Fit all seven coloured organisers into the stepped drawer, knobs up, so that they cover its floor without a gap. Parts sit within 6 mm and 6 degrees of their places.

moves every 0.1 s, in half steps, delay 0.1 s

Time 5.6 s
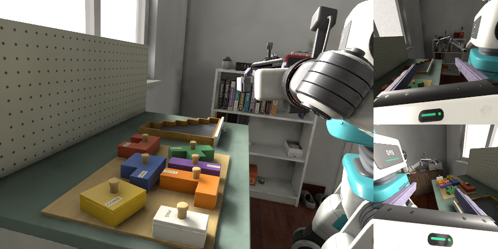C514 R577508500464518408411524539128e664531541 L548509387509507599599488492128e611533316

hold
B500500504
B500500513
B500500526
R498500499 B500500538
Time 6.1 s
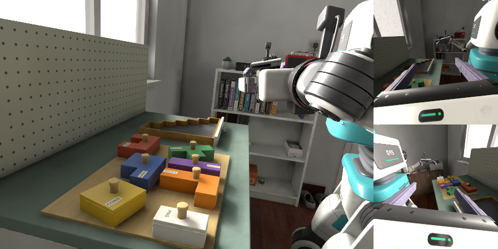C514 R575508498467518407410524537128e662531541 L549509385506507600599488495128e613533315

L501500498 B500500549
B500500559
L501500498 B500500567
B500500572
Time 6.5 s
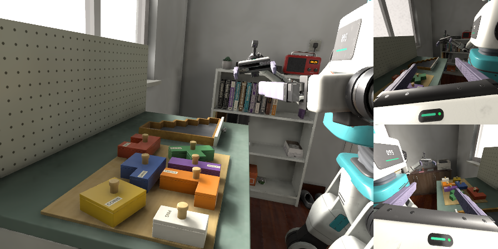C514 R563508486482518403406524522128e645531543 L556509370490507599599488511128e629533312

R498500499 B500500574
B500500575
R500500500500500500500 B500500573
B500500569
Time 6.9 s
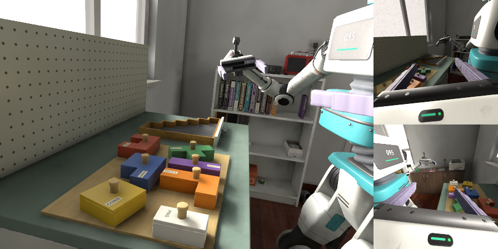C514 R551508466505518402403525500128e617531540 L570509352468507594594488533128e654533312

L500500500 B500500563
B500500555
B500500545
L499500502 B500500533
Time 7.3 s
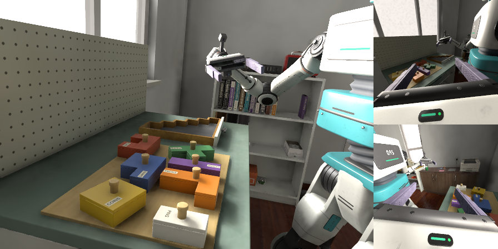C514 R544508449523518404405525482128e595531533 L585509339451507587586488550128e675533316

R500500503 B500500521
hold
L499500502
hold
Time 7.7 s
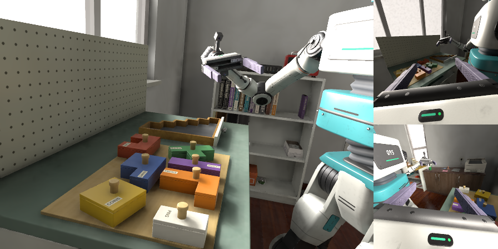C514 R543508444528518406406524477128e587531529 L589509336446507584583488554128e682533318

hold
hold
R487504500503504503460
R470510498505508504460
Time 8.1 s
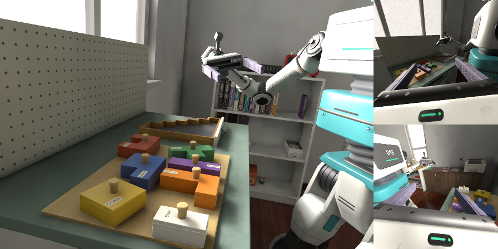C514 R543508444527518405406524478128e587531529 L589509337447507584583488554128e682533318

R451518496509514505460
R434528494514520509500
R420536495517524511460
R412544496519526511460
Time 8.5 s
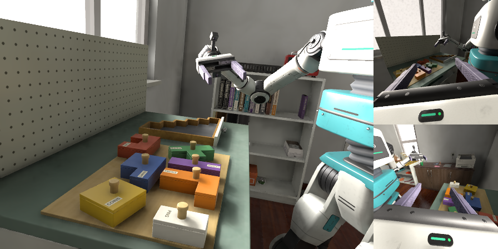C514 R531513443515527405403520491085e585529529 L589509337447507584583488554128e682533318

R409550496521528510473
R409554496520530507500
R408558498520530507500
R408562498520528507500
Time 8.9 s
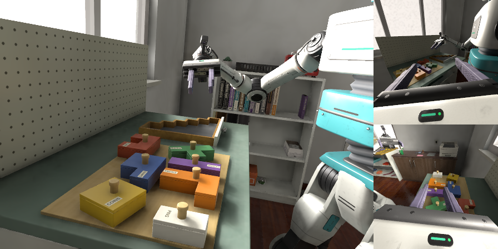C514 R511524442493541409402514514050e580527528 L589509337447507584583488554128e682533318

R412566499522526505500
R415570499522528505500e478506473
R418572498520528504500
R421572501520526501500
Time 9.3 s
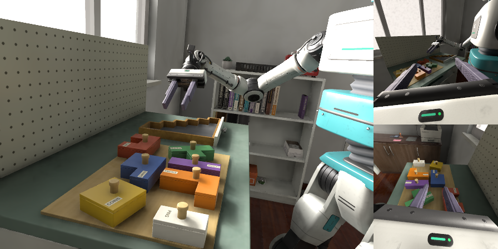C514 R492539442475554420406506534050e575527523 L589509337447507584583488554128e682533318

R428566502518522500500
R440560499516520500500
R456546499511516499500
R472532500507510501500
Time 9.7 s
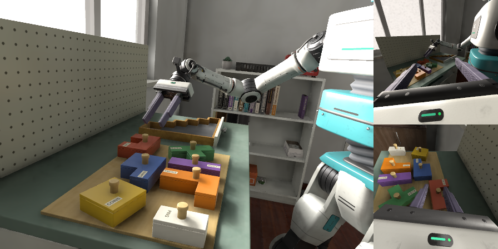C514 R477553442463564432413501548050e570528516 L589509337447507584583488554128e682533318

R484516500504506501500
hold
hold
hold
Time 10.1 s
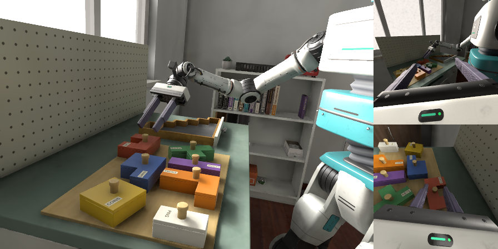C514 R474556442461565435414500552050e568528514 L589509337447507584583488554128e682533318

R498508496
R496518492
R495526488
R493528486498500499500
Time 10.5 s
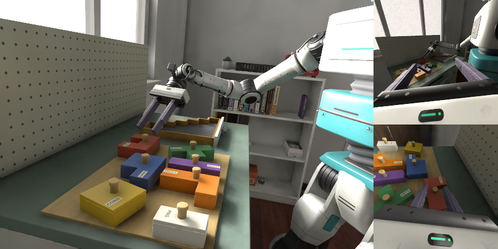C514 R473558441461565435414500552050e568528513 L589509337447507584583488554128e682533318

R493524486
R492518491
R497510495
hold
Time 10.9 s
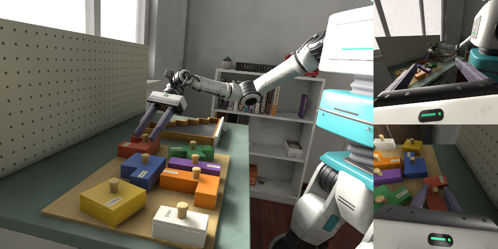C514 R472563438461565435414500552050e567530510 L589509337447507584583488554128e682533318

hold
R500500500500500500460
R500500500500500500460
R500500500500500500460
hold
R500500500500500500460
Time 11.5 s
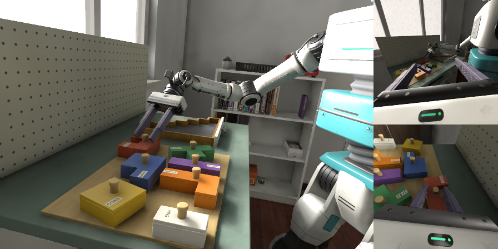C514 R472563438461565435414500552047e567530510 L589509337447507584583488554128e682533318

R500500500500500500475
hold
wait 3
R500486500
R500468500
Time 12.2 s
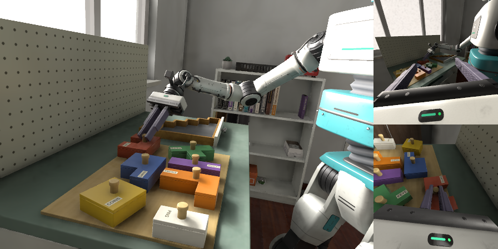C514 R472563438461565435414500552019e567530510 L589509337447507584583488554128e682533318

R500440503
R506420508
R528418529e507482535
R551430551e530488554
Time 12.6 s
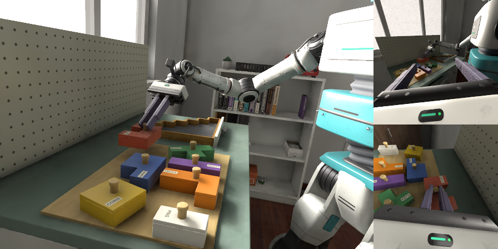C514 R473552439461565435415500552019e566526512 L588509337447507584583488554128e682533318

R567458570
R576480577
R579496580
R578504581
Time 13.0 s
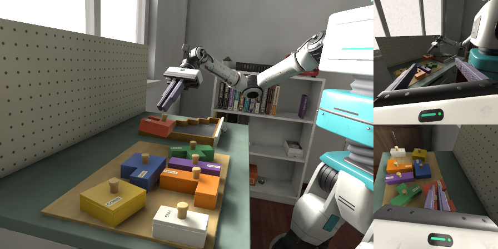C514 R486541453460565435415500552000e576524527 L589509337447507584583488554128e682533318

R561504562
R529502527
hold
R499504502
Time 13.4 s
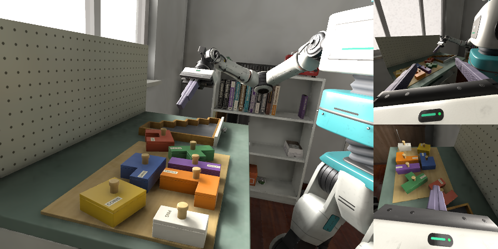C514 R498541465460565435415500552000e590519539 L589509337447507584583488554128e682533318

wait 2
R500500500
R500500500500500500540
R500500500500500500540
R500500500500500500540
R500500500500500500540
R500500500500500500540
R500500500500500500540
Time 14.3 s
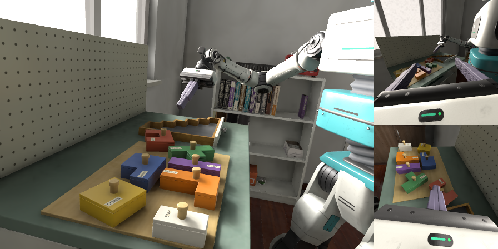C514 R498541465461565435414500552000e590519539 L589509337447507584583488554128e682533318

R500500500500500500540
R500500500500500500535
hold
hold
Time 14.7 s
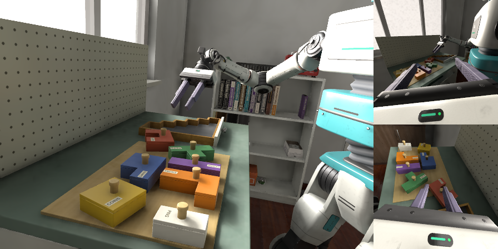C514 R498541465461565435414500552050e590519539 L589509337447507584583488554128e682533318

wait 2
R488504498500504500500
R478510495500508500500
R468524491501512498500
R462538492503512500500
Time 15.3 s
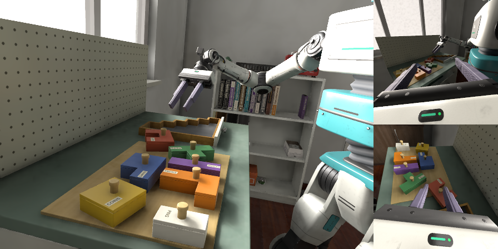C514 R496542465459565436416500554050e589520538 L589509337447507584583488554128e682533318

R465548494502512501500
R473550495500510500500
R481542494500508500500
R487528497
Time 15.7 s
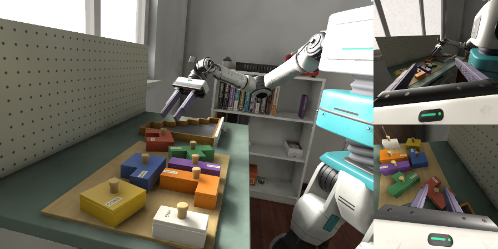C514 R489552463454566440421500561050e586524534 L589509337447507584583488554128e682533318

R493514499
R499504502501502498500
hold
hold
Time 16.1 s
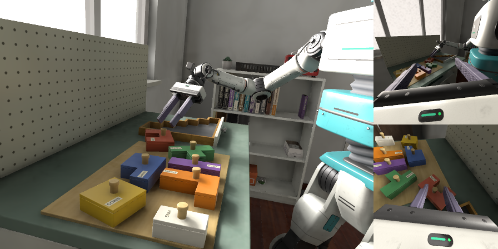C514 R487556463453566442422500563050e586526532 L589509337447507584583488554128e682533318

R500500500
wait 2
R495508496
R492518491
R492524488
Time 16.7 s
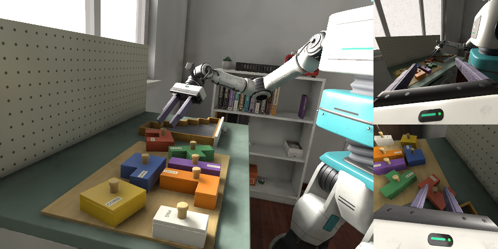C514 R486557462453567442422500563050e585526532 L589509337447507584583488554128e682533318

R489526488
R491524489
R492520491
R495512496500500503500
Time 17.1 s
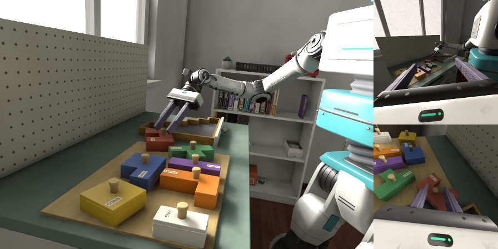C514 R484563459453567442422500563050e584529529 L589509337447507584583488554128e682533318

hold
R503500500500500500500
R500498500500500500460
R500500500500500500460
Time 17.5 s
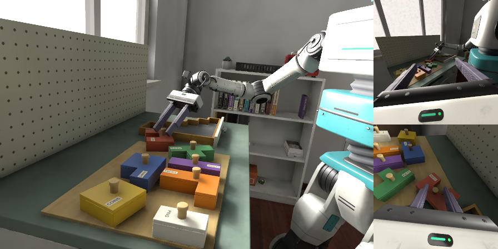C514 R484564459453566442422500563050e584529528 L589509337447507584583488554128e682533318

R500500500500500500460
hold
R500500500500500500472
hold
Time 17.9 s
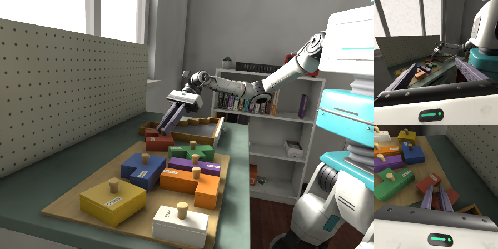C514 R484564459453566442422499563019e584529528 L589509337447507584583488554128e682533318

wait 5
R500488500
R500472500
R500450500
R503434503
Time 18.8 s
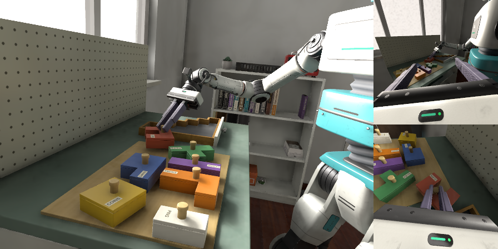C514 R484560459453566442422500563019e584528529 L588509337447507584583488554128e682533318

R518424515500506500500e506476524
R537428534500512500500e530472541
R557448551499516502500e559466558
R569470558498520499500e581460566
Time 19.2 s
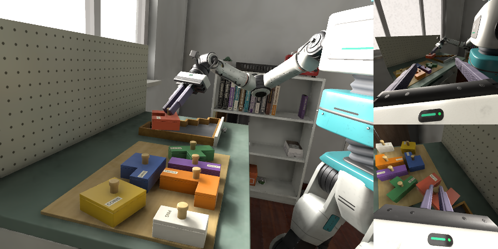C514 R490544464449566445427499568019e585523534 L589509337447507584583488554128e682533318

R574486558498520499500e591478548
R574494558500520500500e597510522
R573502562500520500500e604528504
R574504565500522500500e607534491
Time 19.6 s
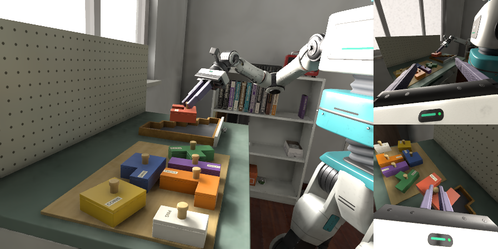C514 R506541477441566454438499578019e605519544 L589509337447507584583488554128e682533318

R570510562500522500500
R563516556501520498500
R545520543501514498500
R529522530500508500500
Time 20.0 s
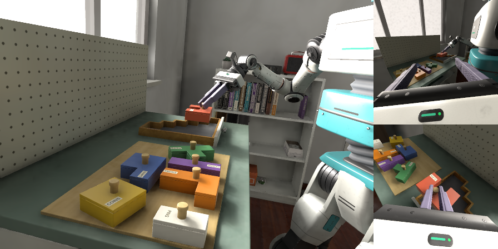C514 R520543490435566463450499587019e627527541 L589509337447507584583488554128e682533318

R516520516500504500500
R508514506
R504508501
hold
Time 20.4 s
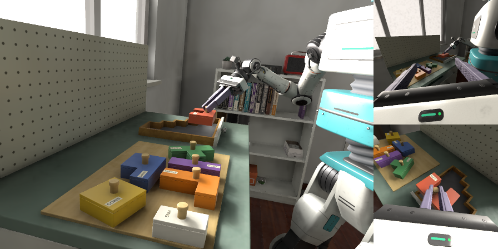C514 R523547493434566465453499588019e635529537 L589509337447507584583488554128e682533318

R500500500
R500500500500502500500
hold
hold
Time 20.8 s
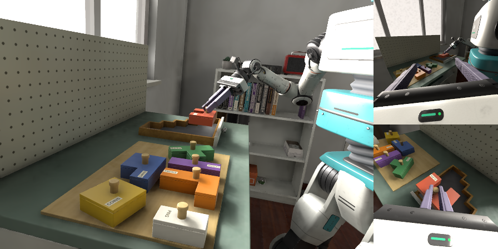C514 R523547493433566465453499588019e635529537 L589509337447507584583488554128e682533318

R500514500
R499530502498500499500
R500532503
R502528501
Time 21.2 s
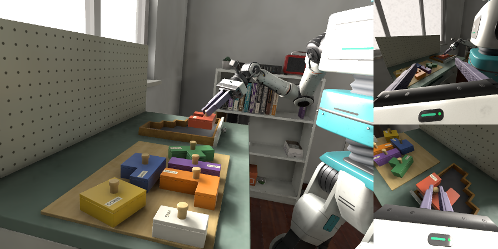C514 R523551493434566465453500588019e636530536 L589509337447507584583488554128e682533318

R500522500
R500518500
R500518500
R500518500
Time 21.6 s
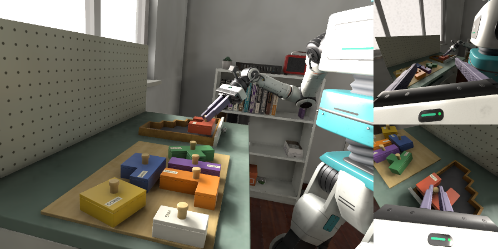C514 R523556493434566465453500588019e638531535 L589509337447507584583488554128e682533318

R501522498
R504526495
R504524495
R503520497
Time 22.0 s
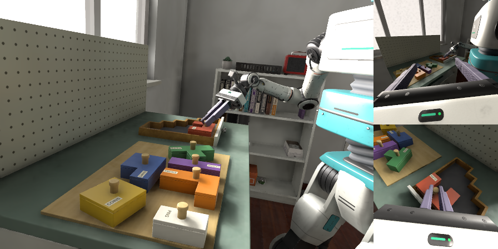C514 R524562492434566465453500588019e640532533 L589509337447507584583488554128e682533318

R501512498
hold
hold
R502502501500500500517
hold
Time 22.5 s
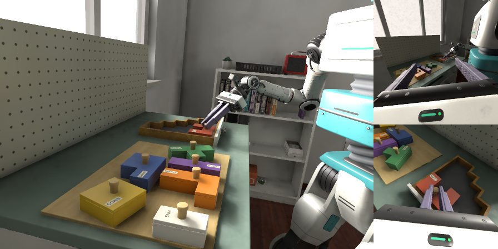C514 R524564492433566465453499588019e641533532 L589509337447507584583488554128e682533318

hold
R500500500
hold
hold
R498482499
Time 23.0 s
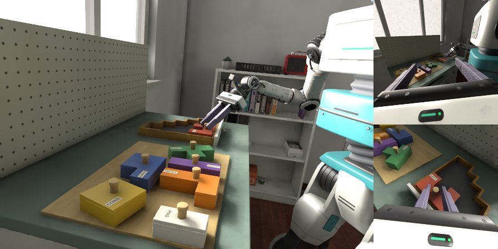C514 R524564492433566465453499588036e641533532 L589509337447507584583488554128e682533318

R498464496
R490446478501502498500
R479440456500504497515
R467454430500506497500
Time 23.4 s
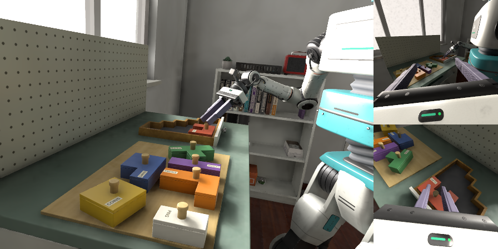C514 R523557490434567466454499589036e637533534 L589509337447507584583488554128e682533318

R460476411501508498500
R454490403503510497500
R455496402501510496500
R455500402500510497500
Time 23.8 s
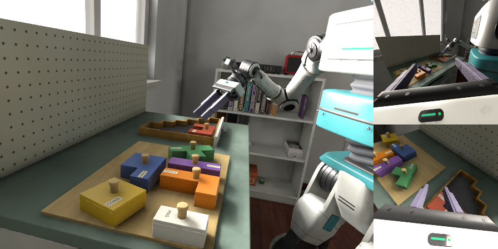C514 R515550472433568471460499591051e614537533 L589509337447507584583488554128e682533318

R455500399500508497500
R455500399500508497500
R455500399500508497500
R456500397500508497500e409488425
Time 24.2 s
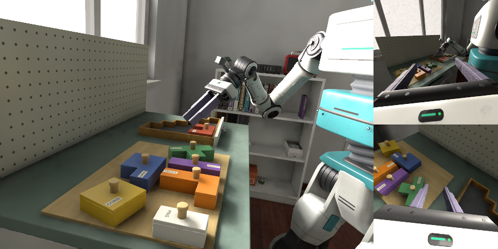C514 R505550451433570477467500594051e591544515 L589509337447507584583488554128e682533318

R456498397500508497500e394454455
R455500402500508497500e397440458
R455502402500508497500e411442441
R456502400498508496500e427448425
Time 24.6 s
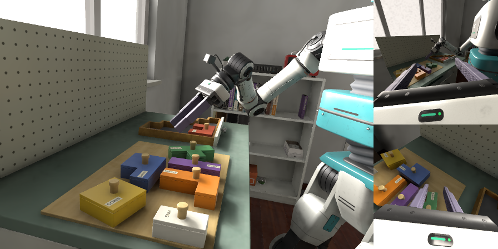C514 R495550428433572482473499596051e569537500 L589509337447507584583488554128e682533318

R458502401498508496500e442452417
R460510408498508496500e458458417
R465520418498506496500e467460428
R477528444500504497500e478468455
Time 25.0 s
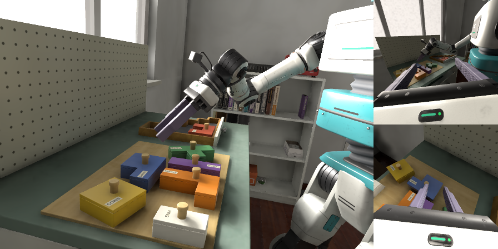C514 R485551407434574487480499598051e556526482 L589509337447507584583488554128e682533318

R487528468498502499500e487480481
R496518486e495492496
R500508494
hold
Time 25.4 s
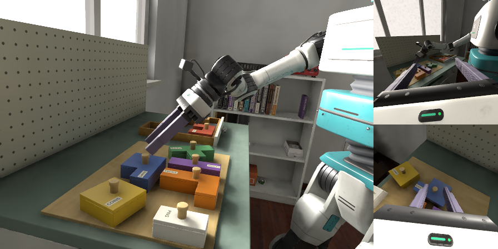C514 R481556399434574489483499599051e552521475 L589509337447507584583488554128e682533318

hold
R497508500
R492518501e495492503
R488526498e492486506
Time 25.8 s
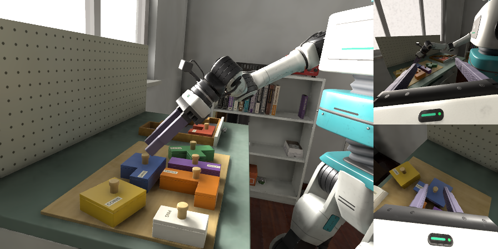C514 R481557399434574489483500598051e552521475 L589509337447507584583488554128e682533318

R486526498e490484502
R487524497e493486499
R488518498e496490499
R496510499e497496500
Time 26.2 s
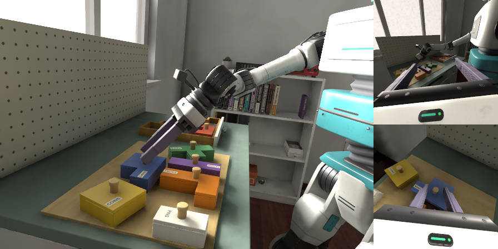C514 R479562398434574489483500598051e551518476 L589509337447507584583488554128e682533318

R500504500
hold
R500498500500500500460
R500500500500500500460
R500500500500500500460
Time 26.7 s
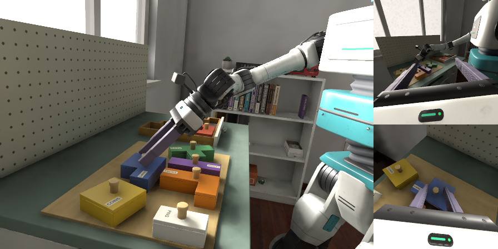C514 R478564398434574489483500598051e550517476 L589509337447507584583488554128e682533318

hold
R500500500500500500466
hold
hold
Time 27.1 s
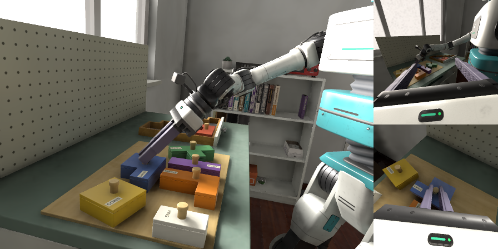C514 R478564398434574489483500598019e550517476 L589509337447507584583488554128e682533318

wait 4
R500486500e492484504
R500470500e484466507
R499444502e477446512
R500428506500498500500e477444518
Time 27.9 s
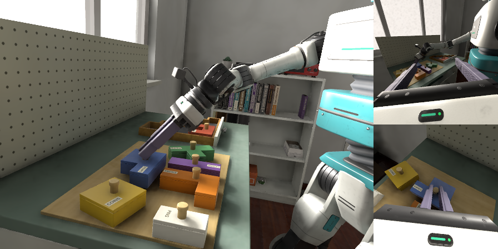C514 R478559398434574489483500598019e548514476 L588509337447507584583488554128e682533318

R506420526500486500500
R511428549500476500500
R513452566498468499500
R515478573500464500500
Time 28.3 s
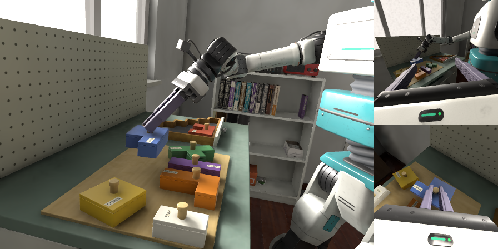C514 R479544405436574480470500595019e545504487 L589509337447507584583488554128e682533318

R518492575500462500500
R520498575501462498500
R519500574501462498500
R519500574500464500500
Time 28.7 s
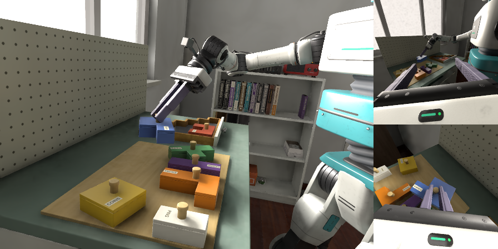C514 R483542422445575463444500583019e552502511 L589509337447507584583488554128e682533318

R519500576500464500500
R520500575500462500500
R519500576502462501500
R520500575502464501500
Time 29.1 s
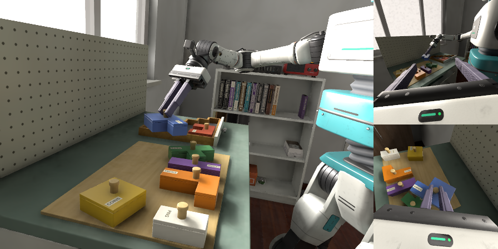C514 R488542438457574449423500564019e563498529 L589509337447507584583488554128e682533318

R522500576500464500500
R522498576500462500500
R522500576500462500500
R522500576500462500500
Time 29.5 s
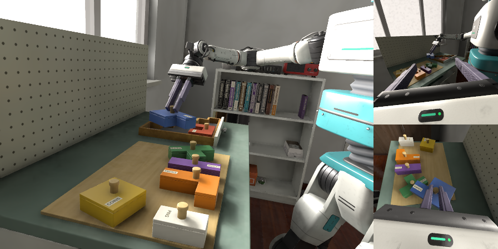C514 R492542456473574439409500541019e572496539 L589509337447507584583488554128e682533318

R522500576502462501500
R522498576502462501500
R522500579500462500500
R522502579500462500500
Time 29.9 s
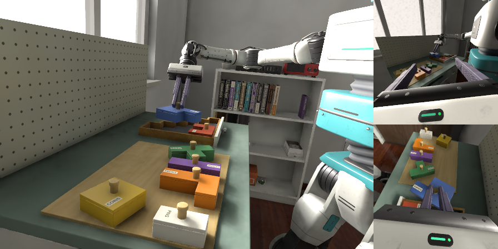C514 R497542473491574434401500514019e575495541 L589509337447507584583488554128e682533318

R522506573502464501500
R518512568503468500500
R514518554501474498500
R512522536500482500500
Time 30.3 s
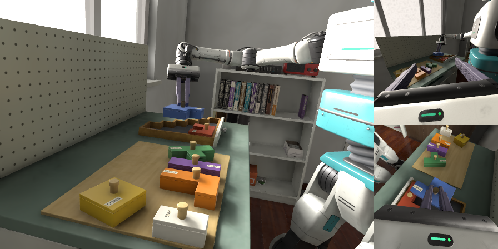C514 R501544489508574433401500489019e572495538 L589509337447507584583488554128e682533318

R506520521502490501500
R502514510
R502508501
hold
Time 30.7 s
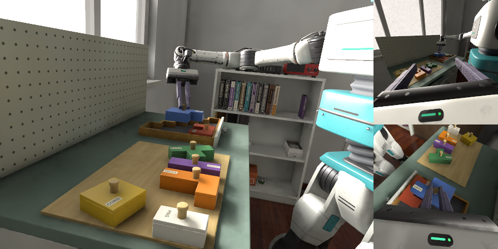C514 R502547492512574434402500482019e569497536 L589509337447507584583488554128e682533318

hold
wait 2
R500514500500498500500
R500530500
R500532500
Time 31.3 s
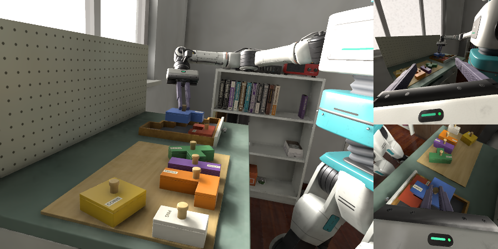C514 R503549492512574434402500481019e569497536 L589509337447507584583488554128e682533318

R500526500e501502498
R500522500
R499518502
R498518499
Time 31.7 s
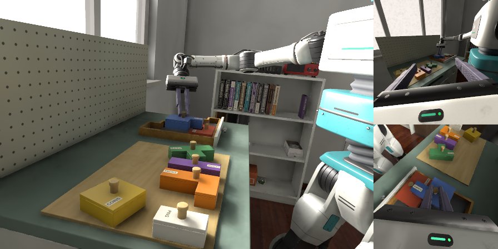C514 R503555492513574434402500481019e569498535 L589509337447507584583488554128e682533318

R500518500
R503522500
R503526500
R503526497
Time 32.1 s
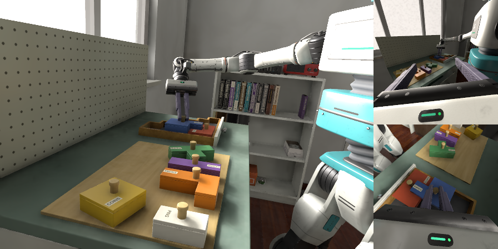C514 R503560492513574434402500481019e569500535 L589509337447507584583488554128e682533318

R501520498
R501510498
hold
R502500501
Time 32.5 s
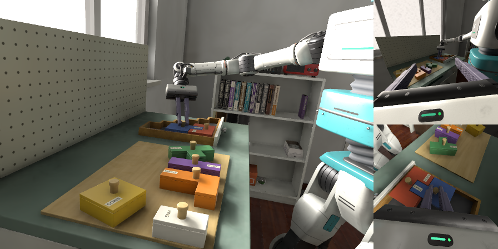C514 R503564492512574434402500481019e569502534 L589509337447507584583488554128e682533318

hold
R500500500500500500517
hold
hold
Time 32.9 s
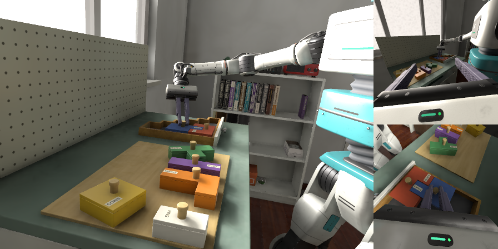C514 R503564492512574434402500481019e569502534 L589509337447507584583488554128e682533318

hold
hold
hold
R500486500
R500468497
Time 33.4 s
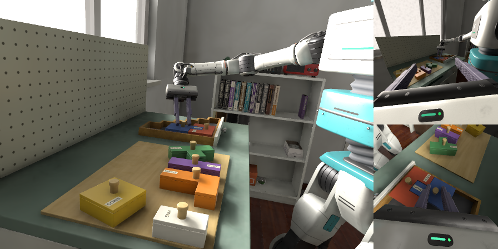C514 R503564492512574434402500481036e569502534 L589509337447507584583488554128e682533318

R496450481500504500500
R489444457498510499515
R483456428497516500500
R477474407494520500500
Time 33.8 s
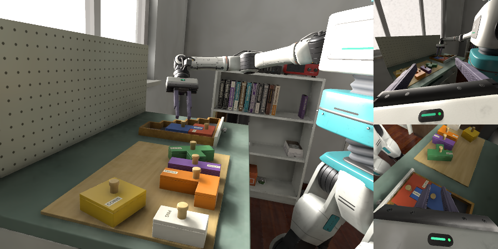C514 R502555487510574434401500485036e570499536 L589509337447507584583488554128e682533318

R476488398494524500500
R476494396494524500500
R476498396494524500500
R474500394494524500500
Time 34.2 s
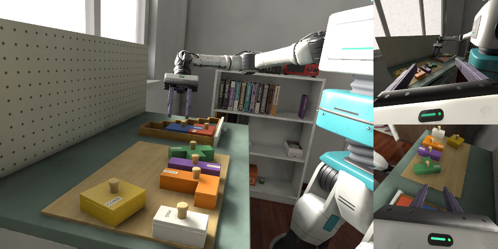C514 R497551466499572431400499501051e569500535 L589509337447507584583488554128e682533318

R474500397494524500500e477504478
R474498397494524500500e475504474
R474498397494524500500
R474500397496524502500
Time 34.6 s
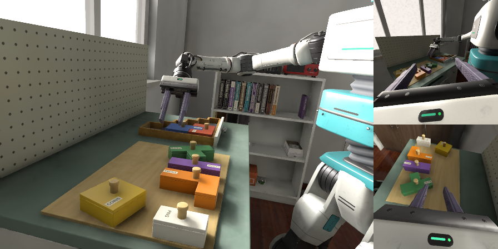C514 R491551443486569429402500519051e565502530 L589509337447507584583488554128e682533318

R473500399496524502500
R473498399495524503500
R475498400495524503500
R475498400496524502500
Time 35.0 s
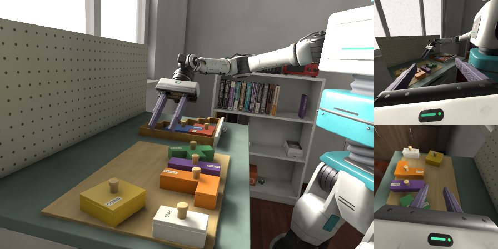C514 R486551420473567431407500536051e557504520 L589509337447507584583488554128e682533318

R475500400496524502500
R475498400495526503500
R475498400495526503500
R473500401496524502500
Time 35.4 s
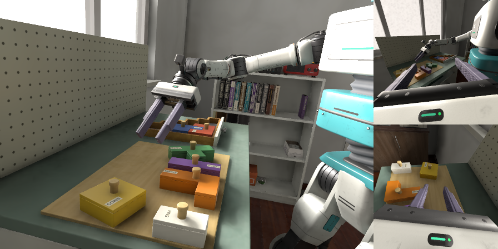C514 R480550398460564434415500552051e550506504 L589509337447507584583488554128e682533318

R473500401497524503500
R474502404497526503500
R477510413497524503500
R480520425497520503500
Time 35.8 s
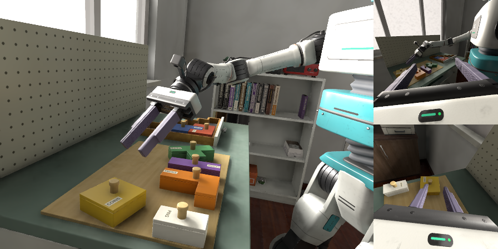C514 R475550375448561441425500566051e546509481 L589509337447507584583488554128e682533318

R484528450497514503500
R491530477499508502500
R494520495
R497506500500502500500
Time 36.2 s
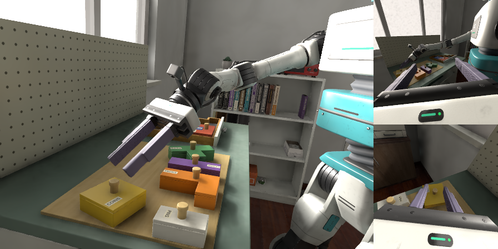C514 R472555363441559446432500574051e549511466 L589509336447507584583488554128e682533318

hold
hold
R497510497
R492520494
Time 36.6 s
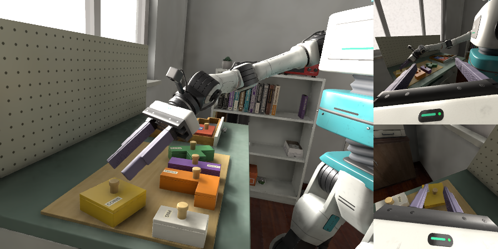C514 R472556363440559446433500574051e549512465 L589509337447507584583488554128e682533318

R491526489
R488528490
R489526491
R491520492
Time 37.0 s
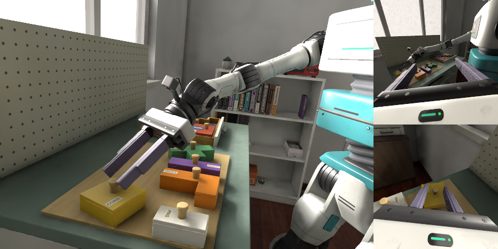C514 R470561361440559446433500574051e550512460 L589509337447507584583488554128e682533318

hold
hold
R500500500
R500500500500500500460
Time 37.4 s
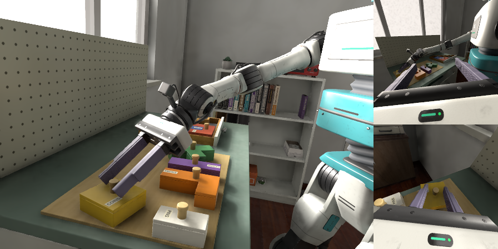C514 R468563360440559446433500574051e551513458 L589509337447507584583488554128e682533318

R500500500500500500460
R500500500500500500460
R500500500500500500460
R500500500500500500473
hold
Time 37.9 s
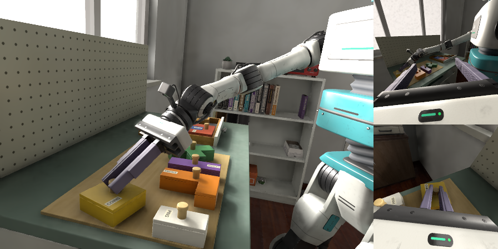C514 R468563360440559446433500574019e551513458 L589509337447507584583488554128e682533318

hold
hold
R500486500
R500470500
R500444500
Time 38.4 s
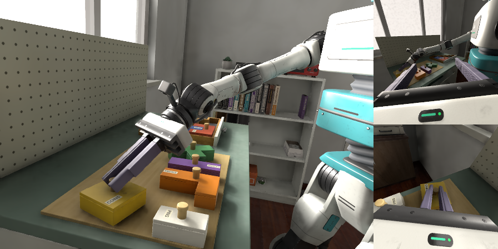C514 R468561360440559446433500574018e551512458 L588509337447507584583488554128e682533318

R501426508500502500500
R500420537500510500500e478472544
R499430570500518500500e480480567
R501454595500524500500e488496576
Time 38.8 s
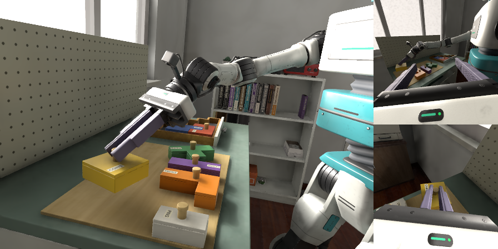C514 R469546365437559449437500578018e547507464 L589509336447507584583488554128e682533318

R501478608500528500500e497508578
R501494613500530500500e504512576
R501500616500530500500
R501502616500530500500
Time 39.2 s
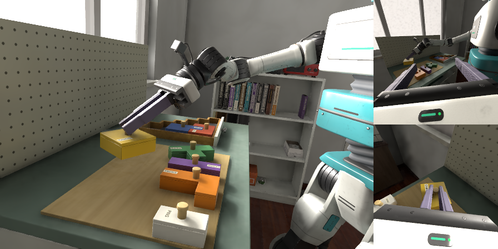C514 R469541389428559463454500589018e546508481 L589509337447507584583488554128e682533318

R501502616500530500500
R503502618500530500500
R503502618500532500500
R503502618501532498500
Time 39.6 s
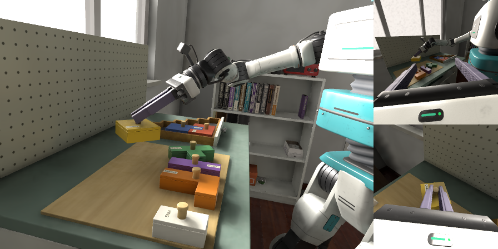C514 R470541414422559480475500597018e549511496 L589509337447507584583488554128e682533318

R503502618501530498500e518496557
R504502619500530500500e520494556
R506502617500532500500e521496552
R505500615500532500500
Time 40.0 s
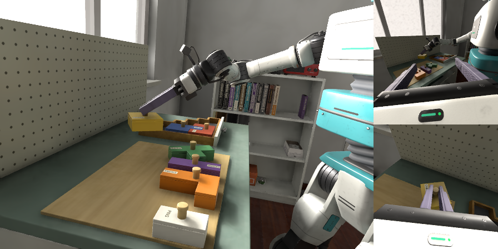C514 R470541440419559498498500600018e554510508 L589509337447507584583488554128e682533318

R505500615500530500500
R506500617500530500500
R507502616501530498500
R508500614501530498500
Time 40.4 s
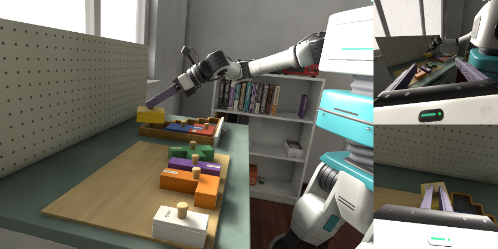C514 R472542466421559516521501598018e559509519 L589509337447507584583488554128e682533318

R507500613500530500500
R508506609500528500500
R507512597502526501500e521488528
R506518573502520501500
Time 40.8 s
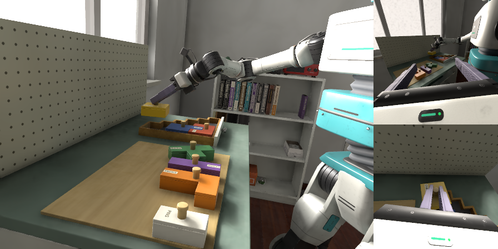C514 R473542490427560533541501591018e565508528 L589509337447507584583488554128e682533318

R504520551500514500500
R502518528
R501512511
R500506503
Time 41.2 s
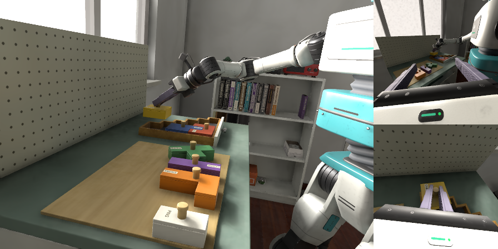C514 R474546499430559539549501587018e568507531 L589509337447507584583488554128e682533318

R500502500500502500500
hold
hold
hold
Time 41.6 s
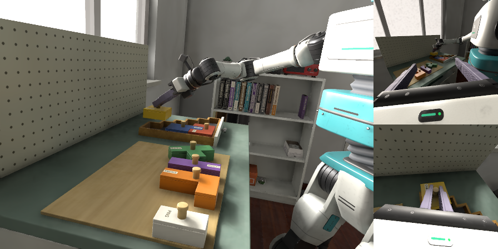C514 R474547500430559540550500587018e568507531 L589509337447507584583488554128e682533318

R500514500
R501530498e498500499
R501532498e496494499
R500526500e494492498
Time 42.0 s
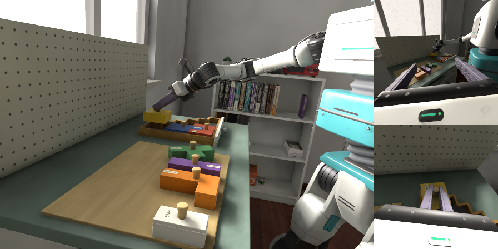C514 R474551499430559540550500587018e568507531 L589509337447507584583488554128e682533318

R502522501e496492499
R500518500e496492499
R500518500e496494499
R500518500e496494499
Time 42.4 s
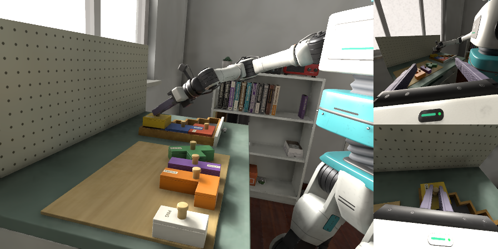C514 R474556500430559540550500587018e567506531 L589509337447507584583488554128e682533318

R501522498e493492496
R501526498e491490495
R501526498e492496494
R500522500e494496495
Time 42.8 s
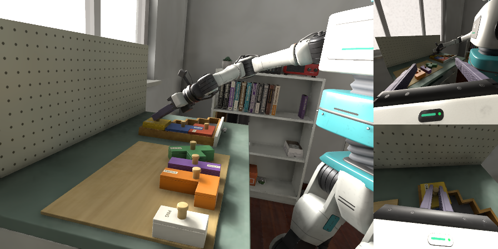C514 R474561499430559540550500587018e566504530 L589509337447507584583488554128e682533318

R500512500e495498496
Re497498497
hold
hold
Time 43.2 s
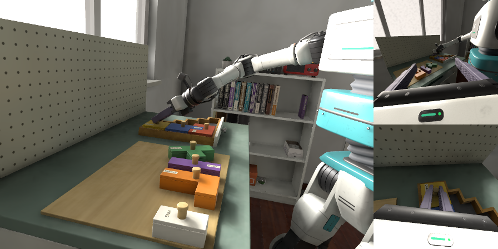C514 R474564499430559540550500587018e565503530 L589509337447507584583488554128e682533318

R500500500500500500518
hold
hold
hold
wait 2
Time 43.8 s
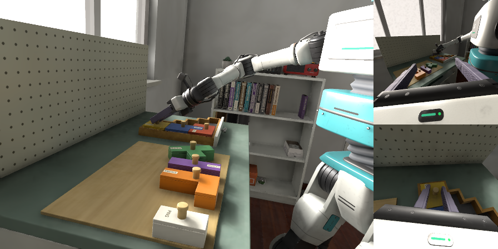C514 R474563499430559540550500587036e565503530 L589509337447507584583488554128e682533318

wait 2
R500484500
R501466496
R510448482498504496500
R520440464496508492514
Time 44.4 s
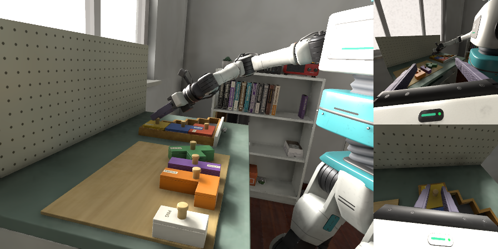C514 R474559499431560540550500586036e565502530 L589509337447507584583488554128e682533318

R533450436493514489500
R546472418490520487500e453496444
R552490408489522483500e446488431
R552500405487522481500e445474425
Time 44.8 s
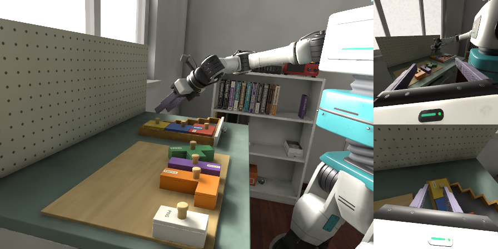C514 R483550484441568543560501580050e558500523 L589509337447507584583488554128e682533318

R553504403486522483500e450462423
R553504403486522486500e455458420
R554504402484522484500e464462422
R554504402484522484500e471462423
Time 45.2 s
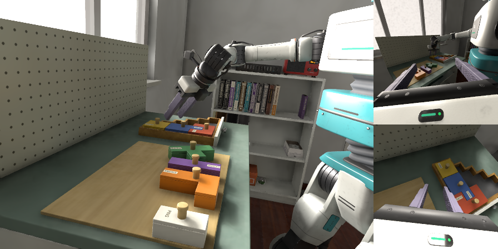C514 R494550463457579544572500569050e547493506 L589509337447507584583488554128e682533318

R553504401483522486500e476458422
R551506402483520486500e482458422
R548512409482518487500e489464433
R543520421485516490500e494486442
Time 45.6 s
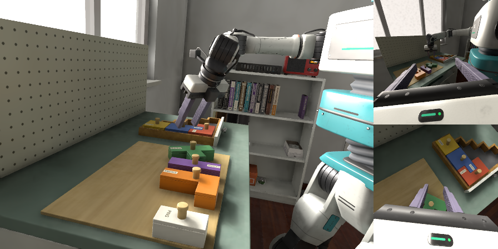C514 R505551444471587541581500558050e542484489 L589509337447507584583488554128e682533318

R530526446490512494500
R516526469493506496500
R506516487
R501506496498500499500
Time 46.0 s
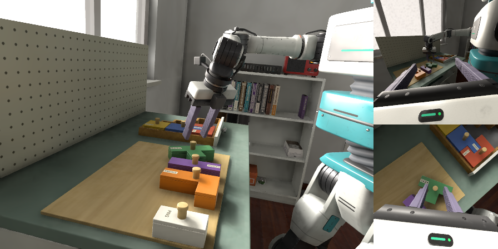C514 R511557431479591536586500550050e541484480 L589509337447507584583488554128e682534318

hold
hold
R498516506
R495532509
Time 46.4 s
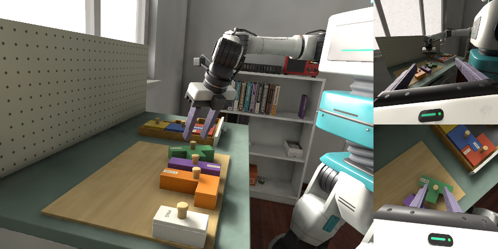C514 R511557431480591535586500550050e541484479 L589509337447507584583488554128e682534318

R494536510
R494530508
R496518505
hold
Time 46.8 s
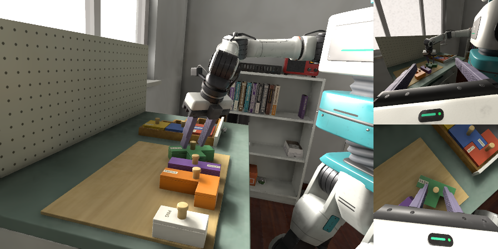C514 R510564433480591535586499550050e542488480 L589509337447507584583488554128e682534318

R500500500
R500500500500500500460
R500500500500500500460
R500500500500500500460
R500498500500500500460
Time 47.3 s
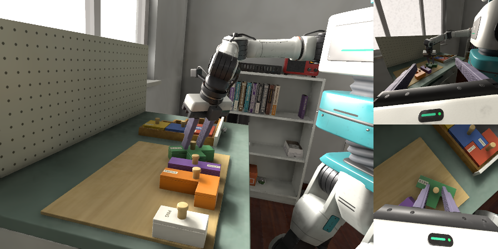C514 R510565433480591535586500550029e542488480 L589509337447507584583488554128e682534318

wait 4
R500500500
hold
hold
R500486500
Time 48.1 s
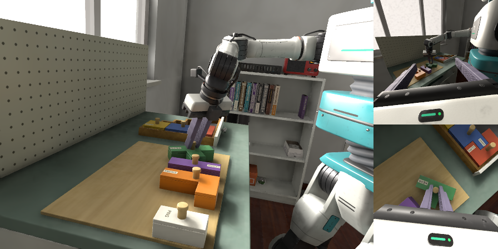C514 R510565433480591535586500550019e542488480 L589509337447507584583488554128e682534318

R500468500
R500442500
R500424503500498500500
R497420516500486500500
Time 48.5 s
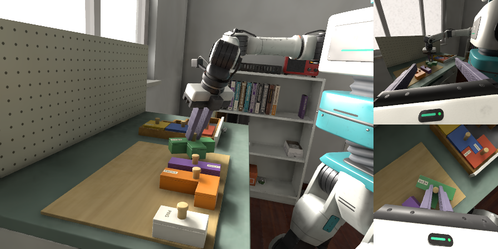C514 R510555433480591535586500551019e541485481 L588509337447507584583488554128e682534318

R493428530500472500500
R491454539500466500500
R489480541500464500500
R489496538501462498500
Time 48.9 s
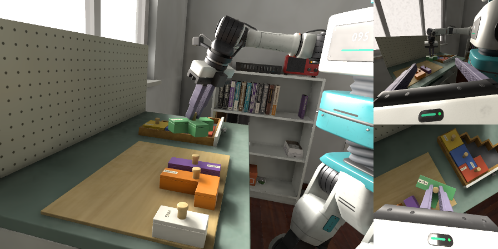C514 R509543439473591530574500567019e542477491 L589509337447507584583488554128e682534318

R489498538501462498500
R491500539500462500500
R489500541500462500500
R491500539500464500500e528494566
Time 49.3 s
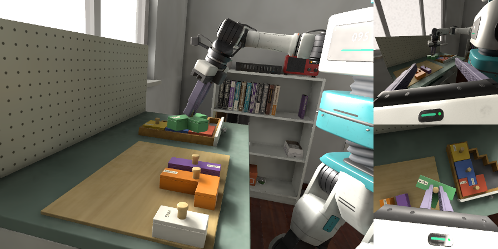C514 R506543448465592521551500586019e546476505 L589509337447507584583488554128e682534318

R492500538500464500500e531496563
R493500539500462500500e535498561
R492500540500462500500
R491498539500462500500
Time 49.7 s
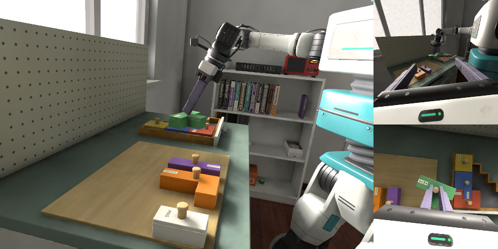C514 R504543456461591511528500596019e553476519 L589509337447507584583488554128e682533318

R492498538502462501500
R495500537502462501500
R493500539500462500500
R493498539501462498500
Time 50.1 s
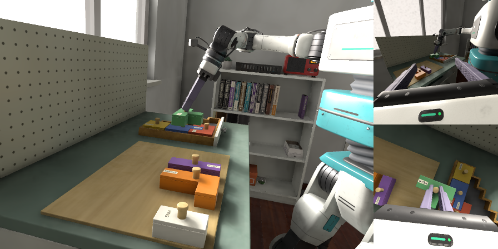C514 R503543464459591500499500600019e563477532 L589509337447507584583488554128e682533318

R493498539500462500500
R495500537500462500500
R493500539500464500500
R493498539502462501500
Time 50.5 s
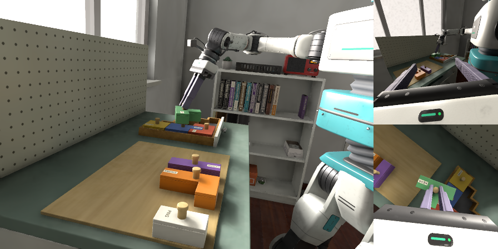C514 R501543474462591487467500595019e573479541 L589509337447507584583488554128e682533318

R495498540502462501500
R496500539500462500500
R496500539500462500500
R495498540502462501500
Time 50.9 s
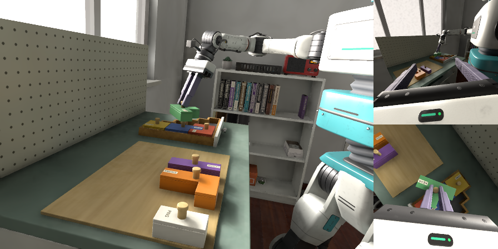C514 R500543482467591476442500581019e580480545 L589509337447507584583488554128e682533318

R496498539502462501500
R496500539500462500500
R495500540500462500500
R496500541502462501500
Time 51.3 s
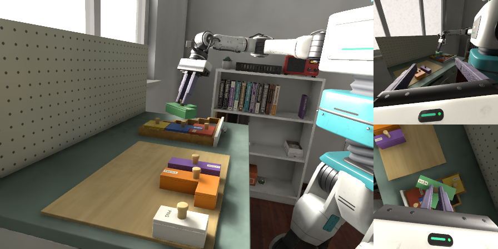C514 R499543491475591468421500562019e583480547 L589509337447507584583488554128e682533318

R498500540502460501500
R498500540503460500500e485496490
R496498541503462500500e482494487
R496498541500462500500e479498488
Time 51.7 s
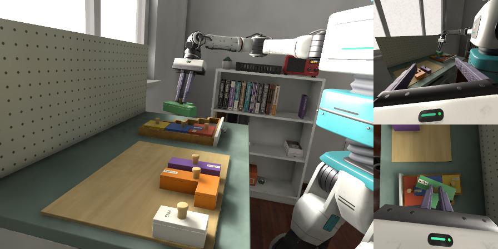C514 R498543500485591462407500536019e581481546 L589508337447507584583488554128e682533318

R498502540500462500500e476502485
R497506537500466500500e476500482
R498510533502470501500
R498514527502476501500
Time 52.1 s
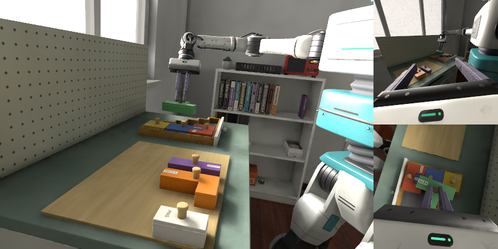C514 R497544509496591459400500510019e576480543 L589509337447507584583488554128e682533318

R499520520502482501500
R498520512500490500500
R500514506500496500500
R500508503
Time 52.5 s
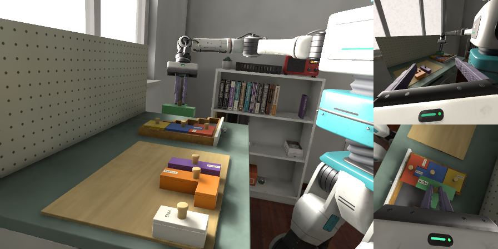C514 R497548512501591459400500498019e572481540 L589509337447507584583488554128e682533318

hold
hold
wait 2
R501514498
R501530498
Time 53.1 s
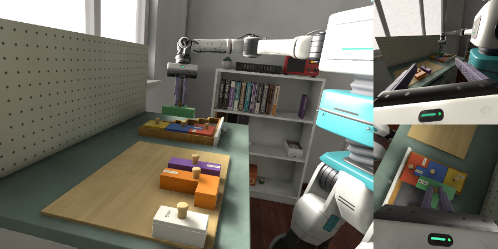C514 R497548512501591459400500498019e572482540 L589509337447507584583488554128e682533318

R500532500
R500526500
R500522500
R500518500
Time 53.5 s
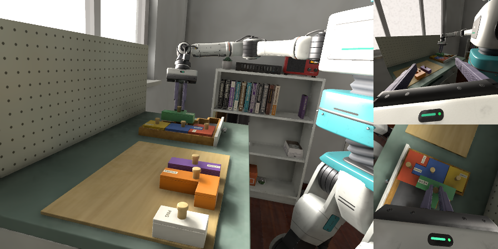C514 R497555512500591459400500498019e572484540 L588509337447507584583488554128e682533318

R500516500
R500518500
R500524500
R498526499
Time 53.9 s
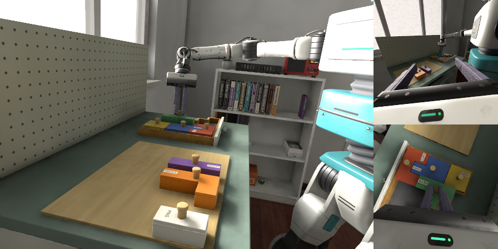C514 R497558512500591459400500498019e571485540 L589509337447507584583488554128e682533318

R498526499
R500520500
R500510500
hold
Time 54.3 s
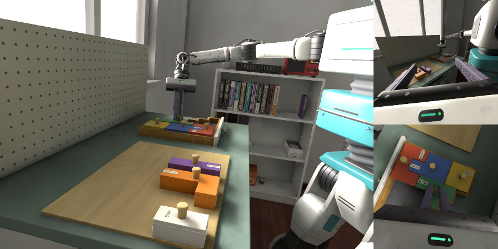C514 R497564512501591459400500498019e570487539 L589509337447507584583488554128e682533318

R500500500
hold
R500500500500500500518
hold
hold
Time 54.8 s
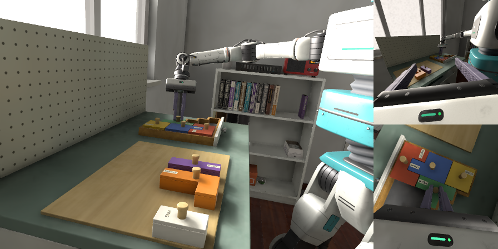C514 R497565512500591459400500498019e570487539 L589509337447507584583488554128e682533318

hold
hold
hold
R500484500
R500466497
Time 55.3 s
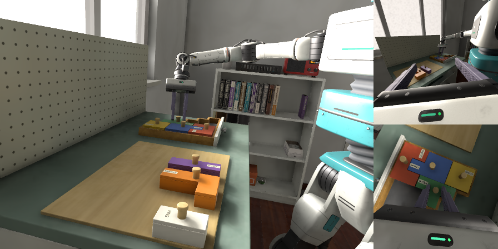C514 R497565512501591459400500498037e570487539 L589509337447507584583488554128e682533318

R504450477497498500500
R506444450496496499514
R506456421493494499500
R510474401490492499500e491488495
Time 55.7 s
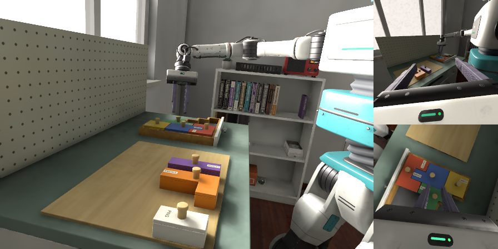C514 R498554505501590457400499496037e571484540 L589509337447507584583488554128e682533318

R511488391488492498500e486496488
R511494388487492500500e485502487
R513500388487492500500
R514500391488492498500
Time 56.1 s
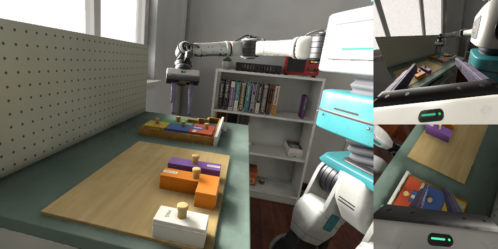C514 R500551481504587450401499490051e569483538 L589509337447507584583488554128e682533318

R512498390487492497500
R512498390487492497500
R512496390488494498500
R512498390488494498500
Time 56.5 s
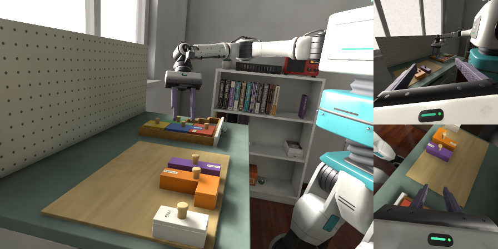C514 R503551456510582443401500484051e563486532 L589509337447507584583488554128e682533318

R512498390487492500500
R511498391488492498500e466508453
R512498393488492498500e466504450
R511496391488492498500e467510443
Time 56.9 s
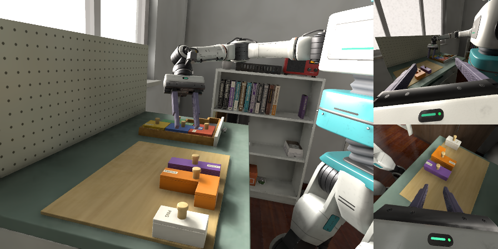C514 R506551432514577437402501478051e555488522 L589509337447507584583488554128e682533318

R511498391488492498500
R512498390488494498500
R514500391490494497500
R512498393488494498500
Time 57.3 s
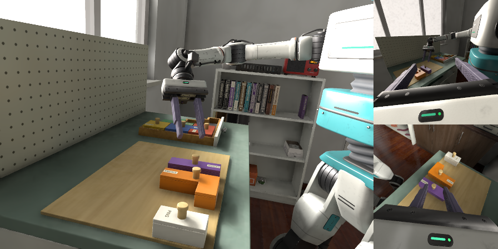C514 R509550408520571432404501473051e548491509 L589509337447507584583488554128e682533318

R512508403488494498500
R510520417491494498500
R505526444494496498500
R503526469
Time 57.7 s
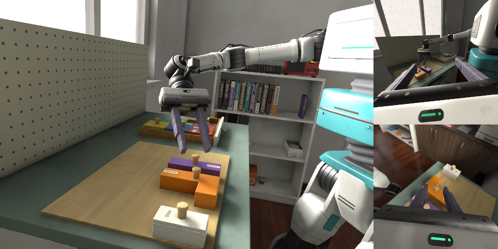C514 R511552390524566429405500468051e544497493 L589509337447507584583488554128e682533318

R500518487499500502500
hold
R499500502
hold
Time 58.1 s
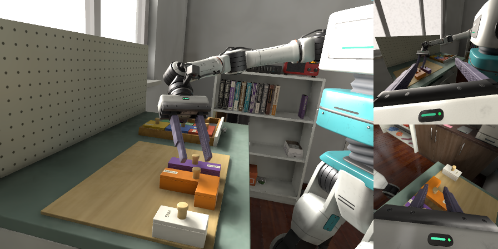C514 R511556385525565428406500467051e544499488 L589509337447507584583488554128e682533318

hold
hold
R501508496
R503518490
R506526487
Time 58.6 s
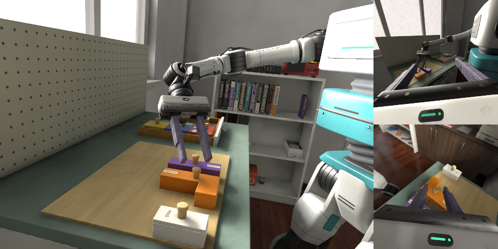C514 R512557385525565428405500467051e544500488 L589509337447507584583488554128e682533318

R506528484
R504524485
R503518490
R502510494
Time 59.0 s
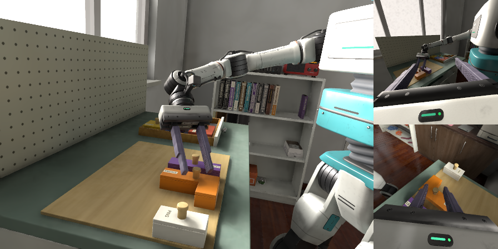C514 R513562382525565428406500467051e545503485 L589509337447507584583488554128e682533318

hold
hold
R499500502500500500460
R499500502500500500460
R500500500500500500460
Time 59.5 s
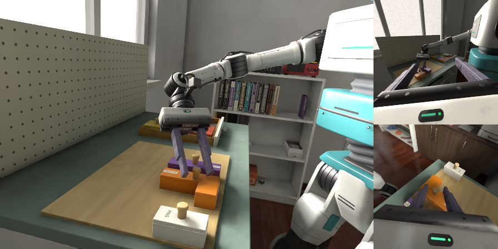C514 R513563381525565428405500467051e545503484 L589509337447507584583488554128e682533318

hold
R500500500500500500460
R500500500500500500479
hold
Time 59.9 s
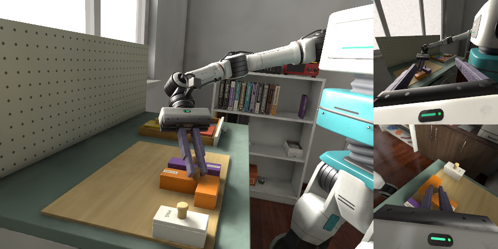C514 R513563381525565428406500467019e545503484 L589509337447507584583488554128e682533318

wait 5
R500486500
R500468500
R499442502e491464516
R499422504498504499500
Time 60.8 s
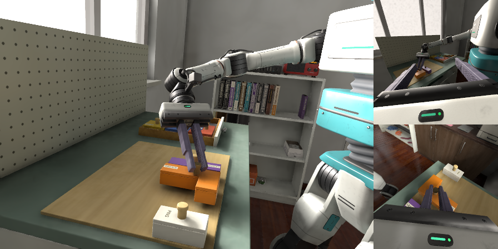C514 R513559381525565428405500467019e545502485 L589509337447507584583488554128e682533318

R496418520500516500500
R492428538500528500500
R490456549498534499500
R490482552498536499500
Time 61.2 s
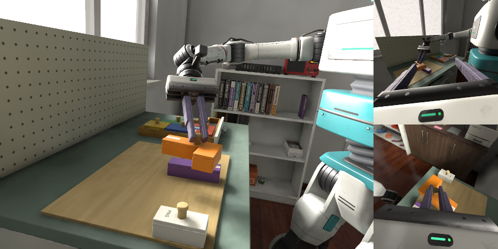C514 R511543387513565425402500483019e544491497 L589509337447507584583488554128e682533318

R490494552500538500500
R489498553500538500500
R490500555500538497500
R490500555500538497500e527450546
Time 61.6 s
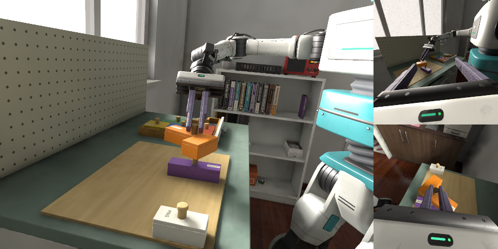C514 R509542399491565424401500512019e550485513 L589509337447507584583488554128e682533318

R490500555501538498500e525448539
R492500556501538498500e526454535
R493500557501538498500e527474536
R493500557501538498500
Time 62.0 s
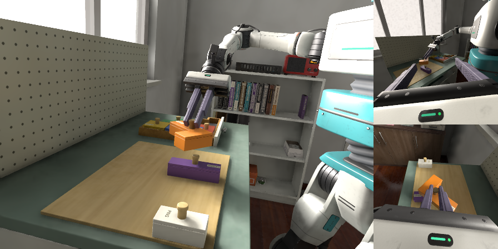C514 R507542411470565430408500539019e555475522 L589509337447507584583488554128e682533318

R491500558500538500500
R491500558500538500500
R492500559500538500500
R492498559500540500500
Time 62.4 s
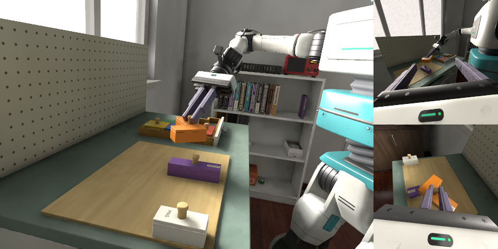C514 R506542424452566442423500564019e562478531 L589509337447507584583488554128e682533318

R494498560499540502500
R495498561499538502500e518510515
R498500561500538500500e515504513
R498500561500538500500e510508506
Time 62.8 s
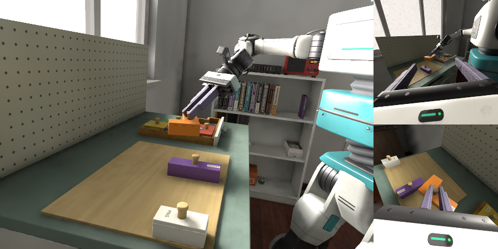C514 R504542437436565458445500584019e567482536 L589509337447507584583488554128e682533318

R498500561500538500500e508504506
R501502564500538497500
R502500562500538500500
R502500562500538500500
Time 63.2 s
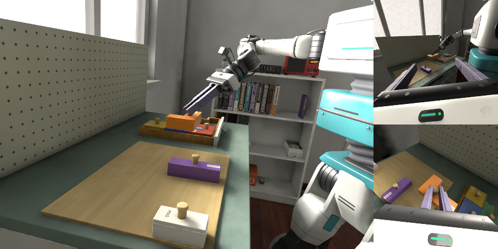C514 R504542451428565478471500596019e569483538 L589509337447507584583488554128e682533318

R502500562500540500500
R504500564500540500500
R507500563501538498500
R508500565501538498500e494500492
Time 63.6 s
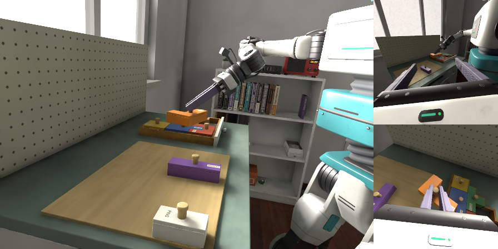C514 R505542465424565500501501600019e569484538 L589509337447507584583488554128e682533318

R510500563502538501500e492496494
R510500563502538501500
R510498563500538500500
R510500563500538500500
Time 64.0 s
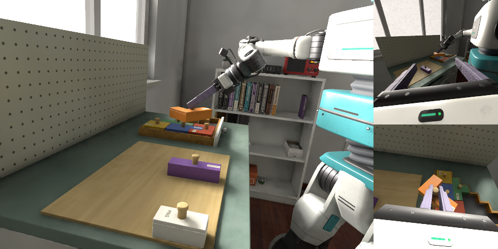C514 R507542479428565522529500596019e568484537 L589509337447507584583488554128e682533318

R511500564500540500500
R512500563500540500500
R515500563501538498500
R515498563501538498500
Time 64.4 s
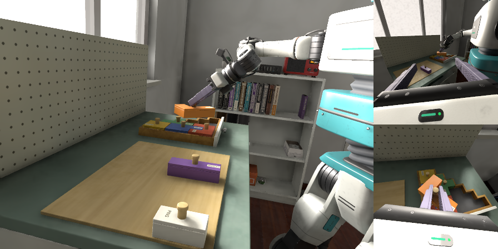C514 R510542493437566542556500583019e568485537 L589509337447507584583488554128e682533318

R515498563502538501500
R516500561502538501500
R516500561500538500500e503494503
R516500561500538500500
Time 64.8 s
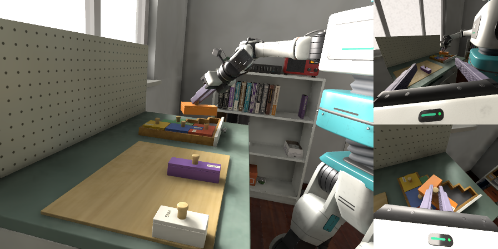C514 R513542507452565559578500563019e569486537 L589509337447507584583488554128e682533318

R516504558500536500500
R516510553500534500500
R512516542502526501500
R510518529502518501500
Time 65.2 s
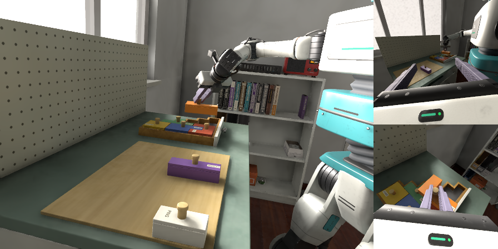C514 R517543519470566569592500540019e570485538 L589509337447507584583488554128e682533318

R507518516500512500500
R504516508
hold
R500502500
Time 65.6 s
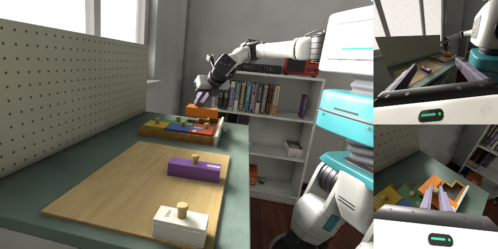C514 R518547522475565571594500534019e570487539 L589509337447507584583488554128e682533318

hold
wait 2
R500514500
R500530500
R500532500
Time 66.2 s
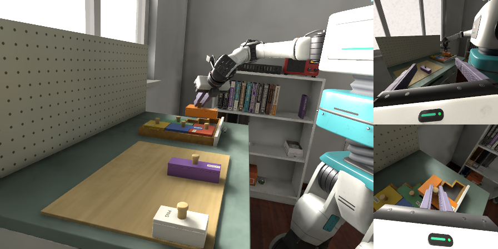C514 R518548522475565571594500534019e570487538 L589509337447507584583488554128e682533318

R501526498
R501522498
R500518500
R500518500
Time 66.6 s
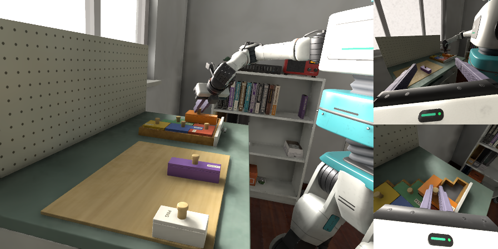C514 R518555522475565571594500534019e569490538 L589509337447507584583488554128e682533318

R500520500
R500522500
R498526499
R498526499
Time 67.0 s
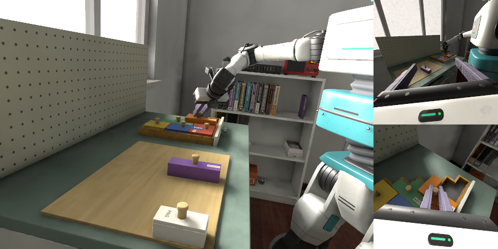C514 R518559523475565571594500534019e569491537 L589509337447507584583488554128e682533318

R498520499
R498510499
R501504498500502500500
hold
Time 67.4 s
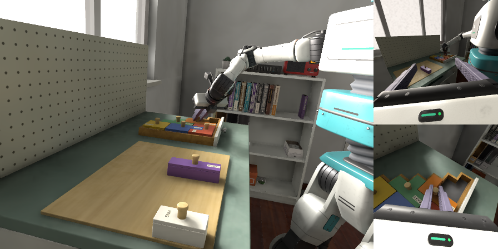C514 R517564522475565571594500534019e568493536 L589509337447507584583488554128e682533318

R500500500500500500500
R500502500500500500518
hold
hold
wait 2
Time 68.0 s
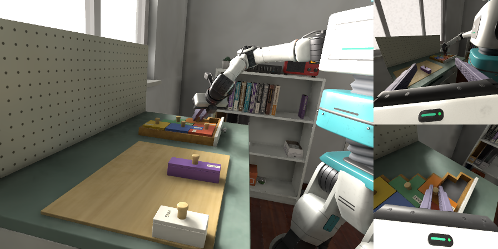C514 R517564522475565572594500533022e568493536 L589509337447507584583488554128e682533318

hold
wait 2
R500482500
R500464497500498500500e500482503
R500448479500492500500
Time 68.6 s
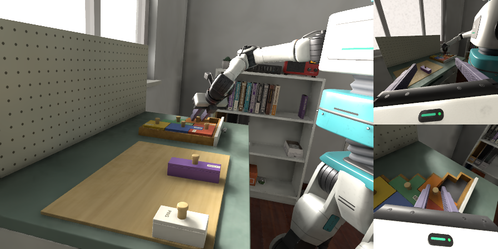C514 R517563522475565572594500533037e568493536 L589509337447507584583488554128e682533318

R496442452500484500514
R494456424500474500500e474482478
R492476401500468500500e455472460
R492490391500464500500e446464444
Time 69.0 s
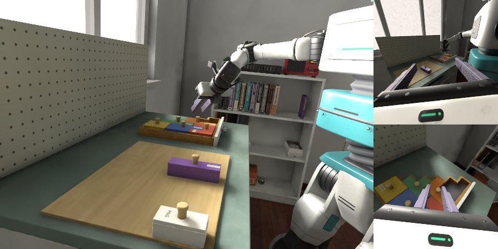C514 R517552512466565568590500544037e565488534 L589508337447507584583488554128e682533318

R494496390500462500500e445460435
R494500390500464500500e449468433
R495500388498464499500e457482433
R495502388498462499500e463488435
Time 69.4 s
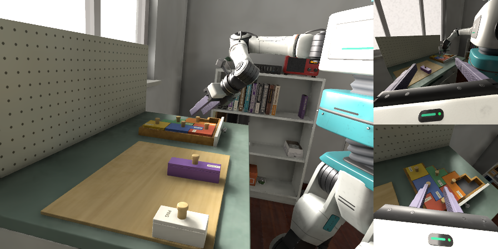C514 R515550488449565556574500567051e554481521 L589509337447507584583488554128e682533318

R495502388498462499500e467482428
R496500387498462499500e471482426
R496498387498462499500e477490434
R496500387498462499500e482496435
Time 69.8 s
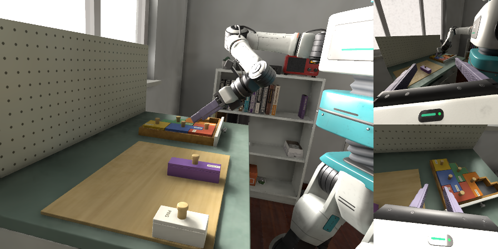C514 R514550463435565539552500585051e546477505 L589509337447507584583488554128e682533318

R496502387498464499500e485498435
R496500387498464499500e488498443
R497500385498462499500e491498448
R499500387500462500500e493496450
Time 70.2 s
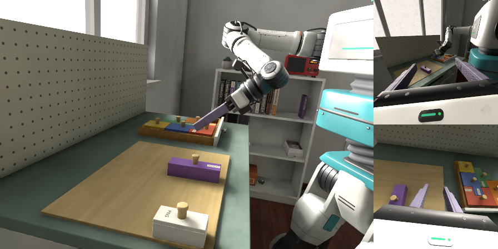C514 R514550438428566520527500596051e542476491 L589509337447507584583488554128e682533318

R499502387500462500500e496498449
R500510395498464499500e498500456
R501518409498470499500
R500524438497478500500
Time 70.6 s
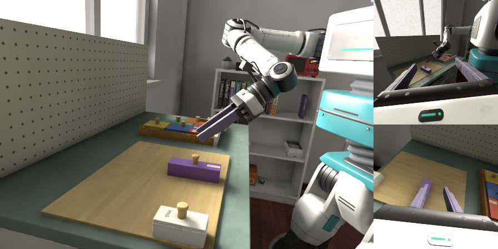C514 R514551414425566500499499600051e541476479 L589509336447507584583488554128e682533318

R501526464499486502500
R500516487500494500500
R500504497
hold
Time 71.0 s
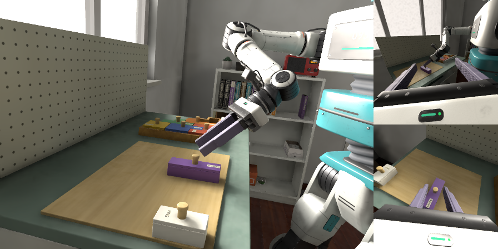C514 R514556404426566491488499599051e541479474 L589509337447507584583488554128e682533318

hold
R494508500
R490518499
R486526498
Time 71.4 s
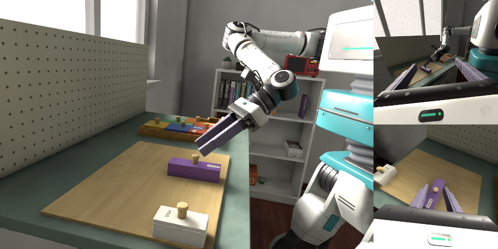C514 R513556404426566491488500599051e541479475 L589509337447507584583488554128e682533318

R486528498
R486524498
R490518499
R494510500
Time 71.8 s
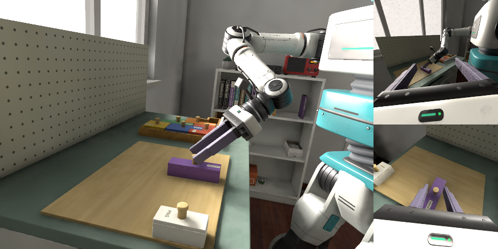C514 R510562404426566491488500599051e541483474 L589509337447507584583488554128e682533318

R498504499
hold
R500500500500500500460
R500500500500500500460
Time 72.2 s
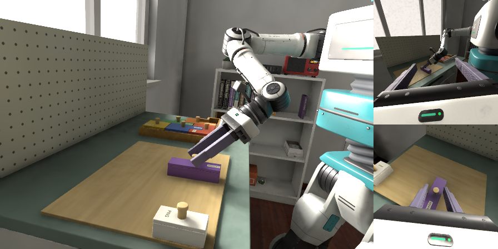C514 R509564404426566491488500599051e542484474 L589509337447507584583488554128e682533318

R500500500500500500460
R500500500500500500460
R500500500500500500473
hold
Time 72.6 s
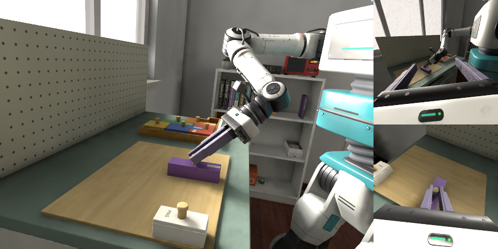C514 R509564404426566491488500599018e542484474 L589509337447507584583488554128e682533318

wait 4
R500486500e499482502
R500468500
R502444501
R502426510500504500500
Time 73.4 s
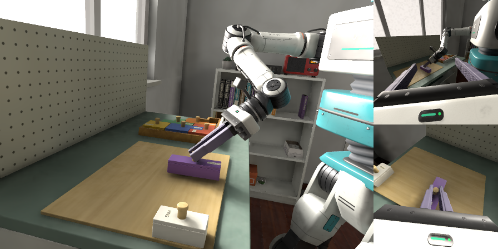C514 R509560404426566491488500599018e541481474 L589509337447507584583488554128e682533318

R505422538500514500500
R510430572500524500500e505456538
R515454597500532500500e505470544
R518478609502536501500e505488541
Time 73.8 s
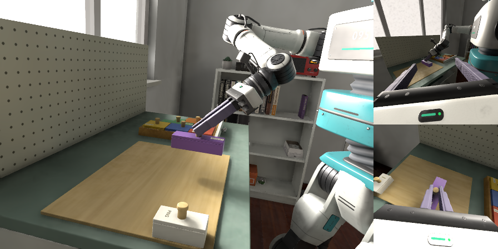C514 R511544412425567498497500600018e542472481 L589509336447507584583488554128e682533318

R518494615502538501500e505500544
R518500615500540500500e507504545
R520502616500540500500e509502552
R521502617503540500500e511484546
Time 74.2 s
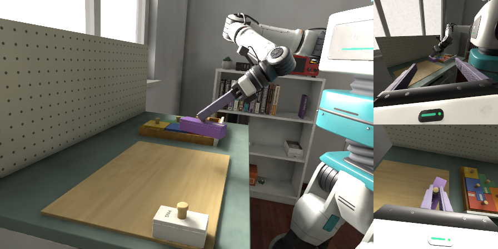C514 R515541436427566518524501597018e543470492 L589509337447507584583488554128e682533318

R522500616503540500500e514480548
R524500614500540500500e519492555
R524502614500540500500e522504561
R522502613501538498500e527506564
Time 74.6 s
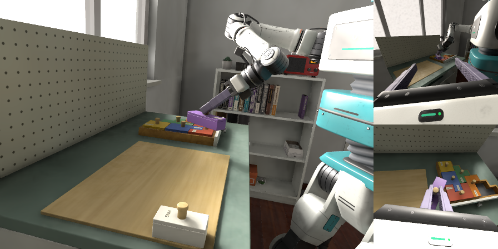C514 R519541461436566538551500586018e547468503 L589509336447507584583488554128e682533318

R522500613503538500500e531506568
R525498613502538501500e537508568
R526500611500538500500e544508569
R525500610500538500500
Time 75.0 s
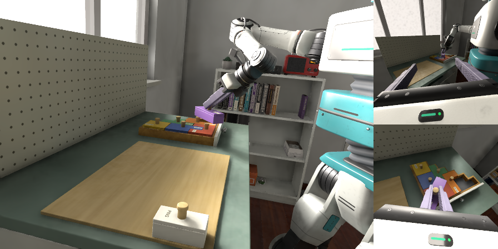C514 R525541486449566555574500568018e554469519 L589509337447507584583488554128e682533318

R525500610501538498500
R526498609503538500500
R526500609502538501500
R525502607500538500500
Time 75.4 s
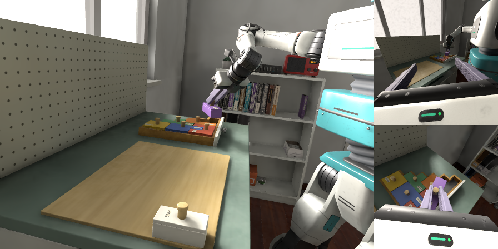C514 R530542511468567567590499544018e566472535 L589509337447507584583488554128e682533318

R524506602500536500500
R523510593502532501500
R519516571503524500500
R512520547503518500500
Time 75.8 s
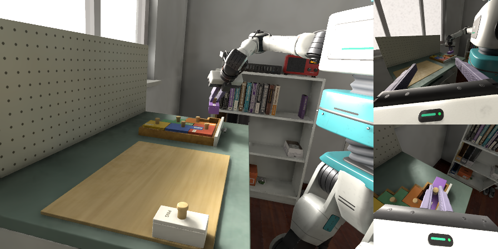C514 R535543531485567573598500520018e581476546 L589509337447507584583488554128e682533318

R506518524500510500500
R502512510
R500506503
hold
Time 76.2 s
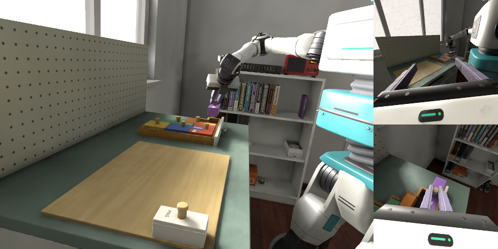C514 R537547540494567574600499509018e584478548 L589509337447507584583488554128e682533318

hold
hold
hold
R500514500502500501500
R500530500
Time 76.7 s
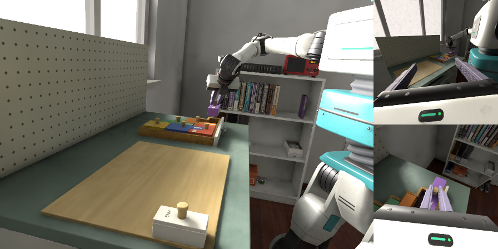C514 R537547540493566574600500509018e584478548 L589509337447507584583488554128e682533318

R500534500500500503500
R502528501
R500522500
R501518498
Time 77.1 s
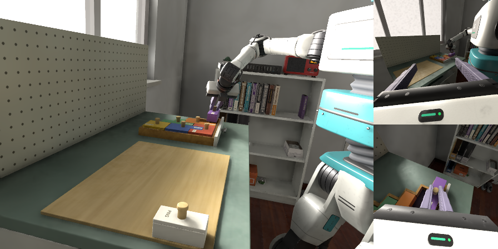C514 R537554540492566575600501509018e582480547 L589509337447507584583488554128e682533318

R500516500
R500518500
R500524500
R502528501
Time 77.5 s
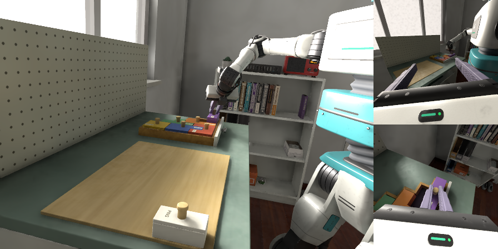C514 R537558540492566575600501509018e580480546 L589509337447507584583488554128e682533318

R503526500
R503520500
R500512500
hold
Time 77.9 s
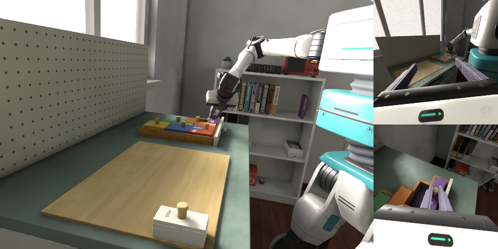C514 R538564541493566575600501509018e579482545 L589509337447507584583488554128e682533318

hold
R500500500500500500518
hold
hold
hold
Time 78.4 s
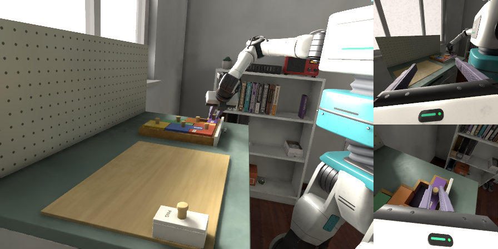C514 R538564541493566575600501509033e578482545 L589509337447507584583488554128e682533318

hold
hold
R500484500
R500466494500498500500
R495450475500492500500
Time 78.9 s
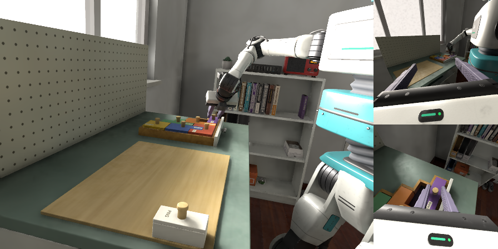C514 R538562541493566575600501509036e579482545 L588509337447507584583488554128e682533318

R489444451500484500514
R484456423500476500500
R479476404503472500500
R478490393503468500500
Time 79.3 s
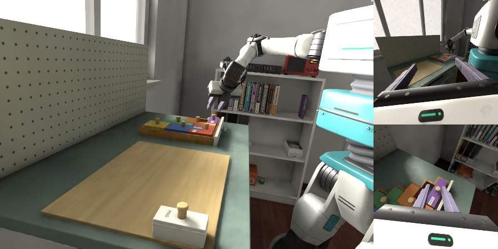C514 R536552530484566573598501521050e577479544 L589509337447507584583488554128e682533318

R476498388500466500500
R478500390500468500500e429494429
R478500390500468500500e432494422
R476500388500466500500e441500418
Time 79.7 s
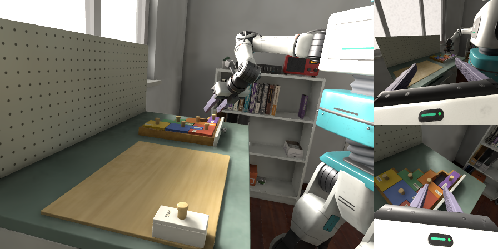C514 R531550506466565568590501544050e561479530 L589509337447507584583488554128e682533318

R476500388500466500500e448500419
R478502390500466500500e455498417
R478500387500466500500e460484411
R478500387500468500500e467482409
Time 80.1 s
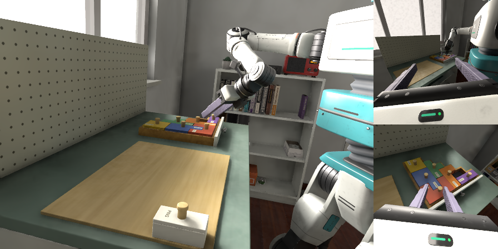C514 R526551482450564558576501565050e549478511 L589509337447507584583488554128e682533318

R478500387500468500500e475488418
R481500387498466499500e483494428
R481500387498466499500e488496427
R481500387500466500500e492498433
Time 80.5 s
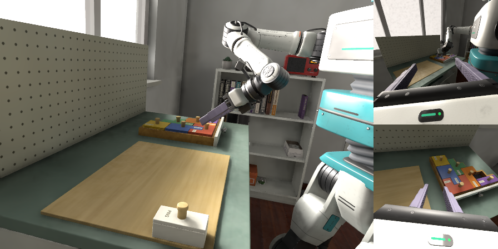C514 R521550456437564544557500582050e543476492 L589508337447507584583488554128e682533318

R479500385499466502500e496496434
R482500385499466502500
R482500385499464502500
R482500385500464500500
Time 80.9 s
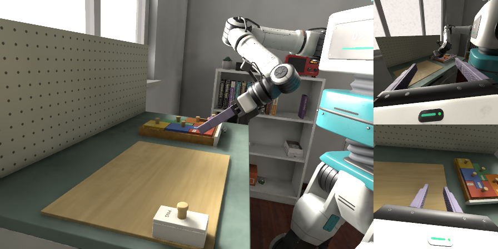C514 R517550431428564527535500594050e542475477 L589509337447507584583488554128e682533318

R482500385500466500500
R483500384499466502500e508496447
R485500385499466502500e509496452
R483498386499466502500e509498458
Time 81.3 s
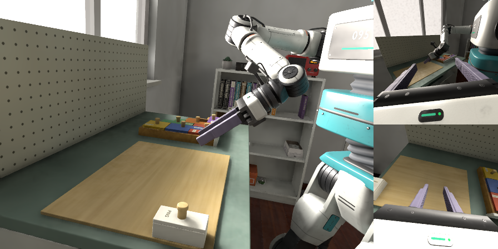C514 R513551406423564508510500600050e543475464 L589509337447507584583488554128e682533318

R483500386498466499500e511500459
R483500384498464499500
R483498384499464502500
R485500385499466502500
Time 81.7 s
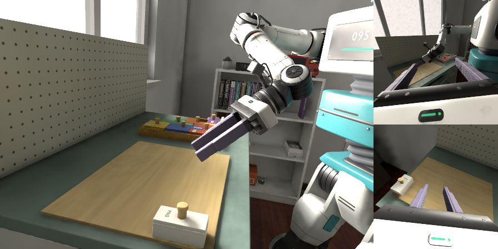C514 R510551380424564488484500599050e545475454 L589509337447507584583488554128e682533318

R488502387497466500500
R488508396497468500500
R487518410499472502500
R490524437499480502500
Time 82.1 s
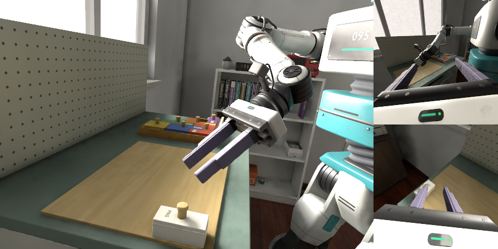C514 R507551356429563470461500592050e549480445 L589509337447507584583488554128e682533318

R494526466500488500500
R498516487
hold
hold
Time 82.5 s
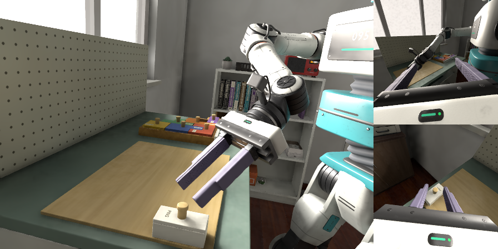C514 R506556346432563463452499587050e551484441 L589509337447507584583488554128e682533318

R494510498
R488518495
R487526494
R487528494
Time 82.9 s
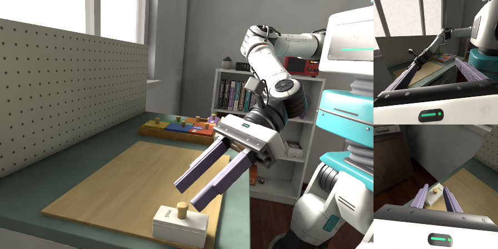C514 R505558346432563463452500587050e552486440 L589509337447507584583488554128e682533318

R487524494
R490520494
hold
hold
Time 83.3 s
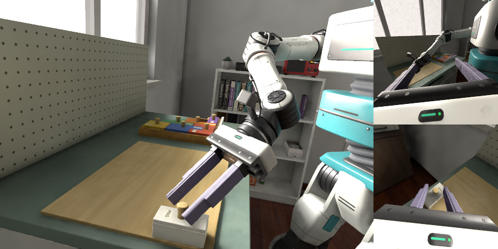C514 R502563344432563463452500587050e553490438 L589509337447507584583488554128e682533318

R500500500
R499500502499500502460
R500500500500500500460
R500500500500500500460
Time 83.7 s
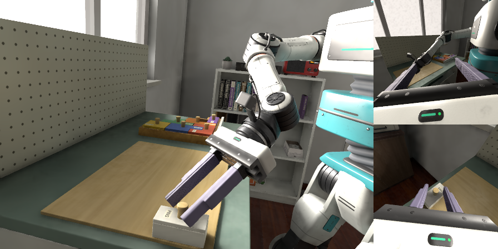C514 R502563344432562462451500587050e553491438 L589509337447507584583488554128e682533318

hold
hold
R500500500500500500471
hold
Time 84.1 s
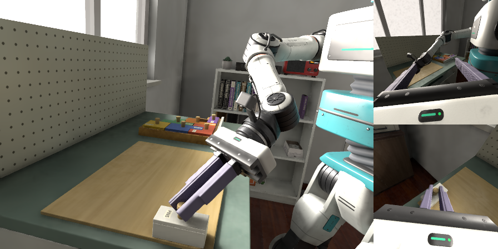C514 R502563344432562462451500587019e553491438 L589509337447507584583488554128e682533318

hold
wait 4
R500486500
R500468500
R499444504
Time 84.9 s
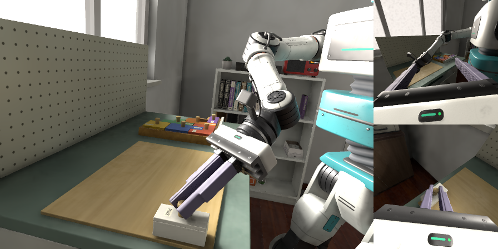C514 R502561344432562462451500587018e553490438 L589509337447507584583488554128e682533318

R501426511500502500500
R502422541500510500500e483438533
R506432573500518500500
R507456597500524500500
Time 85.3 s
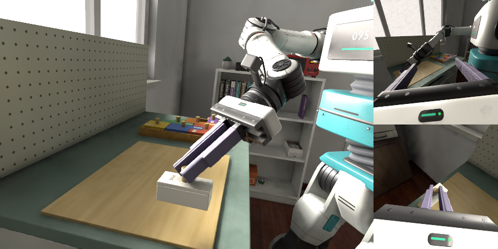C514 R502546350430562465456500590018e550480443 L589509336447507584583488554128e682533318

R508480611501526498500
R507494616501528498500
R508500617500530500500e486482554
R510502618500530500500e489482553
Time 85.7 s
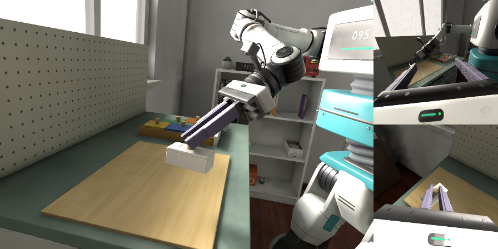C514 R504541374425563479473500596018e545473456 L589509337447507584583488554128e682533318

R509502620503528500500e490488555
R510504621503528500500e492492556
R511504620500530500500e495494553
R510502618500530500500
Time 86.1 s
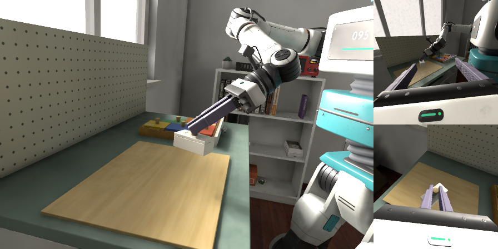C514 R507541400422562495493500600018e543470469 L589509337447507584583488554128e682533318

R511502620503530500500
R511502620503528500500
R511502620500528500500e504496566
R514502619500530500500e507496563
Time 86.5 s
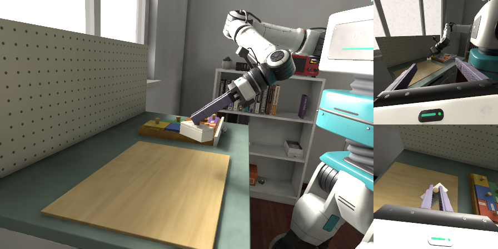C514 R509541425423562511514500599018e542469482 L589509337447507584583488554128e682533318

R514502619501530498500e511500564
R513502618503528500500e514500570
R513502618502528501500e519500571
R514500617500530500500e523502575
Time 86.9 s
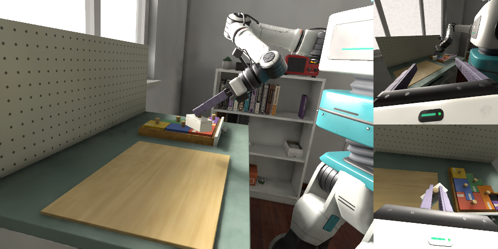C514 R512542451427562527534500594018e545468498 L589509337447507584583488554128e682533318

R514500617501528498500e530502576
R514502617501528498500e536502578
R515500615502528501500e540504576
R515498615502528501500e547502574
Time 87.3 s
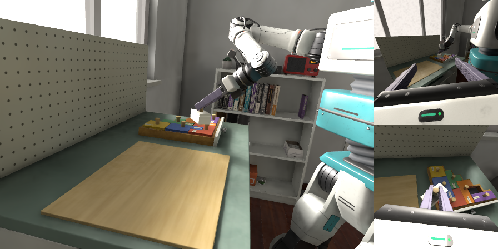C514 R515542477434563542554500584018e552469515 L589509337447507584583488554128e682533318

R517500616501528498500
R517500614500528500500
R517500614502528501500
R517500614503528500500
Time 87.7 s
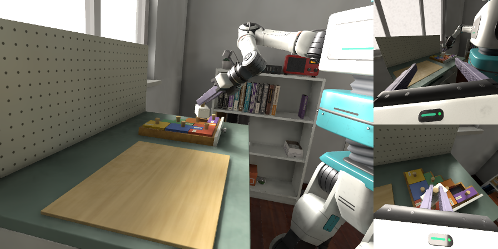C514 R518542499443563553568500573018e564471533 L589509337447507584583488554128e682533318

R517500614500526500500
R516506608500526500500
R514510598502524501500
R511516577502518501500
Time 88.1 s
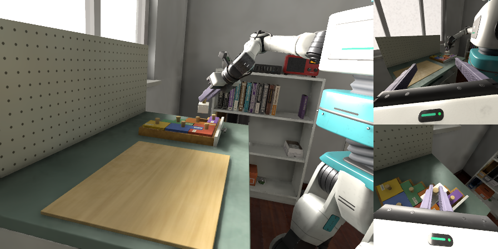C514 R522543527457563564583500556018e581476546 L589509337447507584583488554128e682533318

R509520555500512500500
R505518528501508498500
R501514511
hold
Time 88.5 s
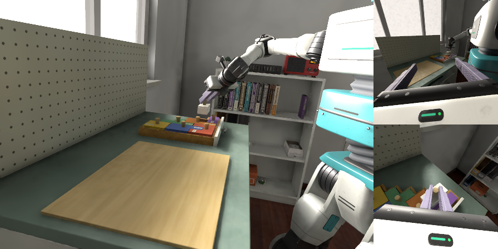C514 R524547537462563568587499549018e588479550 L589509337447507584583488554128e682533318

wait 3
R500500500
hold
hold
R500516500
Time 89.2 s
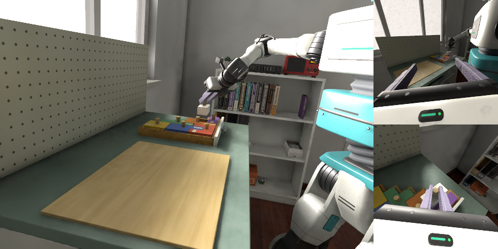C514 R524547537462563568587499549018e588479550 L589509337447507584583488554128e682533318

R502530501499500502500e494510498
R501532498e494514498
R501526498
R500520500
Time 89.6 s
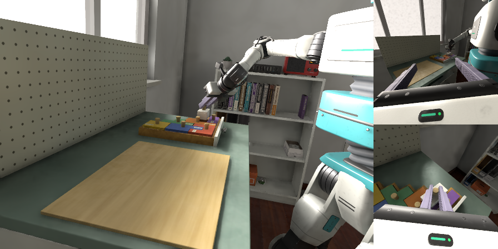C514 R524552537462563568587500549018e587481549 L589509337447507584583488554128e682534318

R500518500
R500520500
R500520500
R500522500
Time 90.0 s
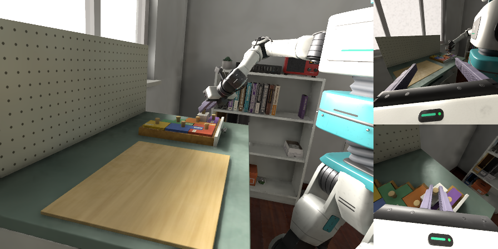C514 R524557537462563568587500549018e585482548 L589509337447507584583488554128e682534318

R500526500
R500526500
R500522500
R502512501
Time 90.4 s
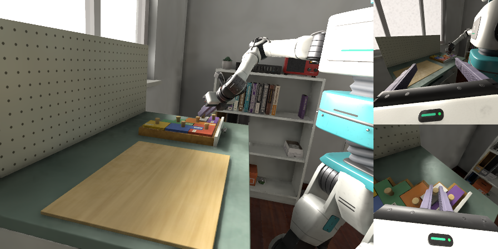C514 R524562537462563568587500549018e583482547 L589509337447507584583488554128e682534318

hold
hold
R500500500500500500518
hold
hold
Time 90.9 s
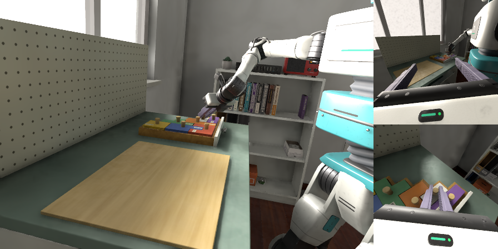C514 R524564537462562568587500549018e582483547 L589509337447507584583488554128e682534318

hold
hold
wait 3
R500488500
R500472500
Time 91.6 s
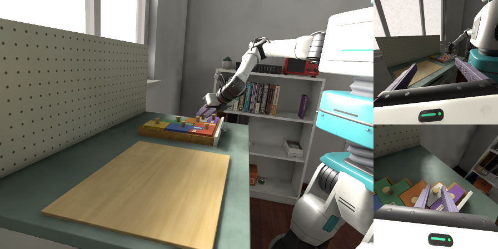C514 R524564537462563568587500549036e582483547 L589509337447507584583488554128e682534318

R501452498
R503436497500500500540
R508422496500500500540
R514416493500500500540
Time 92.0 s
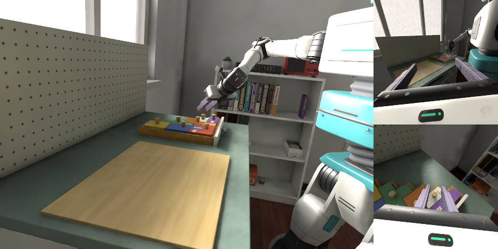C514 R524554537462563568587500549036e587482549 L589509337447507584583488554128e682534318

R523426488502500501540
R531444482503500500540
R531468482501500498540
R524486487500502500520
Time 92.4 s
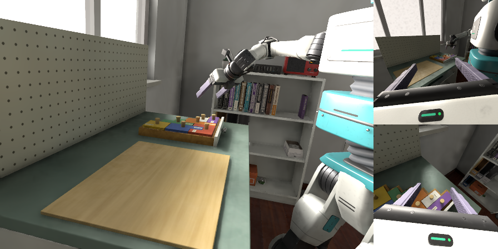C514 R529538534461562568587500549108e593481552 L589509337447507584583488554128e682534318

R514496493
hold
hold
hold
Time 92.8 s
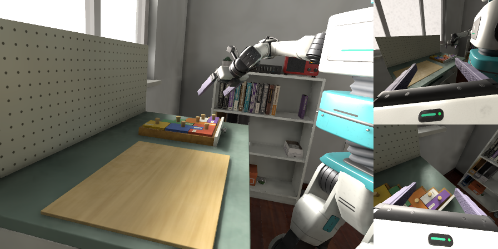C514 R532536532462563568587500549128e593481552 L589509337447507584583488554128e682534318

hold
hold
hold
hold
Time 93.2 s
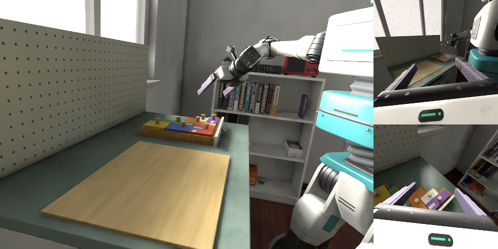C514 R532536532462563568587500549128e593481552 L589509337447507584583488554128e682534318

hold
hold
hold
hold
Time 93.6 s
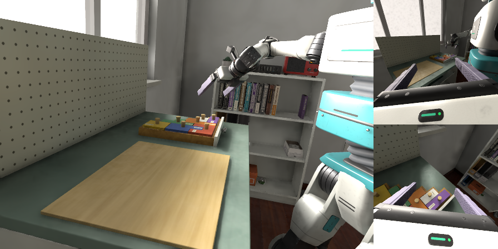C514 R532536532462563568587500549128e593481552 L589509337447507584583488554128e682534318

done
